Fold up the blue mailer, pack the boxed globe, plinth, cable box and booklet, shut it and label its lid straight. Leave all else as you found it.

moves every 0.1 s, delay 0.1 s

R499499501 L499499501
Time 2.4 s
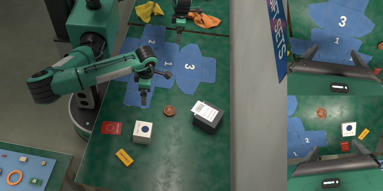C554 R505727415500600501489501401110e417677385 L550735518501600500489500401110e544692611

B497499500
B488498498
B477495496
B465493495
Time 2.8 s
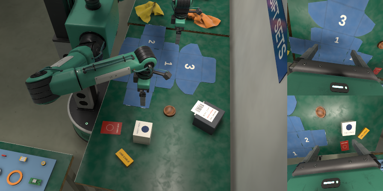C554 R501727415500600501489501401110e411677384 L546735517500600500489500401110e540692610

B454491494
B445490492
B440488490
B436488490
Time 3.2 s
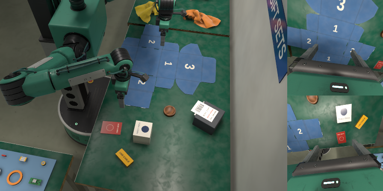C554 R475727411500600501486501401110e386677383 L522734513501600500486500401110e519692606

B433487490
B434487490
B436488490
B441489491
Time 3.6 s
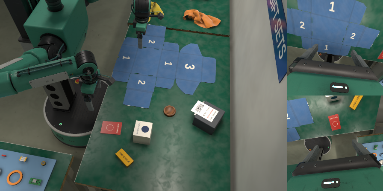C554 R447727408500600501484501401110e362677382 L497734509501600500484500401110e500692602

B447490492
B457491493
B467494495
B479496497
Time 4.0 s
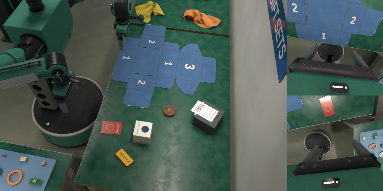C554 R421727406501600501482501402110e332676382 L474734505501600500481500402110e476692598

B490498498
hold
hold
hold
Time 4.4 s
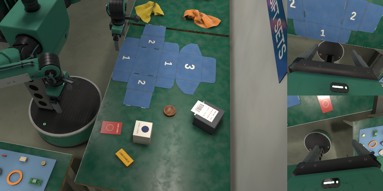C554 R420727405500600501481501402110e329676382 L472735505500600500481500402110e474692597

hold
hold
R499499501
L497500499498498502500
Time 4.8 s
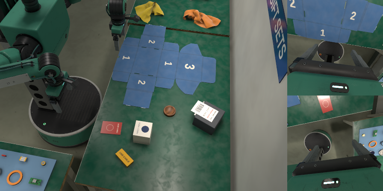C554 R419727405500600501481501402110e329677382 L472734505501600500481500402110e473692597

L493500497496496504500e500501502
L489500496494494507500e500501504
L485498494493493510500e500502506
L481497491491490512500e501505507
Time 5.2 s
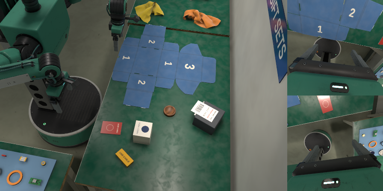C554 R419727405500600501481501402110e329677382 L469735503493600494488493401110e473692599

L479494488489487515500e500504509
L476491487488485518500e500504512
L474486486488482522500e500505513
L473480484488479526500e500507514
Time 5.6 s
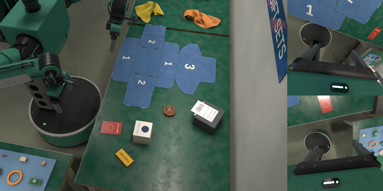C554 R419727405500600501481501402110e329677382 L460732497474593476510478403110e473694603

L474474482488477529500e499506516
L477467482488475533500e498506518
L482460482489473537500e498507519
L489453483491471541500e498509519
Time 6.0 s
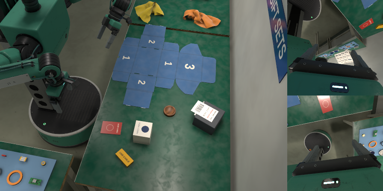C554 R419727405500600501481501402110e329677382 L449719489449566445558479421110e472696612

L497448485493469545500e497509521
L508445488494469549500e496509523
L521445492495469553500e495509525
L534447497496469557500e495511524
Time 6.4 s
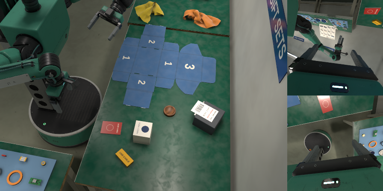C554 R419727405500600501481501402110e329677382 L450699483447528420585518450110e471698618

L546453503497469561500e494512524
L557462509497470563500e493512525
L566475516497471565500e492511524
L571490523497472566500e491510525
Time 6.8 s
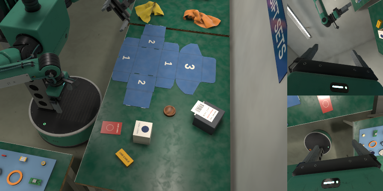C554 R419727405500600501481501402110e329677382 L474681486487488402543589484110e467702631

L573505530496472566500e491511523
L572519537496471563500e491511521
L567531542497470558500e491510519
L561540546498470554500e492509516
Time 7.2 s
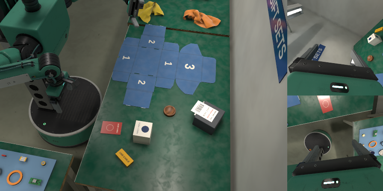C554 R419727405500600501481501402110e329677382 L501685497532491406471594481110e464705638

L552547549498469550500e493507513
L542552552500469547500e493505513
L529555555501470544500e493505512
L516556556502471542500e493506512
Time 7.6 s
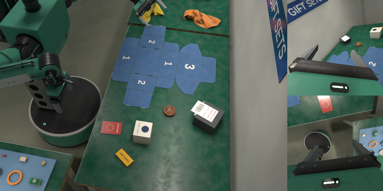C554 R419727405500600501481501402110e329677382 L523708521566531431427549452110e460709646

L505555556502472540500e493504510
L494552554504473539500e493504511
L485547552505475536500e494503508
L478541550506476533500e494506509
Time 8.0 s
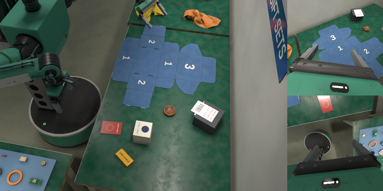C554 R419727406500600501481501402110e329677382 L522731543559570458434511425110e456711651

L473535547507478530500
L470528542508481528500
L469522539508483526500
L469517535508485523500e496503505
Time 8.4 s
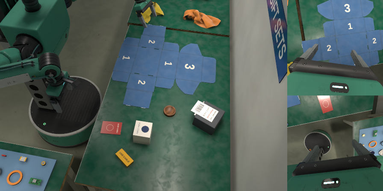C554 R419727406500600501481501402110e329677382 L510744561534592480457496410110e453712655

L470512531508487520500e497504504
L473508527507489517500e497504504
L476505523507491515500e498503503
L480504520506493512500
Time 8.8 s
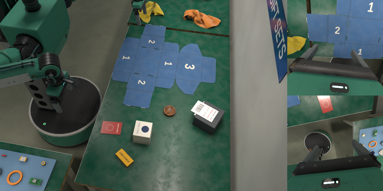C554 R419727406500600501481501402110e329677382 L498748573511599494475497403110e451713658

L484502515505494509500
L488500511504496507500
L492499507503498505500
L495499504
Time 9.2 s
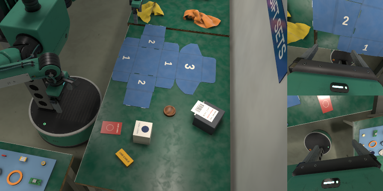C554 R419727406500600501481501402110e329677382 L493749577500600500481500402110e451713658

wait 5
L499499501
hold
hold
hold
hold
R499500500501501500500
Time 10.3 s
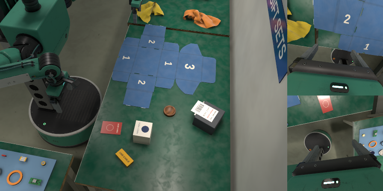C554 R419727406500600501481501402110e329677382 L493749578500600500481500402110e450713659

R499502498502502499500
R499505496503503498500
R499507494504504498500e498519491
R499510494505505498500e498525489
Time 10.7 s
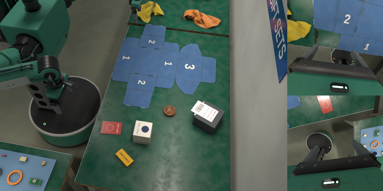C554 R419729404502600505477505403110e328681380 L493749578500600500481500402110e450713659

R501513494507506498500e499529488
R503515495508507498500e500533487
R505517496508507498500e503537486
R508520498509506498500e507543485
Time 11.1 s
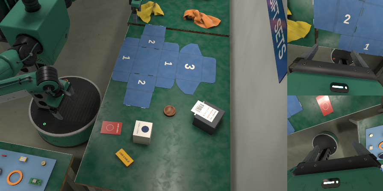C554 R421735402506599515469517406110e327695375 L493749578500600500481500402110e450714659

R512522502510505498500e512547485
R516524507510505499500e519548486
R520524512510504500500e527548487
R525523518510502501500
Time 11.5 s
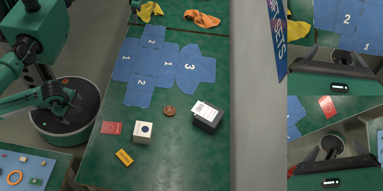C554 R428745404509595529463530412110e334714369 L493749578500600500481500402110e450714659

R529521524508500501500e542545490
R532519530507499501500e548540494
R535515536505498502500e552533497
R536511541503496502500e559526501
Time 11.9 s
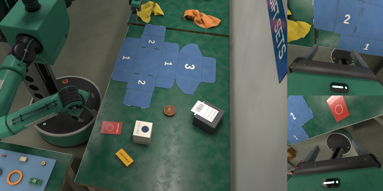C554 R441753416506592539463539415110e353730367 L493749578500600500481500402110e450714659

R535507545501495502500e562519505
R534504546499495502500e563511509
R532501548497494502500e563503512
R529498548495494502500e563495516
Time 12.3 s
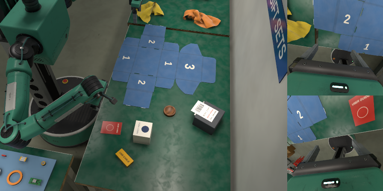C554 R454755433500592539468537413110e373735369 L493749578500600500481500402110e450713659

R526496547493494501500e559488518
R522494545491495500500e556482521
R519493541490496500500e549479521
R516492537490496499500e545477523
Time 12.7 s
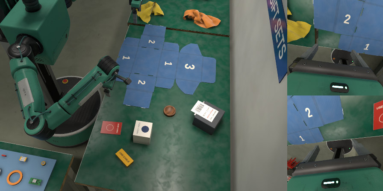C554 R466753454496596526475524406110e402728379 L493749578500600500481500402110e450713659

R514493533489496499500e539475523 Le501501499
R511493528489497498500e534475523
R509493524490498498500e528476521
R507494519491498498500e522479518
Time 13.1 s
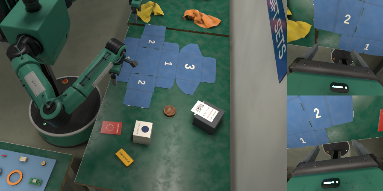C554 R470751466497599512479511403110e414720386 L493749578500600500481500402110e450713659

R505495515493499498500e517481516
R504496511494499498500e513486513
R502496508496500498500e509489510
R501497504497500499500
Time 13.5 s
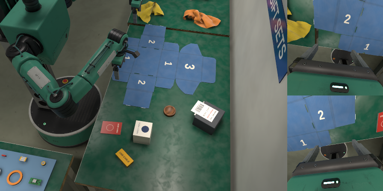C554 R473749472499600501481501402110e422711394 L493749578500600500481500402110e450713659

hold
R499499500
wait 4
R498499499
hold
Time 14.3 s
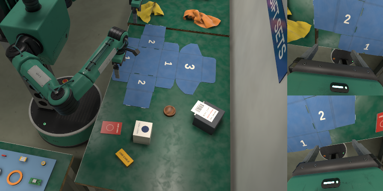C554 R473749472500600500481500402110e423710394 L493749578500600500481500402110e450713659

hold
hold
R499522500500500500460 L499521500500499500460
R499545500500500500460 L499544500500499500460
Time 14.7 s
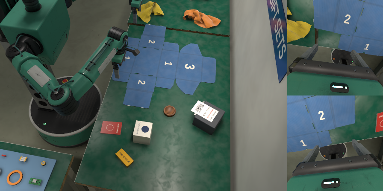C554 R473751472500600500481500402109e423712394 L493751578500600500481500402109e450714659

R500557500500500500460 L499557500500500500460
R500555500500500499460e499525497 L499555499500500499460
R499555501500500499460e500524499 L498554499500500499460e500512500
R498552502500500499460e501514499 L498551498500500500460e501518499
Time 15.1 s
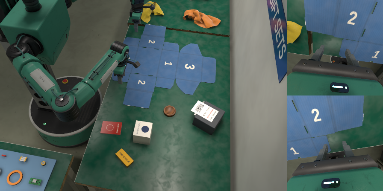C554 R473775472500600500481500402029e422723393 L493775578500600500482500402070e449722660

R499536501500500500471e501518501 L499535499499500500460e502515497
R499517500 L499518499e501512498
R499508500 L499507500500500499460e500505500
R499506500 L498506500500500500465
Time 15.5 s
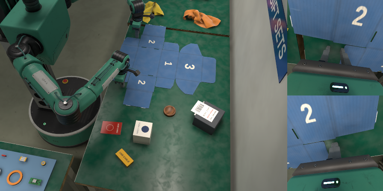C554 R473786473500600500481500402000e423727393 L493786577500600500481500402025e449727660

L499504500
hold
hold
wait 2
R500501510500499500500 L499502491
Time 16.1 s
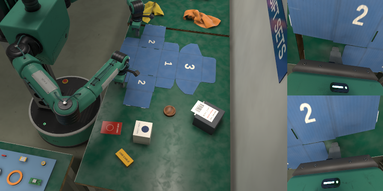C554 R473786473500600500481500402000e423728393 L493786578500600500482500402000e449727660

R500500519 L498500484500499500500
R500499519 L498500483
R500499512 L498499489
R500495506 L498495494
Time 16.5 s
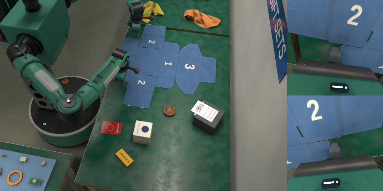C554 R473786478500600500482500402000e426728396 L493786573500600500483500402000e452728657

R499489503 L498489496
R500482505 L497482494
R500478507 L497478491
R501476511 L497477487
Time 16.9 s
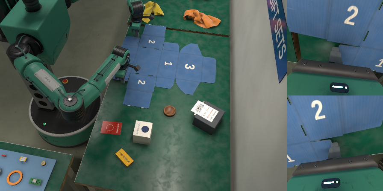C554 R473782480500600499482499402000e428725398 L492781572500600501483501402000e453726656

R502476515 L496477484
R503479520 L495478479e512491486
R504482524e510495510 L495482475e514491483
R505486528e517493521 L494486471e516492478
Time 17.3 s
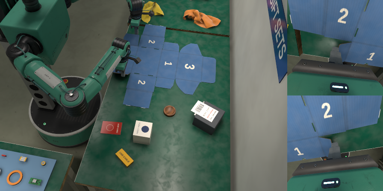C554 R474772485500600499482499402000e432721403 L491772566500600501483501401000e457722651

R506491531e519493525 L494492468
R507497535 L494496466
R507504535501500500500 L493501466
R506510533 L492509467
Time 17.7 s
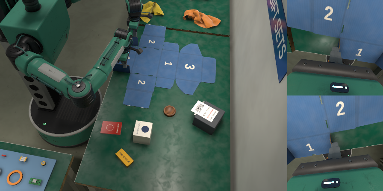C554 R477769498500600499482499402000e440720414 L489769553500600500482500402000e464721641

R505516528 L493516470
R502523517 L495523481
R500528506 L498528493
R499527500 L499526501500500500500
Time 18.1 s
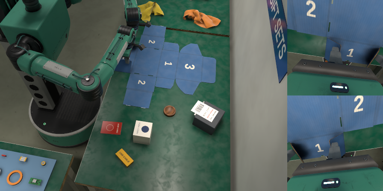C554 R479777508500600500482500402000e444725420 L487777543500600500482500402000e468725634

R498521498 L499520503
R499511498 L499511502
hold
hold
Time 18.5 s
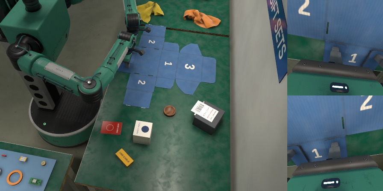C554 R478784508500600501482501402000e443728420 L487784544500600500482500402000e468728635

hold
hold
R499497498e500494499 L500498501
R497479493 L501480506e499487503
R496458487 L504459511
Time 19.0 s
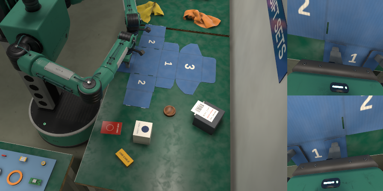C554 R478783508500600501482501402000e443725419 L487783544500600500482500402000e467727636

R498446483 L508447514
R504451479 L514452516
R520470473 L529469517
R534488467 L542487517
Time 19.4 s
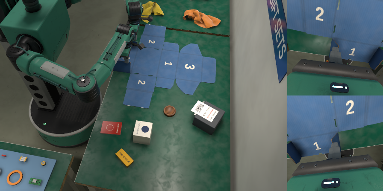C554 R480764500501600500482500402000e440716414 L492764550500600500482500402000e465718639

R541503465 L550501515
R543508465 L552508514e505501491
R543511466 L551510514
R542511467e502504503 L551510515
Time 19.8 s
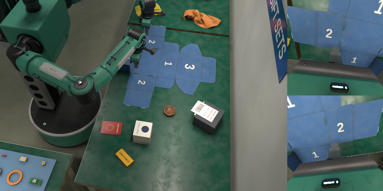C554 R497765486500600500482500402000e439719412 L513765557499600500482500402000e467719637

R542511468e505502508 L551511514
R543511467 L551512514
R542514467500500499500 L550515514
R540517470 L547517512
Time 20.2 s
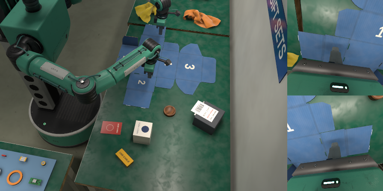C554 R516770473499600500482500402000e441720416 L535770563499600500482500402000e470721629

R529530479 L534529508e509512476
R517540488 L520539503e506515483
R507533496 L508533501
R501518499e501509504 L501518500
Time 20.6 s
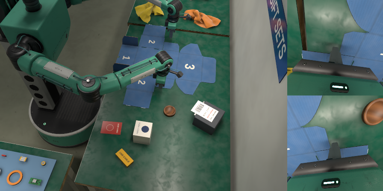C554 R527780466500600501482501402000e444725420 L547780566499600500482500402000e473725623

R499505500 L499506500
R498505500 L498505500
R499505501 L499505500
hold
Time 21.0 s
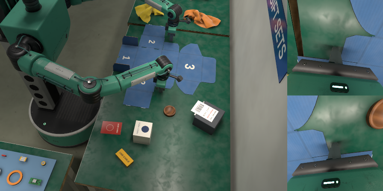C554 R527786465500600500482500402000e444728420 L548786566500600500482500402000e473727623

hold
R502501507 L499501493
R504499513 L498499488
R504499515 L498499486
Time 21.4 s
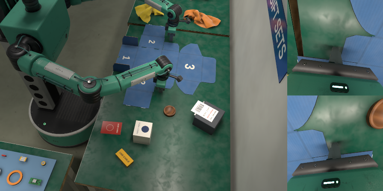C554 R528786467500600500482500402000e445728423 L548786565500600500482500402000e473727621

R501498510 L498498491
R499494505 L498494494
R499489503 L498489496
R500482505 L497482494
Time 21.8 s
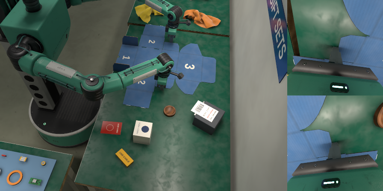C554 R529785470500600500482500402000e446728424 L548785562500600501483500402000e474727620

R500477508 L497478492
R500476512 L496476488
R501477515 L496476484
R502479520 L495478479
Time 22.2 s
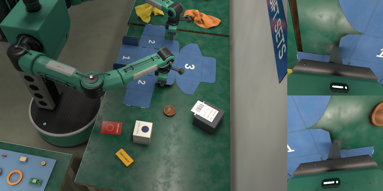C554 R529776472500600500481500402000e447723427 L547776560500600501483501402000e474723619

R503481524 L495481475
R504485529501499500500e509490525 L494486471
R505490532 L494491467
R506498535 L493498465
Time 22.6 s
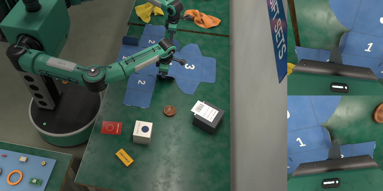C554 R531769482500600500482500402000e450718435 L545768550500600501483501402000e476720612

R506505536 L493504464
R506514534 L493510466e504503475
R505520529 L494517470
R502524517 L495523482
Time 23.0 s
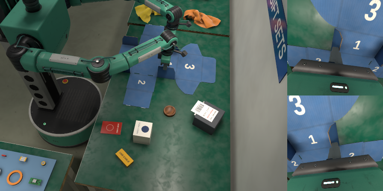C554 R533770495500600500482500402000e453720445 L543771538500600500482500402000e478721604

R499527506 L497527493
R498525499 L499526501
R498520498 L499520502
R499511498 L499511502
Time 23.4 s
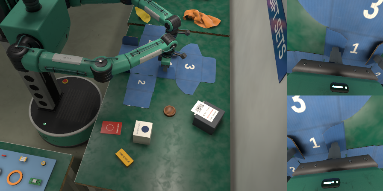C554 R534782499500600500482500402000e453727449 L542782533500600500482500402000e478727602

hold
hold
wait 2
R498497498 L499498502
R497478494 L501480505
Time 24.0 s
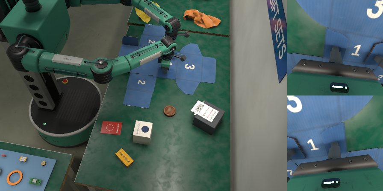C554 R534784499500600501482501402000e453727449 L542783533500600499482499402000e478727602

R494457490500500500528e498477491 L503459510e501480501
R489444489500500498500e496470484 L505445511500500500500e501472499
R483447491499500497500e493473479 L508448511500500501528
R476466496499500495500 L517469510501500504500
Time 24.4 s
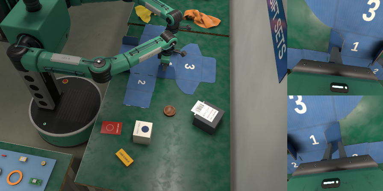C554 R531767495502600500482500402028e451716440 L544767537500600500482500402000e478718603

R471484500498500493500 L526491508501500506500
R466494502498500492500 L528502506502500506500
R458498504498500490500 L517502504501500504500
R450500507498500488500
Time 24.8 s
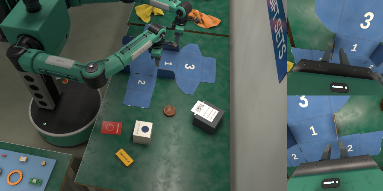C554 R519760495513599498482500402028e446714426 L555763540492600501482500402028e478716586

R446502508498500487500e484497469
R447502509497500487500
R447503508497500488500
R447503508497500488500
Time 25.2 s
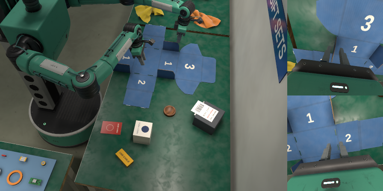C554 R499761497529595495482500402028e441712416 L555763541491600501482499402028e478716586

R448502508497500487500
R447501508497500487500e497495497
R447501508497500487500e501495503
R451501508498500488500e504497508
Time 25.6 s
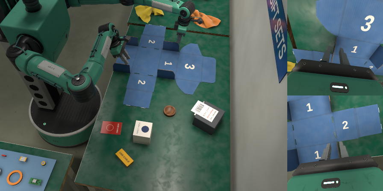C554 R477762500547588492483500402028e438711411 L555763541491600501482500402028e478716586

R468501505499500493500e504499508
hold
L499499500
R500500500
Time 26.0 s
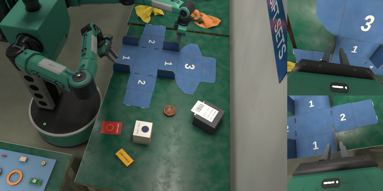C554 R464763501557582491483501402028e439710414 L555763541491600501482500402028e478716586

hold
hold
R499499502 L497498501
hold
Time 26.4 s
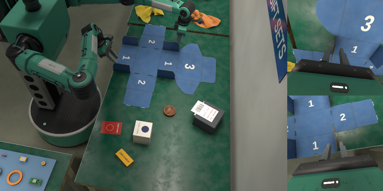C554 R464763501556582491483501402028e439710414 L555763541491600501482500402028e478716586

hold
L498499500
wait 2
R497520501499501499500 L497519501
R496539502 L496537501
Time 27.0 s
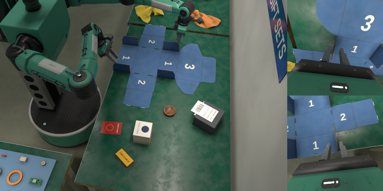C554 R464763502557582490482501402028e440711415 L555763541491600501482500402028e479717587

R497540502 L497539501
R499524501e502513502 L498524500
R498511500 L498510500
hold
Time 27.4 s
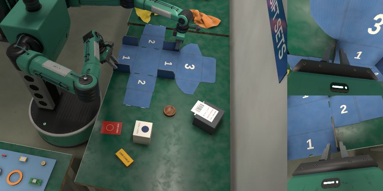C554 R463777502557582490482500402028e441718416 L554777541491600501482500402028e479724589

hold
L498499500
R499499500500500500492 L498499500500501500492
R499499500
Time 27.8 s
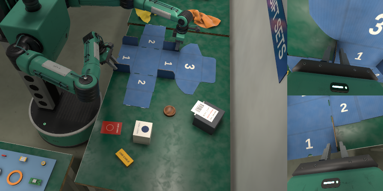C554 R463777502557582490482500402028e441718416 L554777541491600501482500402028e479724589

R499499500500500500492 L498499500500500500492
hold
R499499500500500500495 L499499500500500499495
hold
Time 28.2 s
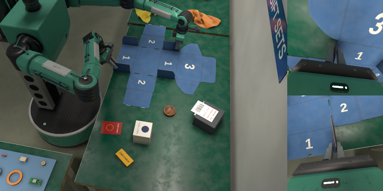C554 R463777502557582490482500402006e441718416 L554778541491600501482500402004e479724589

R499499500500500500497 L499499501500500500497
hold
hold
hold
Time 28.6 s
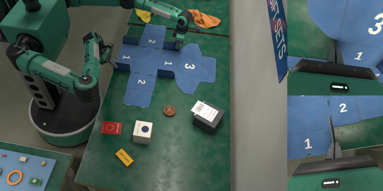C554 R463777502557582490482500402002e441718416 L554778541492600501482500402002e479724589

R501497500501500504497 L497496500500500496500
R504491500503500512500 L495490501498500488500
R506487499504500517500 L492486502496500482500
R507486499505500519500 L490485502496500481500
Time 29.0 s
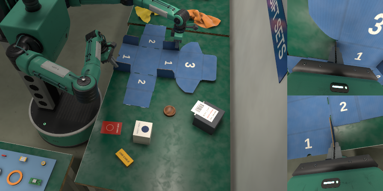C554 R465774502544590492482500402002e439717413 L553774541507600499482501402002e478723603

R508487499505501519500e496500495 L490486502496500482500e492491542
R509487498505501519500e498500498 L489486501496500481500
R510488498504500519500 L488487502496500481500
R511489498504500519500 L487488502496500481500
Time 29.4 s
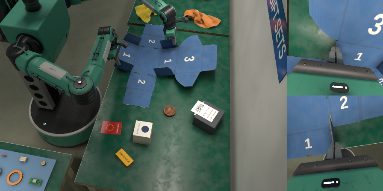C554 R468769501517599497482500402002e438716411 L549769542535594495483501402002e474720620

R511490498505501519500 L487489502496501482500
R512491498505501519500 L486490502496501481500
R515492497503500513500 L483491502497501487500
R519494497501500504500 L479494503499501498500
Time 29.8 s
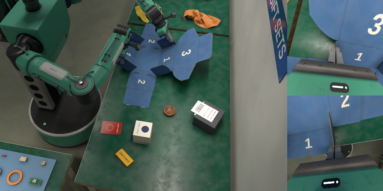C554 R473766500489599502483500402002e440719414 L544765543558581490483501401002e469720632

R523496496500501496500 L475497502501501507500
R525498496499502492500 L473499501501501511500
R525502496499502492500e502496504 L473503501502502512500e499497502
R525505496499502492500 L474506501502502512500e499498502
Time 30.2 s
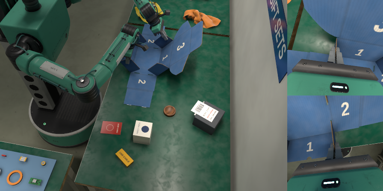C554 R482764499493600501483500401003e441717415 L536763545552585491483500401003e468719635

R525509496498502492500 L475509501502502512500e500500500
R524512496498502493500 L476512500502502512500e500500500
R522515496498501493500 L477515500502502512500e501502498
R520518496498501493500 L478518500502502512500
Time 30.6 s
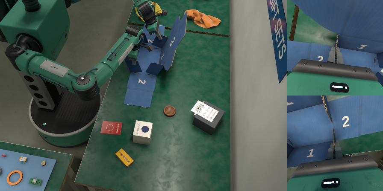C554 R491766497500600500483500402003e442717417 L527765547543590493484500401003e467718636

R517525497499501494500 L483519499502502510500
R513534497499501495500 L491518498
R509542498499500496500 L498517497501502505500
R506547499500500497500 L501517497
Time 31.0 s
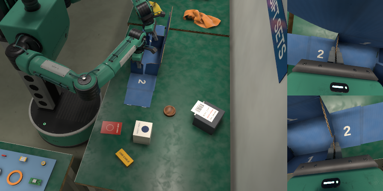C554 R497773496507600499482500402003e442720418 L523767547537593494483500401003e467718637

R505544499 L502517497
R503532500500500499500 L503516497
hold
hold
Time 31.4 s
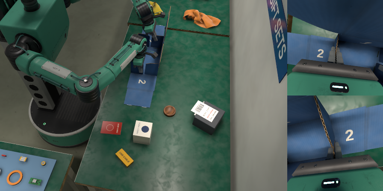C554 R499779496509600499482500402003e443724418 L522768547536593494484500401003e467719636

hold
R501516500500500500523 L502514497500502501500
R504514500500499500500 L501512498500501500500
R508506500499499495500 L500510499500501499500
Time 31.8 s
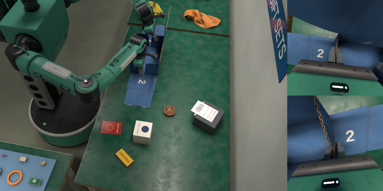C554 R500781496508600499483500401026e443725419 L522768547537593494484500401003e467719637

R509502499498499489500 L500508499499501498500
R509499498497500484500e497493494 L500508499
R508497497496500482500e496491493 L501507498500501500500
R507496498496500481500 L501507498
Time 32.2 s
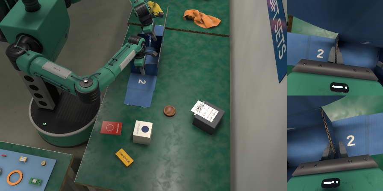C554 R504779496526597496483501401026e442722417 L522768548540591493484500401002e466719638

R506497498496500482500
R504500498497500487500
R501503499
hold
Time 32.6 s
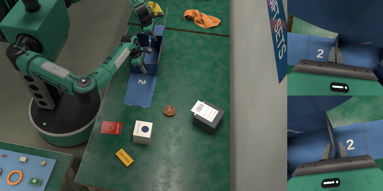C554 R506777495541591494484500401026e441721415 L522768548540591493484500401002e466719638

hold
R503507499
R506507498
R505507499
R502506499500500499474
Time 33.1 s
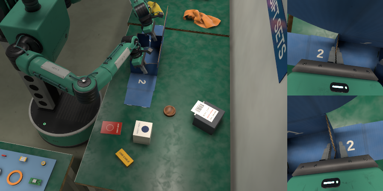C554 R507777495541591494484500401026e441721415 L522768548540591493484500401002e466719638

hold
R500505499499500498500
hold
L501507498500501501524
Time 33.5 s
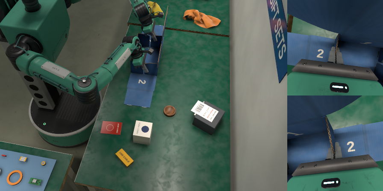C554 R507777495540591494484501401003e441721415 L522768548540591493484500401002e466719638

hold
hold
hold
L498495501
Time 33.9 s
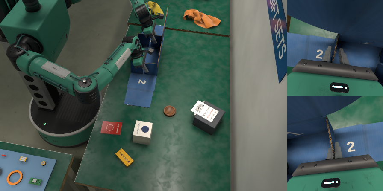C554 R507777495540591494484501401003e441721415 L522770547539592493483500401026e466720638

L491477503
L484460506499500502494
L484461516495501506500
L490474527490502510500e480496531
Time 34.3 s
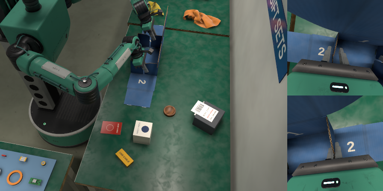C554 R507777495540591494484501401003e441721415 L519762548539592492483499401026e465717640

L497488534487503513500
L501495535486503514500
L502499535487503514500
L502498535487503514500
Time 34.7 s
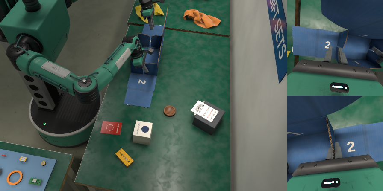C554 R507777495540591494484501401003e441721415 L517755563520594473481477405020e454719656

L502498535486503514500
L502498536486503513496
L503499538486503512500
L504502542486503511500e486508513
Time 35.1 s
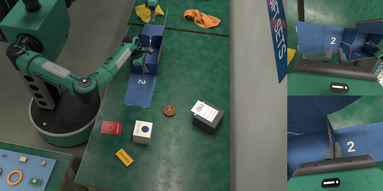C554 R507777495540591494484501401003e441721415 L518754578500589454483455412016e446724663

L505507546485502509500e485509513
R500505499500500498500 L506511548485501505500e484511513
R499505497505500497500 L507516549486500503500e486512511
R499505496511500496500 L507519545487499502500
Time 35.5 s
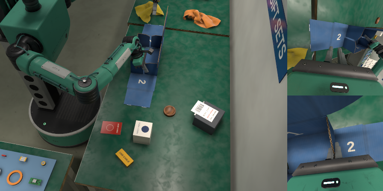C554 R507777495540591494484501401003e441721415 L520757595490578438487437423016e441727668

R499505495515501495500 L504531528490500502500
R499505495515501495500 L500539506494500501500
R499505496509500496500 L496530480
L493510462
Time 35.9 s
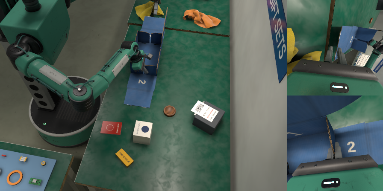C554 R507777493543589513484521404003e434727405 L522771607488567427489426434016e438734670

R500505501496500498500 L492490456500500500500e508499494
R500505502491500499500 L493480458500500500512e508495494
R500505503487500500500 L493478461e510493493
R500505504486500500500 L493481462500500500523
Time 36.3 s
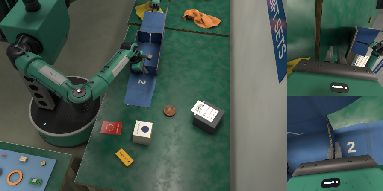C554 R507777494542590506484514402003e437724410 L519767590488567427489426434028e440732668

R500505503489500500500 L493484461
R500505502493500499500 L493487460500500500514
L492490459
L492492459501500500512
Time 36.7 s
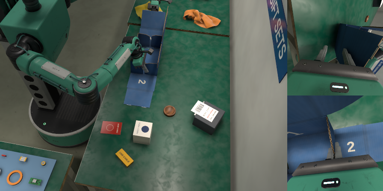C554 R507777495540591494484501401003e441722415 L517761574488567427489426434056e445731664

L493493460506500499500
L493493459511500498500e522487479
Re500499500 L492494456516500497500e528481471
L492497455518500497500e530479466
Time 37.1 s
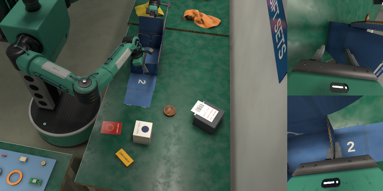C554 R507777495541591494484501401003e441721415 L514759557489574434488433427068e454727656

L492499461519500497500
L493502469520501497500
L496506482520501496497
L498508492520500496493
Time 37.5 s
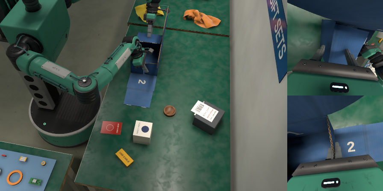C554 R507777495541591494484500401003e441720415 L512759544492588454486453413067e462720645

L499512498520500497500
L499514498519500497500
L499514498512500498500
hold
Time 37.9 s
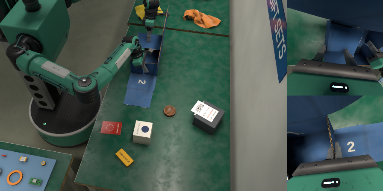C554 R507777495541591494484500401003e441720415 L511762543498599484484484403061e468713633

hold
hold
hold
L499516499508500500495
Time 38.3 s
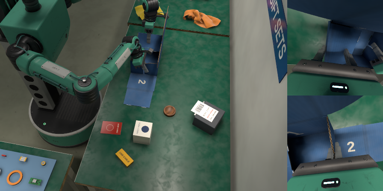C554 R507777495541591494484500401003e441720415 L512763543499599485484485402061e468714633

L499528501515500498491e509500480
L499535504512501499500e507504485
L500535508504500500477
L501524513
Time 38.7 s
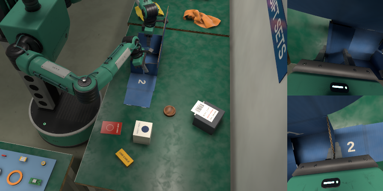C554 R507777495541591494484500401003e441720415 L512771544501600500483500401053e471713628

L500512510499500501463
L501500507
L499496501
hold
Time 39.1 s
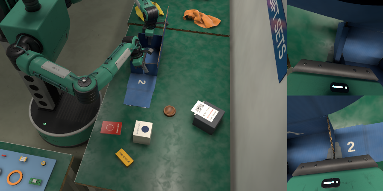C554 R507777495541591494484501401003e441720415 L512776549500600500483500401009e469715631

R499505500499500499500
hold
hold
L499506499499500500505
L499514499
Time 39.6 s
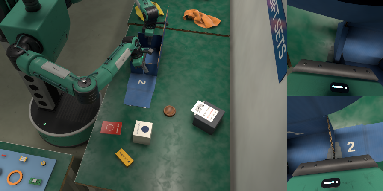C554 R507777495541591494484501401003e441720415 L512776549500600501483501401009e469715631

L499520499
L499524499
L499519500
hold
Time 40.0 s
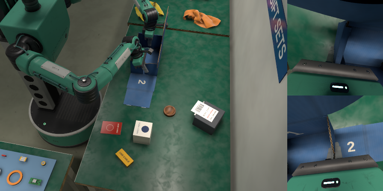C554 R507777495541591493483500401003e441720415 L513779549501600500483500401009e469717631

L499515500
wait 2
L499518500
L499521500
L499521499
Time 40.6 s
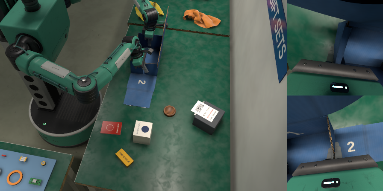C554 R507777495541591493483500401003e441721415 L513779549501600500483500401009e469718631

hold
hold
L499524500
L499527500
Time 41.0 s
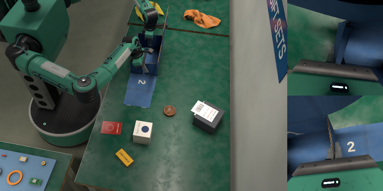C554 R507777495541591493483500401003e441721415 L512780549501600500483500401009e470718631

L499526500500499501505
L499526500
hold
hold
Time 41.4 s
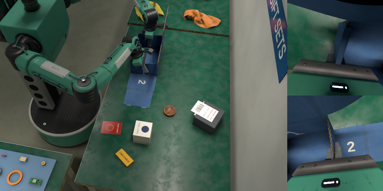C554 R507777495541591493483500401003e441721416 L513780549501600500483500401010e470718631

hold
hold
R501501500500500500500
hold
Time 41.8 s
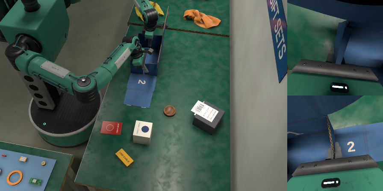C554 R507777495541591493483500401003e441721416 L513780549501600500483500401010e470718631

hold
hold
R501501500500500500523 L499514500500500501490
R500498500 L499504500
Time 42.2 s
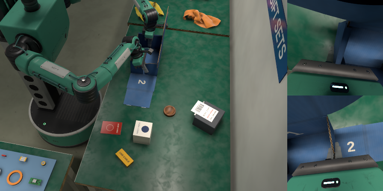C554 R507777495541591493483500401005e441721416 L513780549501600500483500401009e470718631

R491483502500500499500 L499501500
R480464503
R474450502501499499500e492473491
R475451498503499501494
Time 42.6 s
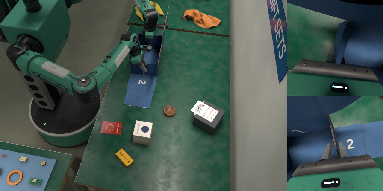C554 R503768495542591494483501401026e439714413 L513780548501600500483500401009e469718631

R480465486509498504500
R486481474514497507500
R491494465517497509500
R493498465517497509500
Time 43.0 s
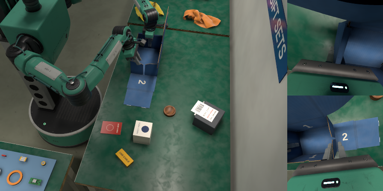C554 R496755488535593508486513402020e429714400 L513780549501600500483500401009e469718631

R494499465517497509500
R494499466518497509500
R493499466518496509500e472517475
R493499465517496508496e474515480
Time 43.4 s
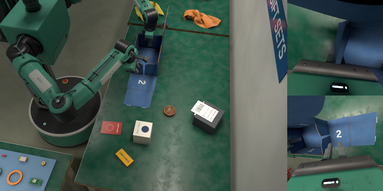C554 R493755474521592533487536408020e416722388 L513780548501600500483500401009e469718632

R491500462517497507500e471516480
R489504458518498506500
R486508455517498502500
R484513453515499499500 L499502501499500501500
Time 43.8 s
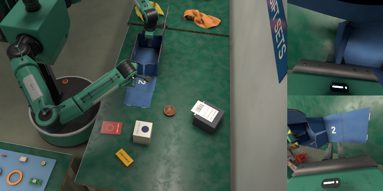C554 R490755457510582556487557419016e402730379 L513780549501600500483500401009e469718632

R483516453514500498500 L499502502494500502500
R483519457513500498500 L500502503488500503500
R488531474510500498500e474513492 L500502504484500503500
R495540495506500499500 L500501504484499503500
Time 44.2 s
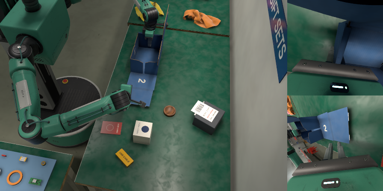C554 R484763438512569571489572432016e386736372 L513780549499599489483489402009e466721638

R502530520 L500501504490499502500
R507510538 L500501502497500501500
R511491543 L500502501504500500500
R514481541500500500512 L499502500509500499500
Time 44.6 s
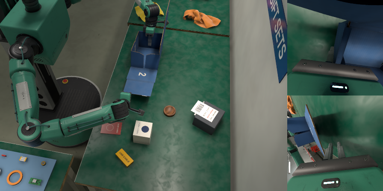C554 R485773445512566574489575434016e389740374 L513780549497598478484478404009e465723641

R517478537e530495512 L499502499512500498500e511489482
R518480537500500500526e531495514 L499502499513500498500
R518484537e531494515 L499502499511500499500
R517488537500500500514e531497517 L499502500507501500500
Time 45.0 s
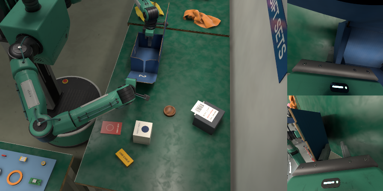C554 R492764463512567574489575434042e403738380 L513780549500600496485496401009e469718633

R518490538 L499502501503501500500
R517492539499501500512
R513493540494501500500
R509493540489500501500
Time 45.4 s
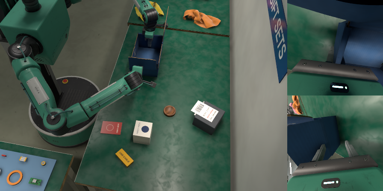C554 R499761479512568573489574433068e416736388 L512780548501600500484500401009e469718632

R508493543484500503500e539475531
R508496545482500504500e542470538
R507499540481500503500e539469539
R504502531480500503497
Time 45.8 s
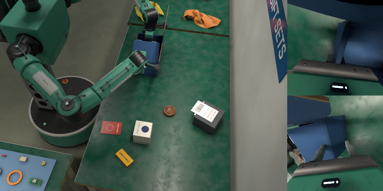C554 R502758496509583556487556419068e432724402 L513780549501600499484499401009e469717632

R502506517480500504500
R500507508480500504496
R499512503480500504500
R499514503482500503500
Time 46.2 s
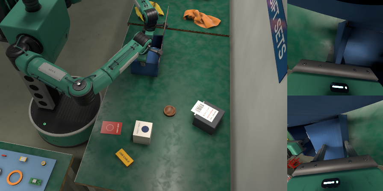C554 R503761502505596529484529406061e440715415 L513780549501600500484500401009e469718632

R499512503489500502500
R499508502
hold
hold
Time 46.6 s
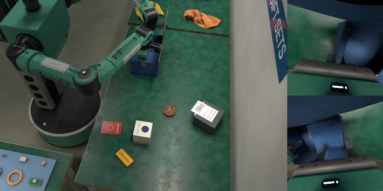C554 R503763502503599514483514402061e443712420 L513780549501600500484500401009e469718632

hold
R499515501494500502495
R498528500487500503491e511500522
R497534496489499502500
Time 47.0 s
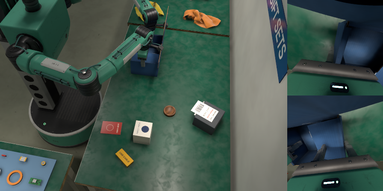C554 R503766501501600507483507402057e445711424 L512780549501600500484500401009e469718632

R497535493496499501476
R496524488
R496512491502500500490
R497503493501501500469
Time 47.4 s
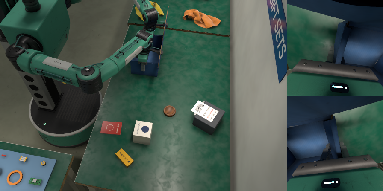C554 R502775498500600500484500401031e445714424 L513780549501600500484500401009e469718632

R498499493 L499502499
hold
hold
hold
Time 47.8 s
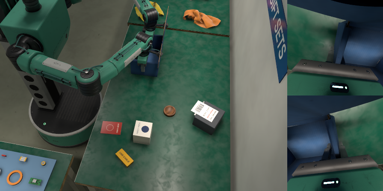C554 R502775497501600502484502401025e444715421 L513780549501600500484500401009e469718632

hold
hold
R498496497
R498493498
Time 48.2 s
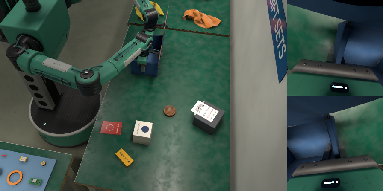C554 R502775497501600502484502401023e444714421 L513780549501600500484500401009e469718632

R499494498
R499497499499500501500
R499498499
hold
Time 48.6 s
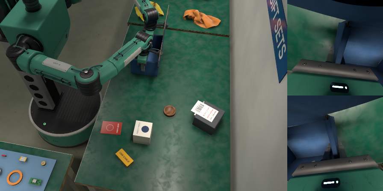C554 R502774496501600501484501401021e444714421 L513780548500600498484498401009e469718632

hold
hold
hold
hold
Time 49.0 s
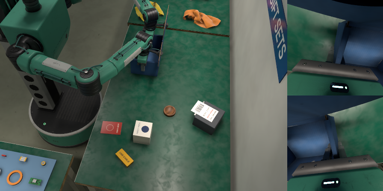C554 R502774496501600501484501401020e444714421 L513780548500600498484498401009e469718632

hold
hold
hold
hold
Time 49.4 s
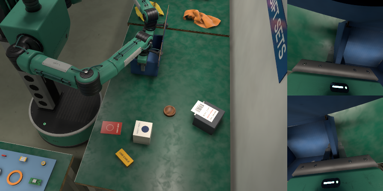C554 R502774496501600501484501401019e444714421 L513780548500600498484498401009e469718632

R499503500499500500510
R499507500499500500508
R499511499
R498510498500501501473
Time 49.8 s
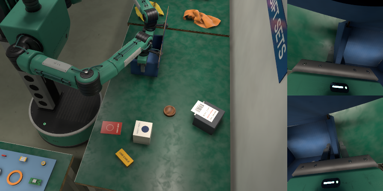C554 R502776496501600500484500401027e444715421 L513780548501600500484500401009e469718631

R498506497
R498503495
R498502495
R498501495
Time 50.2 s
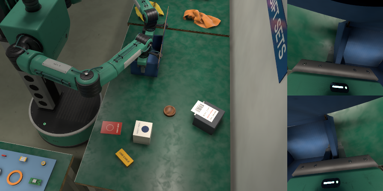C554 R502777496501600502484502401017e443716420 L513780548501600500484500401009e469718631

hold
R499501497
hold
hold
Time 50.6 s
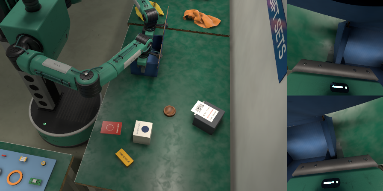C554 R502777495500600500484500401009e443716420 L513780548501600500484500401009e469718631

R500506502500500500497
R500512504e503505505
R500519505e504508506
R500523504501501500505
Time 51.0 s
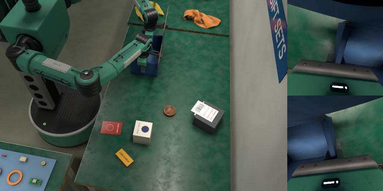C554 R502777495500600499484499401010e444715421 L512780548501600500484500401009e470718631

R500522504
hold
hold
R499506503501500500516 L499500500500500500517
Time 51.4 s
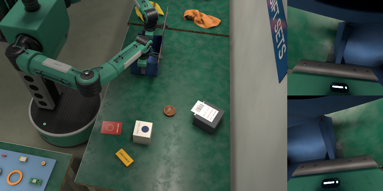C554 R502780495501600499484499401010e444717421 L512780548501600500484500401009e470718631

R499496502 L499494500
R499473501 L499474500
R499450500499500500540e498474502 L499451501500500500534
R498437495500500499540e496469500 L497437501499501498500
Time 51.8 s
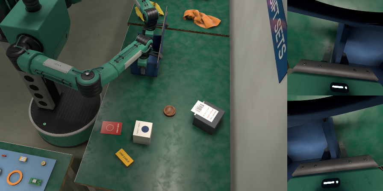C554 R502774496500600500484500401035e443712421 L513773549500600500484500401036e469714632

R497442488500500500540e493473496 L496437503498503497500
R498461469500500500540e488484484 L494440506496508494500
R499480452e482495472 L493443510494513490500
R499494441e478502466 L494445513492518485500
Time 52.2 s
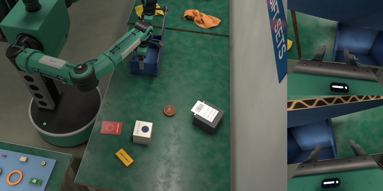C554 R502754487501600499484500401106e438704414 L511748551507600496476497403060e464704637

R498499439e477505467 L498448514491521483500
R497502439500501501500e477506469 L507454514490523482500
R498503439e476506471 L515461513490523483500
R499504439 L526466511490522483500
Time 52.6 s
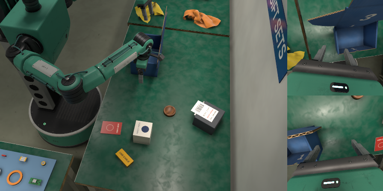C554 R502753462500600500483500401106e428705400 L512727556527594477447495416060e456703650

R498503439 L534471509490520484500
R498502439 L546483506493516487500e502508500
R498502439 L551494502495510491500
R498503440500501500500e481504484 L534500499498505495500
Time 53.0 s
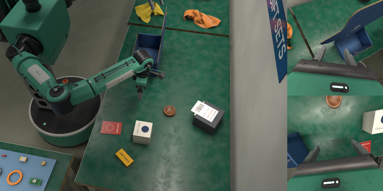C554 R502754437500600500483500401106e418708390 L528718560536583459426499433060e456706651

R498503439e482503486 L513501499
R497501440e486503489
R497500440e487503491
R498502440
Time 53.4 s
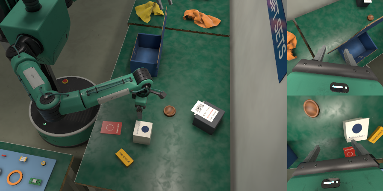C554 R502755414500600500482500402106e412709386 L535718560537582457424500435060e457706650

R499502445
R499502465
R499500487
hold
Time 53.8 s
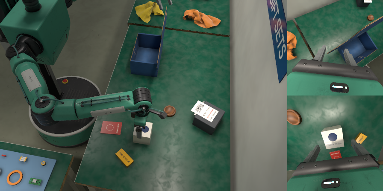C554 R502757392500600501482501402106e409711383 L535718559538582457424500435060e457706650

R499498502
hold
hold
hold
hold
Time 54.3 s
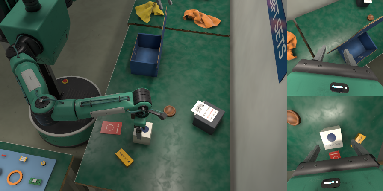C554 R502756392500600500482500402106e409711383 L534718560538582457424500435060e457706650

L500500501
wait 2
L498499500
R500508503500500500494
R502525508
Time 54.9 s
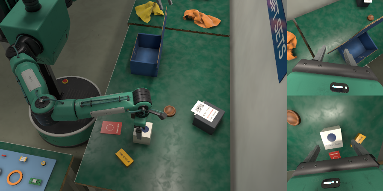C554 R503757393500600500482500402106e409711383 L535718560538582457424500435060e457706650

R503539509500499500500
R502543506500499500494e506516502
R500535502e505512502
R499521501
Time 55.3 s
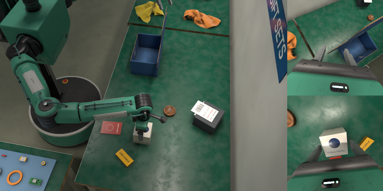C554 R504773395499600500483500401094e410717383 L535718560538582457424500435060e457707650

R499508501
hold
R499500500
R499500500500500500494
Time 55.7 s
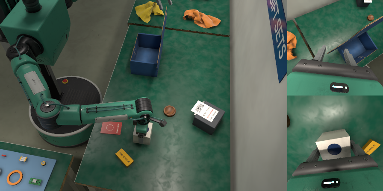C554 R504776395500600500483500401094e410718383 L534718560538582457424500435060e457707650

hold
R499498501500500500494
R499498501500500499494
hold
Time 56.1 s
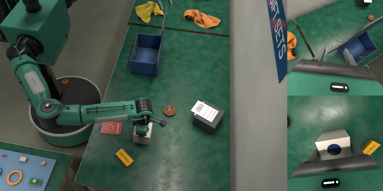C554 R504776395500600500483500401082e410718383 L535718560538582457424500435060e457707650

R499499500500500500494
hold
hold
hold
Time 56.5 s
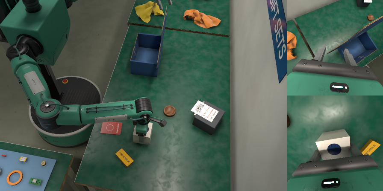C554 R504776395500600500483500401079e410718383 L535718560538582457424500435060e457707650

R499499500500500500494
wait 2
R499474501
R499451505
R498444522e504477505
R497456541e507481507
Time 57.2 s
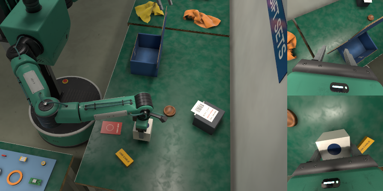C554 R504765396500600500483500401079e410715383 L535718559537582457424500435060e457707650

R497470554e510486509
R497480559e513491511
R496484561e516492513
R496484562e518492515
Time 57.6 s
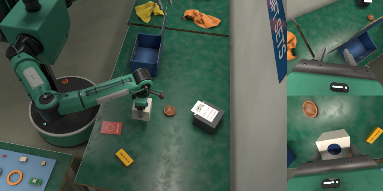C554 R502753422500600500483500401079e414708387 L535718560537582457424500435060e457707650

R496483562e521492518
R496484562e521490520
R496485561e523490523
R497485561e524491525
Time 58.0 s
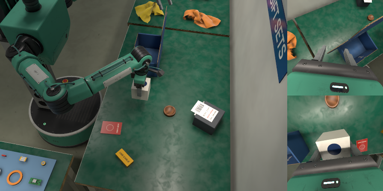C554 R500747447500600500483500401079e422703395 L535718560538582457424500435060e457707650

R500487561e527492530
R504491562e528492534
R508495561e530494539
R510497561e530496542
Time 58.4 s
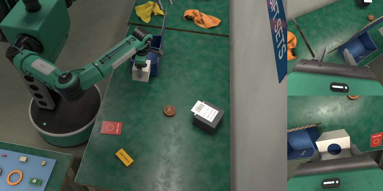C554 R501744473500600500483500401079e433700408 L535718560538582457424500435060e457707650

R511498561e529498545
R511498561e527498548
R511497560e525499551
R511497560e522499553
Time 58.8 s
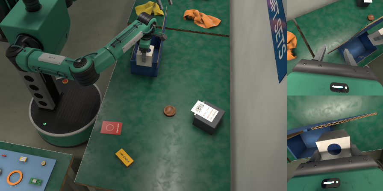C554 R506744499500600500483500401079e444698428 L535718560538582457424500435060e457707650

R511498560e520500556
R511498560e517501558 L499498499
R510503559e514504559
R510510554e511508557
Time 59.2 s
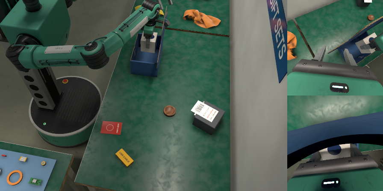C554 R510744521500600500483500401079e450698446 L535718560538582457424500435060e457706650

R506530536e508518536
R503548516e507528515
R501560501e507534502
R499558498e505532499
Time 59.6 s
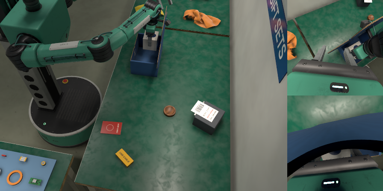C554 R513763535500600500483500401079e454708461 L535718560538582457424500435060e457706650

R498541498e503522500
R498522499
R499506499
R498501499500500500513
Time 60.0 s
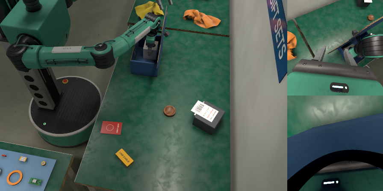C554 R512775535500600500483500401079e454714460 L535718560538582457424500435060e457707650

hold
hold
hold
hold
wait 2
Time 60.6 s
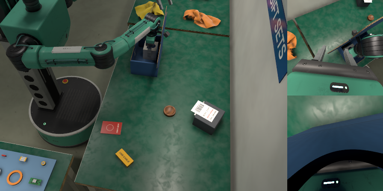C554 R512775535500600500483500401092e454714460 L535718560538582457424500435060e457707650

hold
R499499499
R499499498
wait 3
R498472500
R497447498500499500497
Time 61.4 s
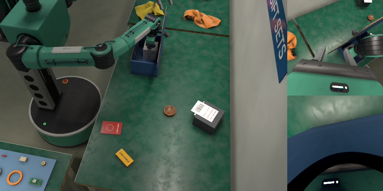C554 R512775534500600500483500401092e454713460 L535718560538582457424500435060e457707650

R490439489500497500500e494470489
R481453476500494500500e492473473
R476473458500490500500
R475492445500487500500
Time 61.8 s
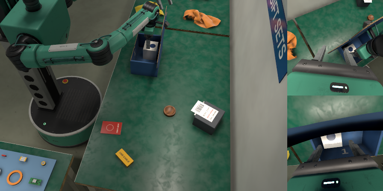C554 R509755530501600500488500401089e452703454 L535718560538582457424500435060e457706650

R479502437501485501500
R483503435501484501500e481506443
R485503435500484500500e477505445
R486503435499484500500e475506449
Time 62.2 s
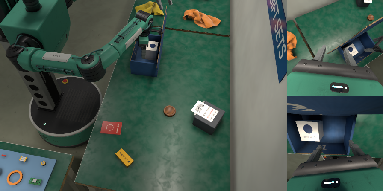C554 R500753502500600501511501401089e443703423 L535718560538582457424500435060e457707650

R486503435500485500500e473507452
R486503434500485500500e470507454
R490503434500483500500e470507459
R497504436500480500500
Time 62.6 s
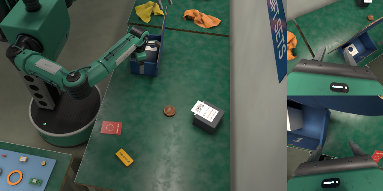C554 R495755476501600501533500406089e430706403 L535718560538582457424500435060e457707650

R516507444500476500500
R535510452499472500500
R547512459499470500500
R551511462499469499500e519508520
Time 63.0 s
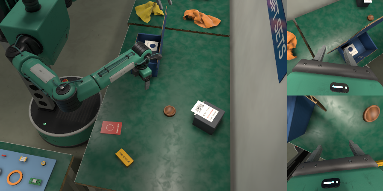C554 R505758453500600501565500424089e428711400 L535718560538582457424500435060e457707650

R552511463500469499500e523505527
R551510464500469499500
R546510467500472499500
R542509471499475498500
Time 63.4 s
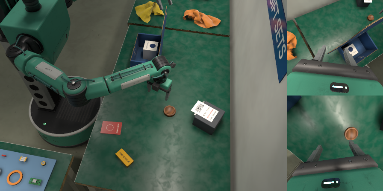C554 R527763438499600501591501459089e438714412 L535718560538582457424500435060e457706650

R533506477499480498500
R517503489499489499500
R505500498
hold
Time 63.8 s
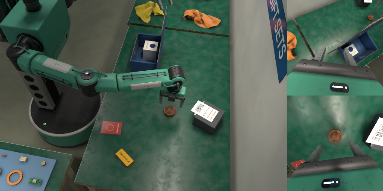C554 R538765430499600501598501480089e444716422 L535718560538582457424500435060e457706650

R499499501500500499500
R499505501500500499495
R500522501
R500537501
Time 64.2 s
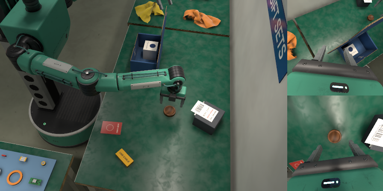C554 R539767431500600500598500481084e444717422 L535718560538582457424500435060e457706650

R499544501500500500495
R498538500e503518505
R498523500500500500495
R498510500
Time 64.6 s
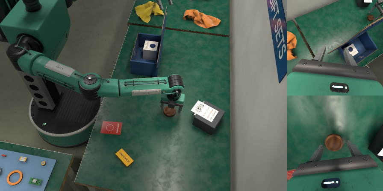C554 R539784431500600500598500481074e445724422 L535718560538582457424500435060e457706650

hold
hold
R499499500500500499495
hold
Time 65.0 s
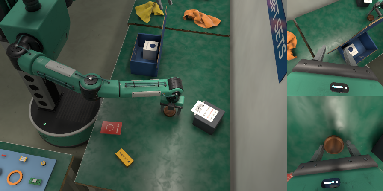C554 R539785431500600500598500481069e445725422 L535718560538582457424500435060e457706650

R498499500500500500495
hold
R498499500500500500495
hold
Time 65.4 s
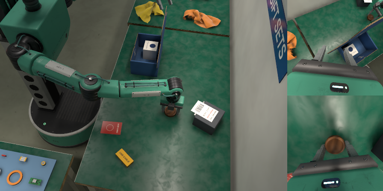C554 R539785431500600500598500481063e445725422 L535718560538582457424500435060e457706650

hold
hold
R498473500500500500495
R495449503
R481444513
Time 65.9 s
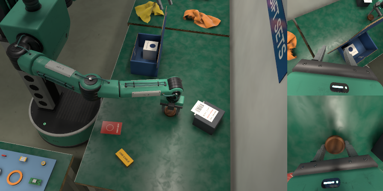C554 R539778431500600500598500480063e444720421 L535718560537582457424500435060e457706650

R466459523500499500500e479478468
R455472529e477483465
R450479533e477488469
R449482536
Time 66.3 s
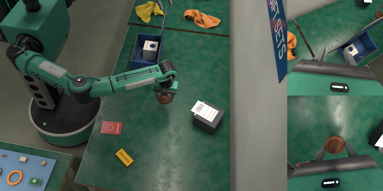C554 R524763441501600499598499481063e434712406 L535718560538582457424500435060e457706650

R448483537501499501500
R448484537
R451484538e489491490
R462486545
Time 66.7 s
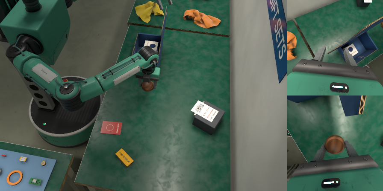C554 R503756455501600500598499482063e426709398 L535718560538582457424500435060e457707650

R476490553
R493495560500499501500
R505498563e531495540
R511499564e532495546
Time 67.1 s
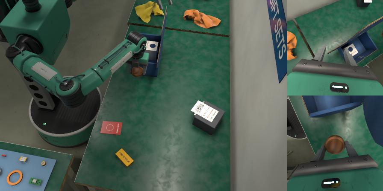C554 R495753477500600500599500483063e435707409 L535718560538582457424500435060e457707650

R514499562e530496549
R520503556
R526510549501499500500
R520531531
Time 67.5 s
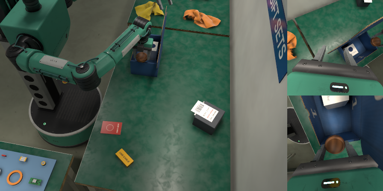C554 R501753499500600500599500483063e444705424 L535718560538582457424500435060e457707650

R511551514500500499500e510526516
R503562501e505529504
R500559498
R498543499
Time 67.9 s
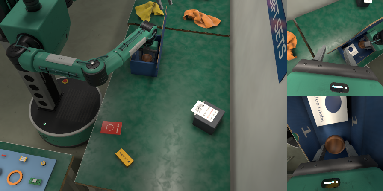C554 R507775508500600500599500483063e449718433 L535718560538582457424500435060e457707650

R498524499
R499508499
R499502499500500500514
hold
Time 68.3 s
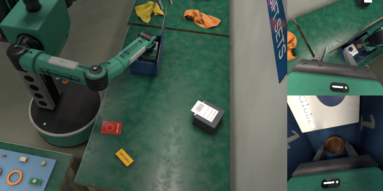C554 R507784508500600500599500483063e449722433 L535718560538582457424500435060e457707650

hold
hold
hold
hold
R499472499
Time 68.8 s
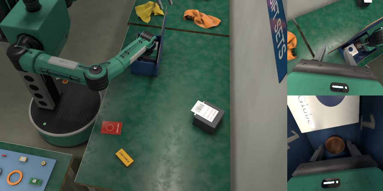C554 R507784508500600500599500483077e449722433 L535718560538582457424500435060e457707650

R499446499e499474501
R498432499e498466502
R495437495500500500533e496469499
R485451481500502500500e489477482
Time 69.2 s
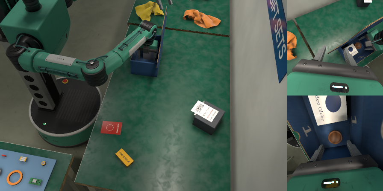C554 R506760508500600500599500483088e448709433 L535718560538582457424500435060e457706650

R476469464501504500500e482485464
R475486448501507500500
R481495439500509500500
R486500436500510501500
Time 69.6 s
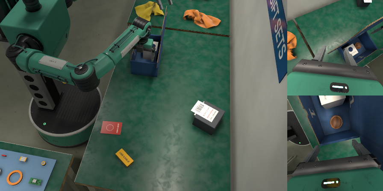C554 R498752488501600500597499474110e439706414 L535718560538582457424500435060e457706650

R490500436500510501500e471503459
R491500435500510501500e470503462
R491499435499510500500e469503465
R490500435499510500500e469505468
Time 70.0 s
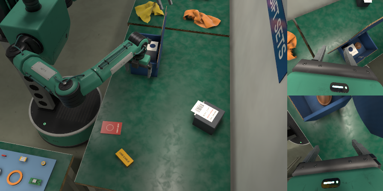C554 R495752462500600500592500461110e426707398 L535718560538582457424500435060e457706650

R491499435500510500500e469505471
R491500435500510500500e468505473
R491499436500510500500e470503477
R491499436500510500500
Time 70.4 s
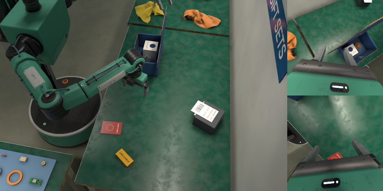C554 R492753438501600500586500449110e415708388 L535718560538582457424500435060e457707650

R491499436500510500500
R490503436499510500500
R489506436499509500500e478505487
R488511438500507500500e477504488
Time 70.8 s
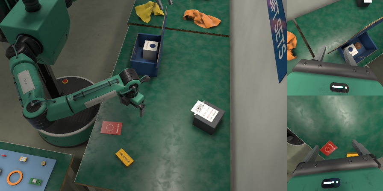C554 R490753411500600500578500437110e402711379 L535718560538582457424500435060e457707650

R488514439500506500500
R487517440499506500500
R487518440499506500500
R487518440499505500500
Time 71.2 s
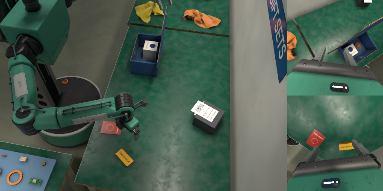C554 R485760385500600501572500431110e392714374 L535718560538582457424500435060e457706650

R488516444499505500500
R492509465
R496502487e501499500
Re503497501
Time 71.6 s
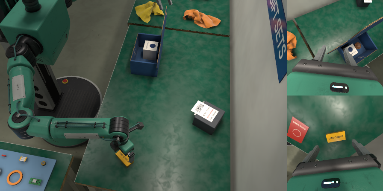C554 R482766366500600500568500427110e388717372 L535718559538582457424500435060e457706650

R500498502
hold
hold
hold
R500499502
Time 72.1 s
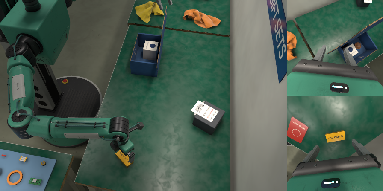C554 R482765366500600500568500427110e388717372 L535718559538582457424500435060e457706650

R500498503
hold
hold
hold
R501517499500499500497
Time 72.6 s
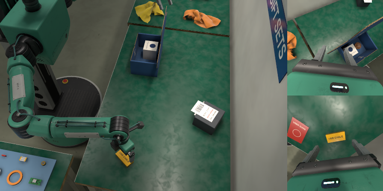C554 R482765367500600500568500427110e388717372 L535718559538582457424500435060e457706650

R503534498500498500500
R502544498500498500497
R501540500
R499528501500500499497e503507501 Le501500498
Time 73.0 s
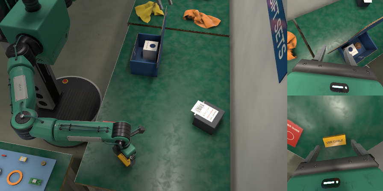C554 R484777366500600500570500428103e389721373 L535718559538582457424500435060e457706650

R499514501
R499503500500500500496
hold
hold
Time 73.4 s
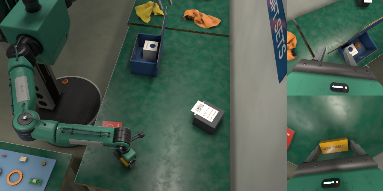C554 R484785366500600501570500428096e389723373 L535718560538582457424500435060e457706650

R499498501500500500497
hold
R499498501500500499497
hold
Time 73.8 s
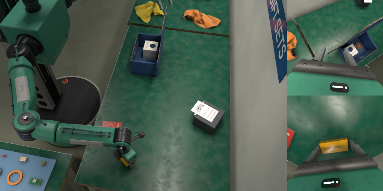C554 R484785366500600501570501428090e389723373 L535718559538582457424500435060e457706650

R499499501499500500497
hold
R500499501500500500497
hold
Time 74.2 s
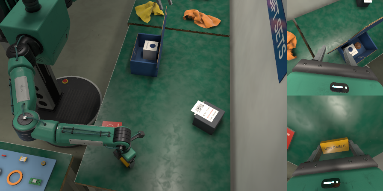C554 R484785366500600500570500428085e389723373 L535718559538582457424500435060e457706650

R499499500500500500497
hold
R499499501500500500497
R499499501500500500497
R499499501500500500497
R499499501500500500497
R499499501500500500497
R499494501500500500497
R499474502500498500497
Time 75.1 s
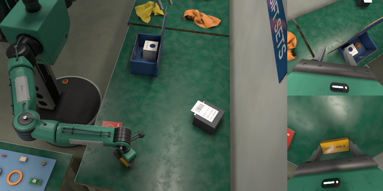C554 R484785366500600500570500428084e389723373 L535718559538582457424500435060e457706650

R500452505500496500497
R503448521500495499497
R506457539500494500497e508486504
R509471552500493500497e515487506
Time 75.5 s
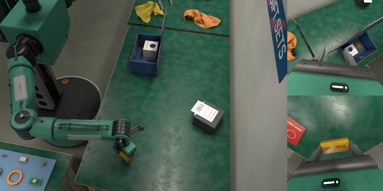C554 R484768371501600500574499432084e390717373 L535718559538582457424500435060e457706650

R510478558500493500497e516491507
R510483560501493500497e521493509
R509482560501493500497e524491511
R509482560500493500497
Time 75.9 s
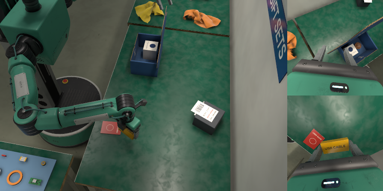C554 R488760395501600500580500440084e396713376 L535718560538582457424500435060e457706650

R509483560500493500497
R510485561501493500497
R510487561501492500497e531492519
R510492561500492500497e531490521
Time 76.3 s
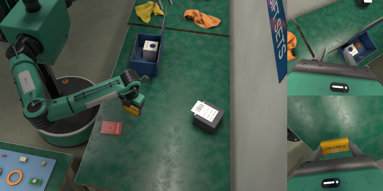C554 R491754417501600500585500448084e404711380 L535718560538582457424500435060e457706650

R510496561500493500497
R509499562500493500497
R510499562500493500497
R510499562501492500497e535497532
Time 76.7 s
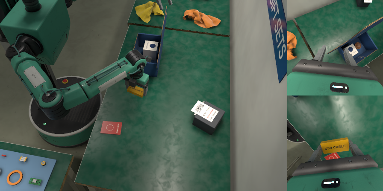C554 R495752443500600500590500457084e417708390 L535718560538582457424500435060e457706650

R510500561501492500497e533495534
R509500561500493500497
R509499561500493499497
R510499562500493499500
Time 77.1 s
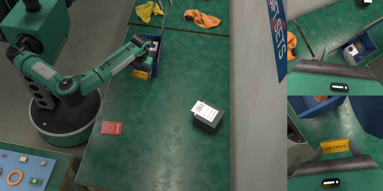C554 R499752472500600500595500468084e434706408 L535718560538582457424500435060e457706650

R510500561501493500500e529497545
R509500561501493500500
R509503558500493499497
R506521546500494499497
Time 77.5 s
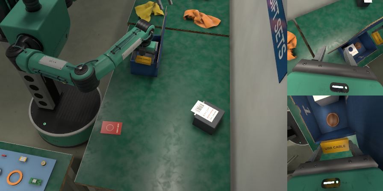C554 R503753498500600500598500479084e445706427 L535718560538582457424500435060e457706650

R504540530500496499500
R502555513e508527511
R500557503
R499542498
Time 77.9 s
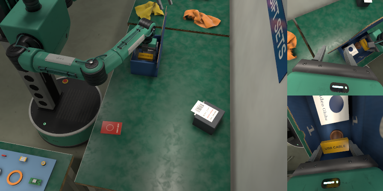C554 R505771509500600500599500483084e449715433 L535718560538582457424500435060e457706650

R498523498
R498508499500500500500
R498502500500500500513
hold
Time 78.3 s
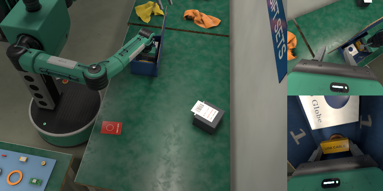C554 R505780509500600500599500483084e449719433 L535718560538582457424500435060e457706650

hold
hold
R499498499
hold
hold
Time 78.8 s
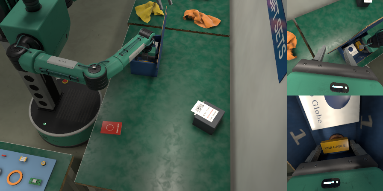C554 R505780509500600500599500483097e449719433 L535718560538582457424500435060e457706650

hold
hold
hold
R499499498
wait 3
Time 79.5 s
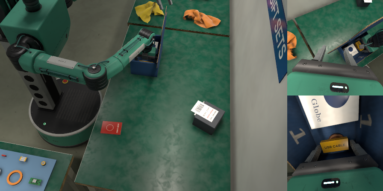C554 R505780509500600500599500483097e449719432 L535718560538582457424500435060e457706650

R499473499
R498446498e499473502
R496433494500503500500e496464499
R492440486500507500500
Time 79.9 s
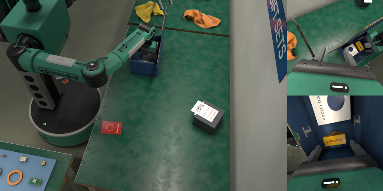C554 R505766508500600500599500483097e448714432 L535718560538582457424500435060e457706650

R485460467501515500500
R478481449501523500500
R474496439500528501500e471499448 L499499498500500500500
R473499439500530501500e468497451
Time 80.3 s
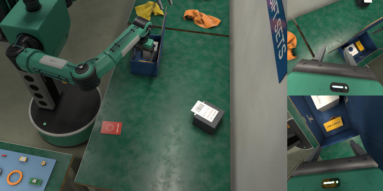C554 R497752490501600500589500454097e439705415 L535718560537582457424500435060e457706650

R473500439500530501500
R473500439500529501500
R473500439499529501500
R473500439499529501500e458502461
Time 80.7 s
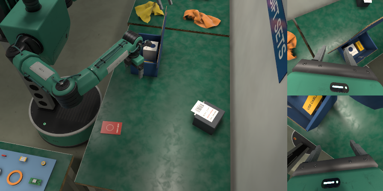C554 R487752464500600500562500421097e423706395 L535718560537582456424500435060e457706650

R473500439500529501500e455503463
R473501439500529500500e453504466
R473506440500526500500
R474512442500523501500
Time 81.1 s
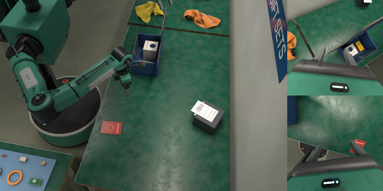C554 R477753439501600501525500403097e402707380 L535718560537582456424500435060e457706650

R475520443500519501500
R475523444499517501500 L499499500
R475525445499516501500e457512484
R477523448499515500500
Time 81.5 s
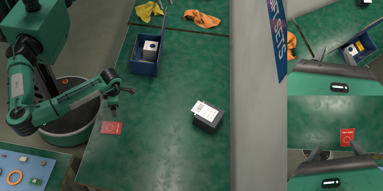C554 R467763415500600501499501400097e383714371 L535718560537582456424500435060e457706650

R485513467500509500500
R494505488
R500499500499500500500
hold
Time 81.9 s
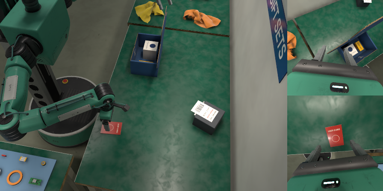C554 R464766406500600501491501400097e377716369 L535718560537582457424500435060e457706650

hold
hold
R499499501
R499499502
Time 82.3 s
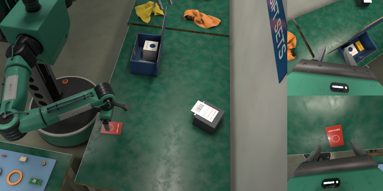C554 R464766406500600500491500400097e377716369 L535718559537582457424500435060e457706650

R499499503
hold
hold
hold
R499517499500499500497
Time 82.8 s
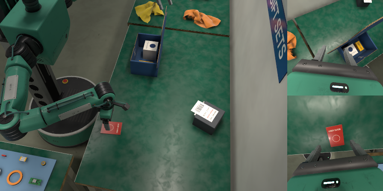C554 R464766407500600500491500400097e377716369 L535718560537582457424500435060e457706650

R499534497
R499544497500499500497
R499541498
R499528500500500499497
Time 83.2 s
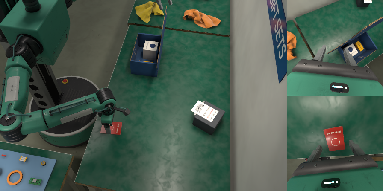C554 R464780406500600500493500400091e377720369 L535718560537582457424500435060e457706650

R499514501e503500501
R499504501500500500496e504497501
hold
R500500500500500500500
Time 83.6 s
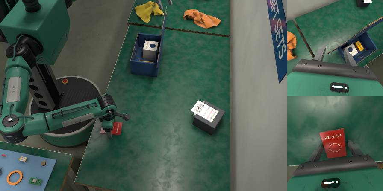C554 R464786406500600500492500400084e377720369 L535718560538582456424500435060e457706650

hold
R500500501500500500497
L499499500
R499500501500500500497
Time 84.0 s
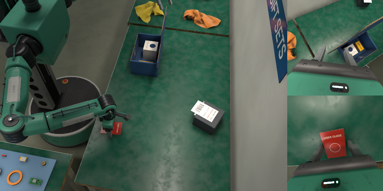C554 R464786406500600500492500400081e377720369 L535718560537582457424500435060e457706650

hold
R499499501501499499497
hold
R499500501500500500497
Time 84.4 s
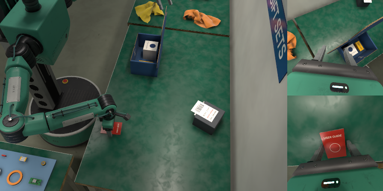C554 R464786406501600500493500400076e377720369 L535718559537582457424500435060e457706650

hold
R499500501500500500497
hold
R499499500501500500497
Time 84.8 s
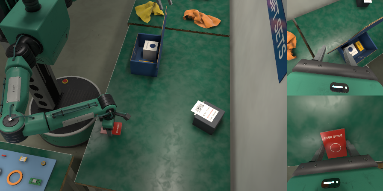C554 R464786406500600500493500400070e377720369 L535718560537582457424500435060e457706650

hold
R499500500500500500497
R499500500500500500497
R499500501500500500497
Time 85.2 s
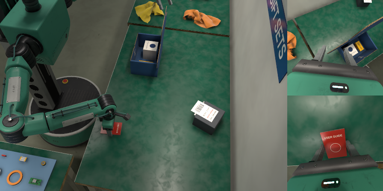C554 R464786406500600500493500400070e377720369 L535718560537582457424500435060e457706650

R499500501500500500497
R499500501500500500497
R499495501
R500474502
R502451505501501500497
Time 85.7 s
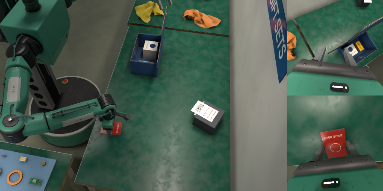C554 R464785406500600500493500400070e377720369 L535718559537582457424500435060e457706650

R508446521501501500497
R514457538500501500497
R520470551499501500497e542483514
R522477557500501500497e547484518
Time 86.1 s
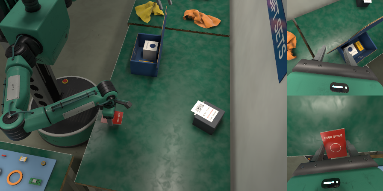C554 R468766416500600500491500400070e387714372 L534718560538582457424500435060e457706650

R522480558500501500497e549485522
R522481558500501500497e549486525
R522481558500501500497e548486528
R522482558501501500497e546486531
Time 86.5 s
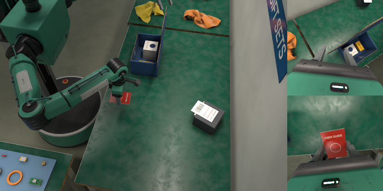C554 R476759437500600500490500401070e401709379 L535718560537582457424500435060e457706650

R523486559501501500497
R523490559500501500497
R523495560500501499497
R523498559500501499497e541494544
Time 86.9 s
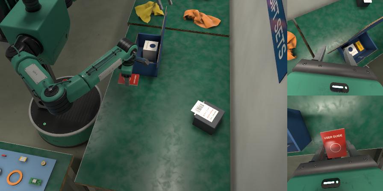C554 R486753465500600500488500401070e425703398 L535718560537582457424500435060e457706650

R522499559e539495547
R522499559501501500500e536497549
R523500560e534500552
R523500559500501499500e531500555
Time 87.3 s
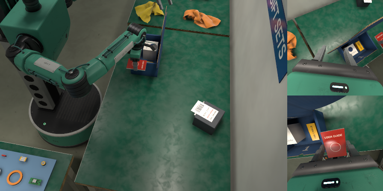C554 R496753490499600500486500401070e440701418 L535718560537582456424500435060e457706650

R523500559500501499500e527501557
R523500559500501499500e524501561
R523500559500501499497
R522502556500501499497
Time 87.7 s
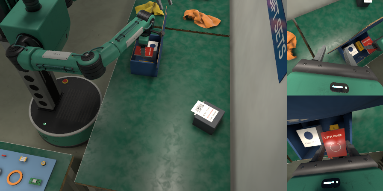C554 R505753516499600500485500401070e450701443 L535718560537582456424500435060e457706650

R518516547501501499497
R513529534501501499497
R507528517500501499497
R503518504500500499497e502509509
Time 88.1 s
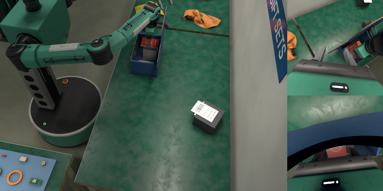C554 R512761535499600500484500401070e454708460 L535718560537582456424500435060e457706650

R500508499501500499497
R499502498501500499513
R499500498500500500500
R499499499
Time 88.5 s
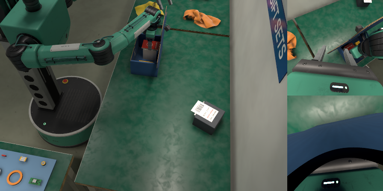C554 R512765535500600500483501401081e454708460 L535718560537582456424500435060e457706650

hold
hold
hold
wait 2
R498499497
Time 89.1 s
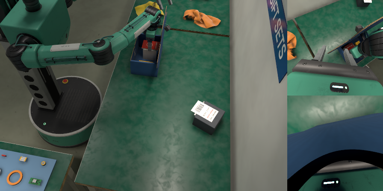C554 R512765535500600500484500401083e454708460 L535718560537582456424500435060e457706650

hold
hold
hold
hold
R497475495500499498497
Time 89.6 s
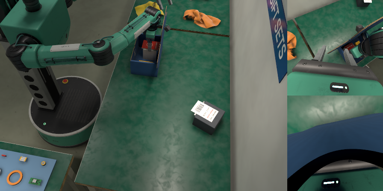C554 R512765534500600500484500401083e454708460 L535718560537582456424500435060e457706650

R493453488501497497497
R487446476502493494500e489471466
R481456465502490491500
R479461457502488489500
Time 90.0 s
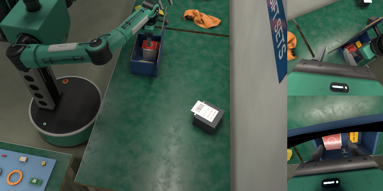C554 R509748528507600502491502400082e450698446 L535718560537582456424500435060e457706650

R480464455502487488497
R485465453502485487500e474488443
R491466452502484485497e471493444
R498466449503482484500e469500445
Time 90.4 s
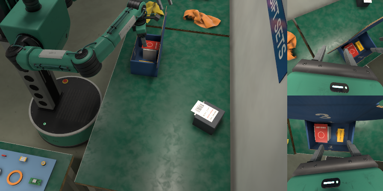C554 R503733509524597508511505401073e439692421 L535718560537582456424500435060e457706650

R502469448503481483497e468506448
R509471448503482483500e468512452
R516474450502483483497e473516461
R532485459502485486500e487517479
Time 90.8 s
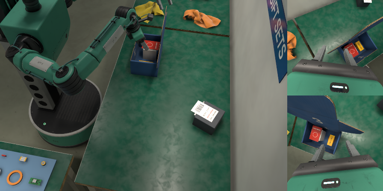C554 R505721488543588522538504408067e426696401 L535718560537582456424500435060e457706650

R542495471501489490497e501516495
R532500484501494495500e507511503
R512500495500498498496
hold
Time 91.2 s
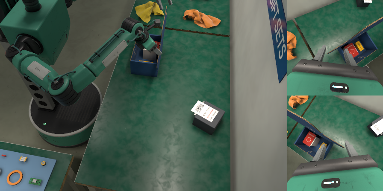C554 R519718478549582530551501414060e426700399 L535718560537582456424500435060e457706650

hold
hold
hold
R499500501
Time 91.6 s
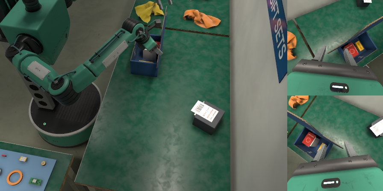C554 R519718478550582529551500414060e426700399 L535718560538582456424500435060e457706650

R499500502
hold
R499499500
hold
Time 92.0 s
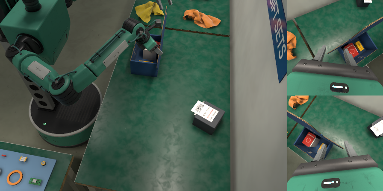C554 R519718478550582529551500414060e426700400 L535718560537582456424500435060e457706650

hold
R499521499 L499521499
R499542498 L499541498
R500549497e499522493 L500548498
R499537498500501500500 L499537499500499500500
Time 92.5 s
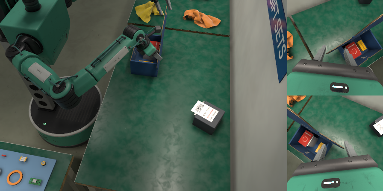C554 R519732478549582529551500414060e425707397 L535731559537582456424500435060e456712652

R495520500500507500500 L495521501500494500500
R491507501500513500492 L491506502500488500492
R487499503500515499500 L486499501500485499500
R483498506500515500500 L481498498500485500492
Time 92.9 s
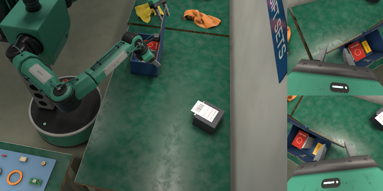C554 R516737478554582522538500407053e424707396 L532737560544582462434500425053e454713654

R482498510500515500492 L480498495500485500500
R483498513500515500500 L480499493500485500492
R485499514500515500492 L480500491500485500500e504490493
R486499516500516501500 L481499489500484500492
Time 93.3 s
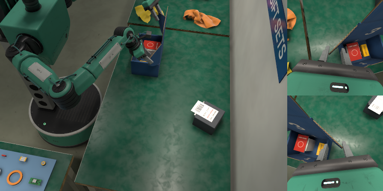C554 R510737481557581511519500402039e425704398 L525737559550582471450500413038e454712655

R487499517500516501492e513487518 L482499487500484500500
R489499518500515500500 L483499486500485500492
R491499520500515500492 L485499485500485501500
R492499520500516500500 L487499483500484501492
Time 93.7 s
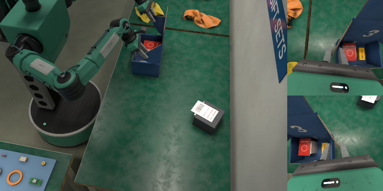C554 R506737488558582498497500400024e429699404 L519737554556581483471500404023e456708651

R495499521500516500492 L488498481500484500500
R497499521500515500500 L490498480500485500500
R500499521500515501500 L493498479500485500500
R501499520500515500500e516493532 L495499480501485500500
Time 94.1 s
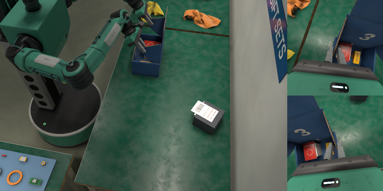C554 R504737497555582484471500404015e439695419 L514737545557582497496499400015e464704637

R501499513500509500500 L496499487501491500500
R499498504500503500500 L498499495500497500500
hold
R498498500500500500493 L498498500500500500494
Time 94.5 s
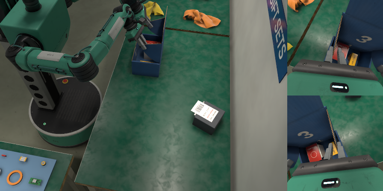C554 R505737501553582479463500407015e441694424 L514737542557582502504500400015e467702632

R499499500
R499499500500500500497 L499499499500500499497
hold
R499499499500500499497 L499499500500500500497
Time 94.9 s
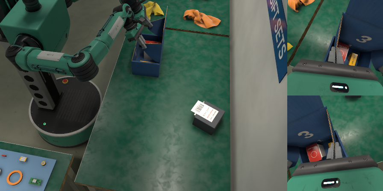C554 R505737501553582479463500407003e441694425 L514737542558582502505500400003e467702632

hold
hold
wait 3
R499499498
hold
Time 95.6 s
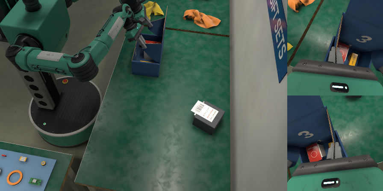C554 R505737501554582479464500407002e441694424 L514737542558582502504500400002e467702632

R499499498500501500500 L499499499
hold
hold
R493506500498501493500 L492507500499500497500
R486513501497501485500 L485514502499500494500
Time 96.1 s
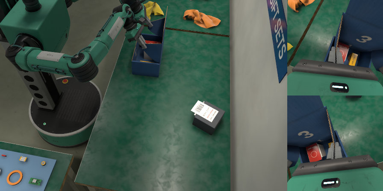C554 R505737501554582479464500407002e441694424 L514737542558582502504500400002e467703633

R483518501496500482500 L481519503499501493500e497508509
R485519500496499484500 L484521503499502494500
R487521498496497485500e501508498 L486523505500504495500
R488523497495495486500e501508498 L488526507501506495500
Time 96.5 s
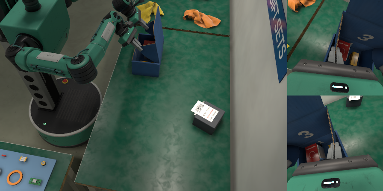C554 R499744501575563478467506406002e440696422 L507744543568573498502496400003e465707638

R490521496494495489500 L490528509503509495500
R493517495494495492500 L493527509503511495500
R496513495495495494500 L495520507503507498500
R496510495495495494500 L497512502502503501500
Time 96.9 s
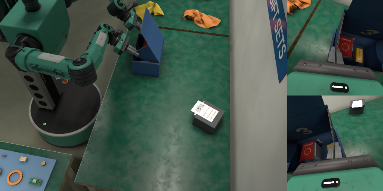C554 R495751500586548481476505403003e440699421 L504751546575566490489497401003e461712645

R497506496496497497500
R498502498
L500502500
hold
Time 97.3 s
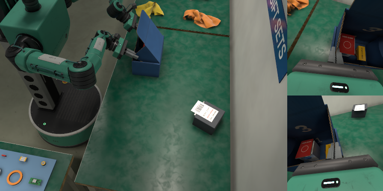C554 R494753499589542484481503402002e440700419 L504754547575566489487499401002e461713646

L499499500500500500500
hold
hold
hold
L499499499500500500522
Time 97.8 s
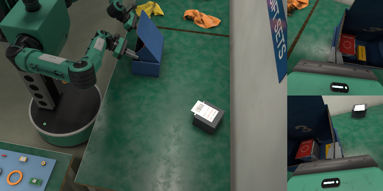C554 R494753499589542484481503402002e440700419 L504754547575566489487499401002e461713646

hold
hold
hold
L498498500
L484487503501500502500
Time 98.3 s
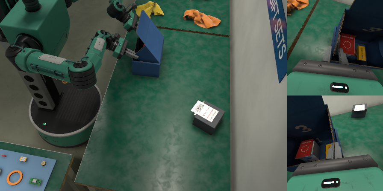C554 R494753499589542484481503402002e440700419 L503754547575566489487499401024e461713646

L467473505501501502540
L466461506505509504500
L477456507509518507500e481474518
L489455508512524509500
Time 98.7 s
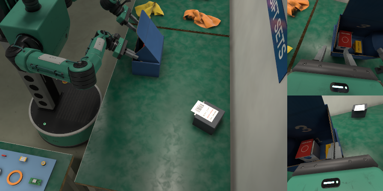C554 R494753499589542484481503402002e440700419 L492740550569571485475505403064e456705651

L496456507513526510500
L500458506513527510500
L502459505513527510500
L506464498513527510500
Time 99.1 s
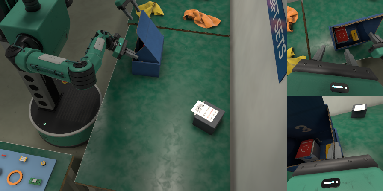C554 R494753499589542484481503402002e440700419 L492723553550583477439515422064e450698655

L512470489513527510500
L517475482514528510500e520482466
L520476480514528510500
L520476479514527509500
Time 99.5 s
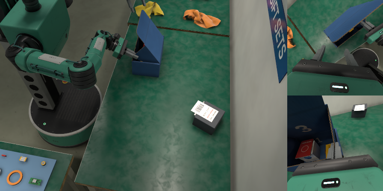C554 R494753499589542484481503402002e440700419 L497712548530593478415516451064e455693647

L520477479513527509500
L521484472513526509500
L522494463513526509500e518484435
L521506454512524508500e514482429
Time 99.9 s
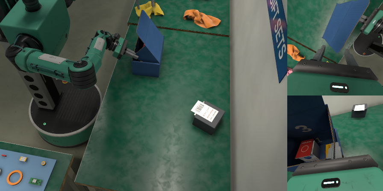C554 R494753499589542484481503402002e440700419 L508705535507599491400507494064e466685619

L519513451510520506500e511491430
L512520465506512503500e510503452
L504525485503505501503e507511483
L494523501
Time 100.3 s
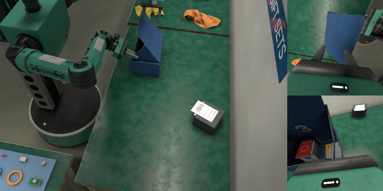C554 R494753499589542484482503402002e440700419 L513712521499600500401499514065e470684600

L486519505499500499505
L483518504
L485521502500500500505
L491527501
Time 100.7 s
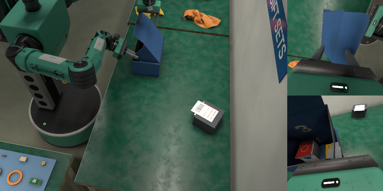C554 R494754499590541484481503402002e440700419 L508720522500600500401500514075e471688605

L496529500500500500504e504513505
L503530500e504513503
L508528499500499499492e504513499
L508525499
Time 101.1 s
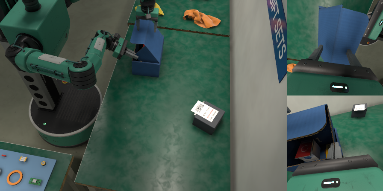C554 R494754499589542484481503402002e440700419 L507731522499600500401499514075e472692607

L505518499500500498492
L503512500500500499492
L504510500500500499492
L504507500500500499492
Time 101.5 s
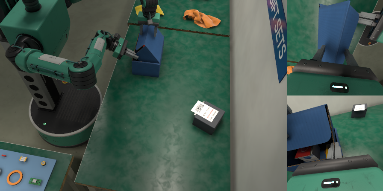C554 R494754499589542484481503402002e440700419 L509737522499600500401499514060e473695607

hold
hold
R499500500499501500520
hold
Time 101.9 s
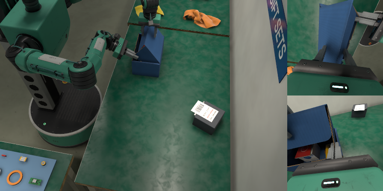C554 R494754499589542484481503402005e440700419 L510737522499600500401499515057e473696607

hold
R499499500
R498498500500500500508
R485491502498500500500
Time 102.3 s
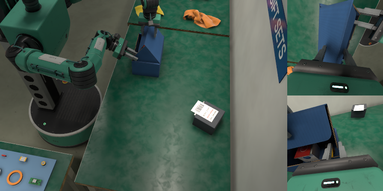C554 R494754499589542483481502402030e440700419 L510738522499600500401499515057e473696607

R469484504496499500500e499487504
R471484501491497501500e497482504 L498506501499500495500
R487491494486496501500e496482502 L494513501498500489500
R501498488483496501500e495485500 L492519501498500486500
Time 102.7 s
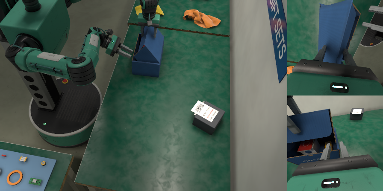C554 R485749498590540481484490402030e439694421 L509740522506600499401506515057e473696609

R507500486482495501500e494486499 L492519501498499486503
R509501486482495501500e495489499 L493519501498499486500
R509501486482495501500e495488500 L495520501498500486500
R509501486482495501500e495488501 L496521501498500487500
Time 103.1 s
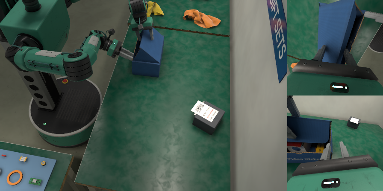C554 R488749493591536478490468406030e437690421 L506746522525597496404525514061e472696614

R509500486482495501500e495487501 L496521501498500488503
R509501486482495501500e496488502 L496516501500500497500
R509500487482495501500 L495509501501500508500
R508501487482495501500 L495505501502499515500
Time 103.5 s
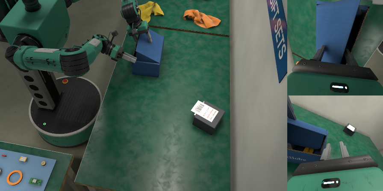C554 R493750487592530476498441419030e435683421 L504752522533594495407533514066e472698617

R508501487483495501500 L495504501502499517504
R508501486483496501500 L495503501502500516500
R509500486482496501500 L494503501502500514500
R509500487482495501500e497501495 L494504501502500514500
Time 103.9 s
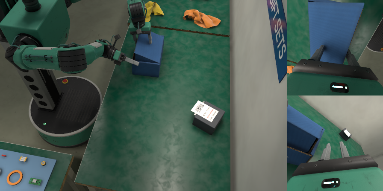C554 R496750482594525475503425434030e434680422 L503752523515599497402515514072e473700615

R508500487482495501500e497509488 L493504501502500514500
R508501486482495501500e497512485 L492506501502500512500
R508501486482495501500e497510486 L492508501502500510503
R508500487482495501500e497510487 L493507501
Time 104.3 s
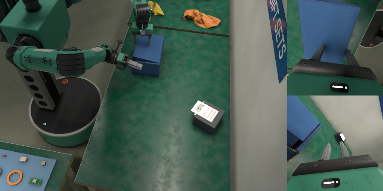C554 R501751476595519477508409460030e432683417 L500755523497600500401497515074e474703612

R508500487482495501500e496510487 L494507501
R509501486482495501500e496511487 L496508501
R511502485483496501500e496512486 L497508501
R520504480485499501500e497521483 L499505500
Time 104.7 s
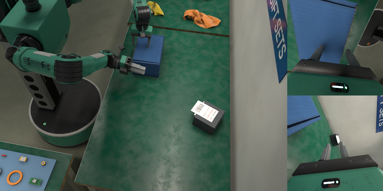C554 R505752470597514479511402485030e430686411 L499758523496600501401496515074e474704613

R531507474488503501500e499534480 L499502500
R539509469492507501500e502543482 L499484501500499501500
R542510468497510501500e506536492 L500464501500497501492e497482497
R542509468499511500500e511524504 L506461504500488500500e495480499
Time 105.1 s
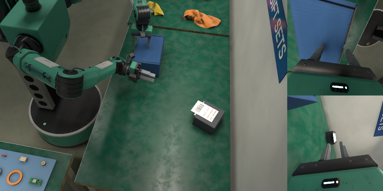C554 R519755460595512471512401496030e430697405 L499754523495600500401495514074e474704613

R542507471500511499500e514516513 L511474508501478500492e497487500
R543508471500511499500e516515517 L516488511501471500500e498493502
R544510471501511500500e518516520 L517493511501469499492
R543509470501511500500e518518521 L516495510501469499500
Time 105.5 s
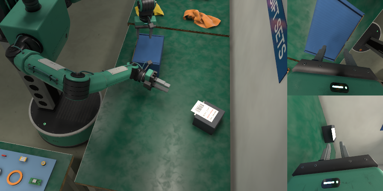C554 R538759448589512456511401495030e434705408 L504745526496600500402496481051e472697613

R542509471501511500500e519520524 L516494510501470499492
R541511472501510500500e519522526 L516494510501470499500
R539514473500507500500e518525526 L516495510501470499500
R526510481500504499500 L516495510500470499500
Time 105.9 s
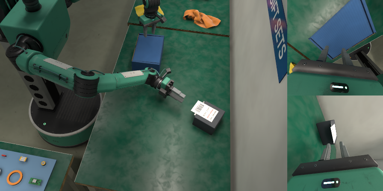C554 R556764435581513443510401493030e441713417 L511743531497600499419497441043e471695614

R510503492 L516495510501469499500
L515493510501469498500
L515493510501470498500
R499499501 L516494511501470499500e499495497
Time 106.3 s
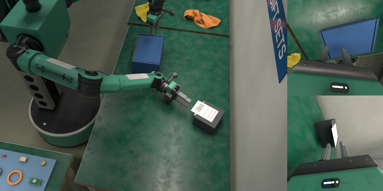C554 R561766432580512442509401493030e444717421 L519740535499600499457499410043e471693615

L516496510501470499500e499495496
L510497506500479499500e500497496
L503498503
hold
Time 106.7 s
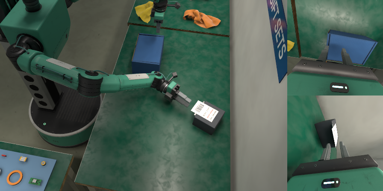C554 R561766432580512442509401493030e444717421 L524739538500600500486499401043e470691615

hold
L499499500
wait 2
R499499501
hold
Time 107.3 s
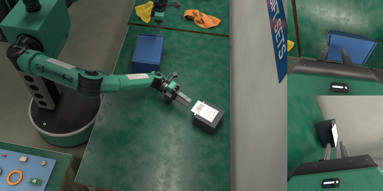C554 R561766432580512442509401493030e444717421 L524739538500600500486500401043e470691615

hold
hold
R512499494500500500495
R524499488500499500500
R523499488
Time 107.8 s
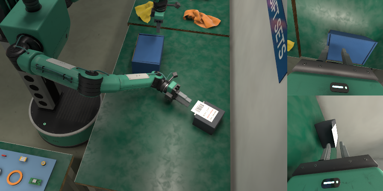C554 R565766431580512442509401493025e445720424 L524739538500600500485500401043e470691615

R513499492
R505498496
R500498499
hold
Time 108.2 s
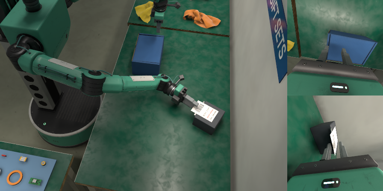C554 R570766428581512442510401493025e446721426 L524739538500600500485500401043e470691615

R499499500500500500475
hold
hold
hold
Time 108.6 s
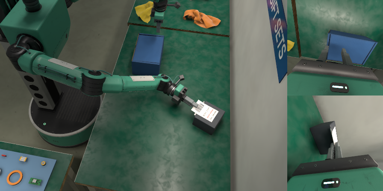C554 R570766428581512442510401493000e446721426 L524739538500600500485500401043e470691615

hold
hold
R487483509e498486496
R475467518e493472488
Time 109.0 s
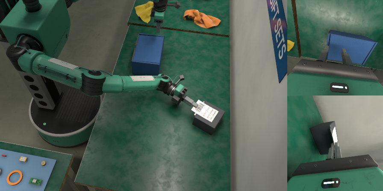C554 R570766428581512442510401493000e446721426 L524739538500600500485500401043e470691615

R470455522500499500500e489464485
R471456520500498500500e488467486
R468468523500495500500
R461482528500492500500
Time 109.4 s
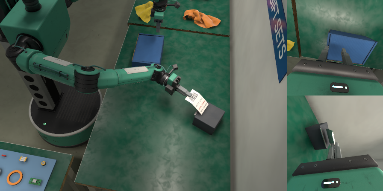C554 R558749437582512444510401493000e440705417 L524739538500600499485500401043e470691615

R456491530500491500500e483484480
R453494532500491500500e485485484
R453497533500490500500e487490486
R454498533500490500500e488493487
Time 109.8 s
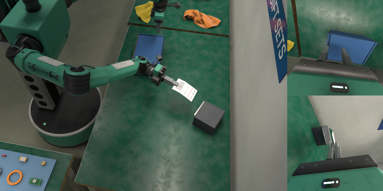C554 R540746449589512456511401495000e433698409 L524739538500600500485500401043e470691615

R454497532500490500500e489494489
R453497532500490500500e491494492
R453497533500490500500e493495494
R455497534500491500500e496496496
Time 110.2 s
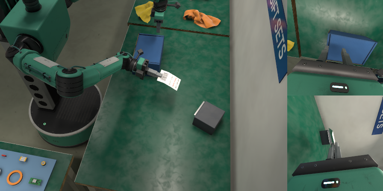C554 R520745462594512469511401496000e429695405 L524739538500600500485500401043e470691615

R459497539500491500500e503497505
R466496545500492500500e511497515
R477496552500495500500e521498528
R487496555500497500500e527500539
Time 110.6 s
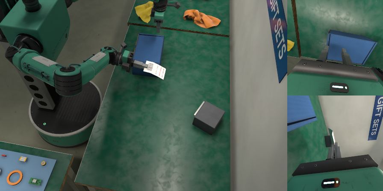C554 R504744478597512480512401498000e432693410 L524739538500600500485500401043e470691615

R494496557500498500500e529502545
R496496556500498500500e527504547
R496496556e524503546
R496495556500498499500e521504548
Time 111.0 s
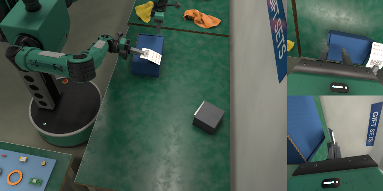C554 R502743501598512483512401498000e443694430 L524739538500600500485500401043e470691615

R496496556e519506549
R497497552500499500500e515505545
R498497533
R498497512500499500500
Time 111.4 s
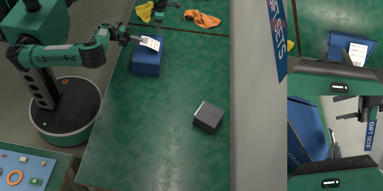C554 R500742523598512485512401498000e449695448 L524739538500600499485499401043e470691615

hold
hold
hold
L499499500
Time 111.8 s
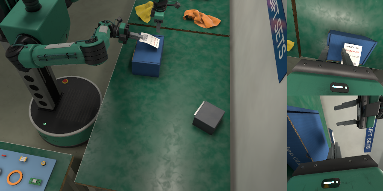C554 R500742524598512485512401498000e449695447 L524739538500600500485500401043e470691615

R499505497 L500502489
R499515493 L503508469
R498521492 L501517455
R496522495 L495524454e510510462
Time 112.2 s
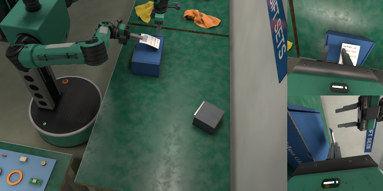C554 R500746523598512485512401498000e450699447 L525742531500600499485499401043e473693606

R494519500 L491528466
R492516502 L492530480
R495512501 L496529491
R499507500 L499522497
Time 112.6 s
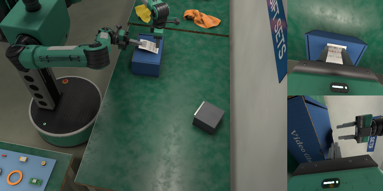C554 R498753523598512486512401498000e451703448 L523754518500600500486500401043e475698599

R501503499 L499512499
L498504500
hold
hold
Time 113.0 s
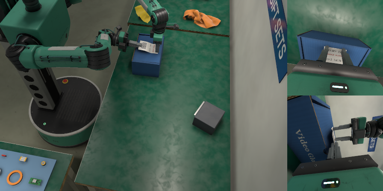C554 R499755523598512486512401498000e452704448 L523758518500600500485500401043e476700599

hold
hold
R499499499
hold
hold
R499499499500500500514
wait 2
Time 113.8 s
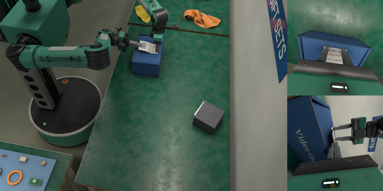C554 R498755523598512486512401498014e451704448 L523758518501600500486500401043e476700599

hold
R494498500500498502500e498495497
R483495502501494505500e495489489
R471494504501491509500e493488483 Le501499497
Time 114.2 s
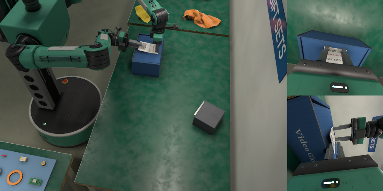C554 R497755523598514488514401498014e451702446 L523758518500600500485500401043e476700599

R464496506501489512500e493489480
R471508505501487514486e493497477
R486526503500486513500e494506475
R501533500500487511500e494509476 L494502500
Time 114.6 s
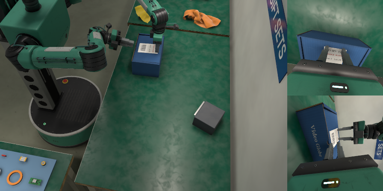C554 R485756524595531504531405501000e448700437 L523758518500600500485500401043e475699599

R509526498500490508500e495510480 L486503502
R509514498500494504500e496504485 L476504503
R504505499500497502500e498503493 L468504505
L466504505
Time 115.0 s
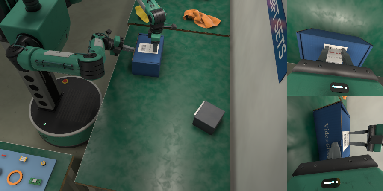C554 R487765524590540516539408506000e446702432 L517758518502600500485500401043e474698603

L466504505
L465504505
L464504505
L471504504
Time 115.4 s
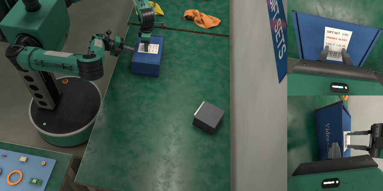C554 R487765524590541516540409506000e446702431 L504759520502600499485500401043e473696609

L484503503
hold
hold
hold
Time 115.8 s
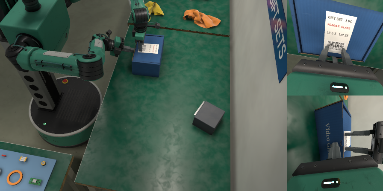C554 R487766524590541516540409506000e446702431 L499759521502600500485500401043e473696611

R492489500499500506500 L500483505
R482479498498500513540 L503465511e494486506
R479468489498500516540 L507455521e490481514
R482464479498500515540 L508461530
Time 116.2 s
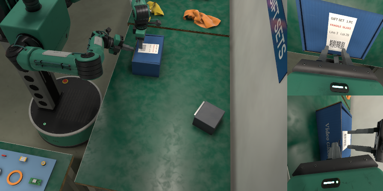C554 R483761523584552515551414508016e442694427 L500751524500600500485500401043e470691614

R488462472498500514540 L511467536
R491463470498500513534e466471465 L512471539
R492463469499500513500e464474467 L512472540
R492465471499500512500e467480472 L510474538
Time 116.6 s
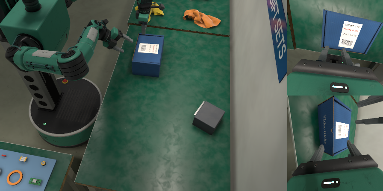C554 R479746511573568512567426511080e428681413 L505737539500600499485499401043e465688626

R494477481499500508500e479489482 L506483524
L502494509
hold
hold
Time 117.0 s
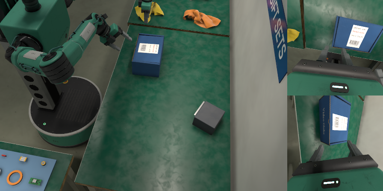C554 R477738505566574512573433512080e422678409 L507732548500600499485499401043e463688630

L499499500
hold
hold
L499499499
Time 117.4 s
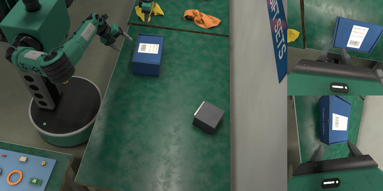C554 R478738505566574511573433512080e423678409 L507732548500600500485500401043e463688630

R499500500
hold
hold
hold
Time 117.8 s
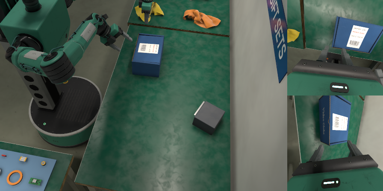C554 R478738505566574511573433512080e423678409 L507732548500600500485500401043e463687630

hold
hold
hold
hold
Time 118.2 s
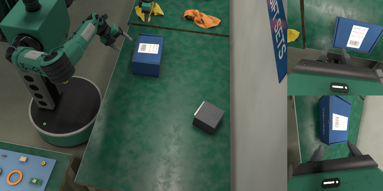C554 R478738505566574511573433512080e423678409 L507732548500600500485500401043e463687630

done
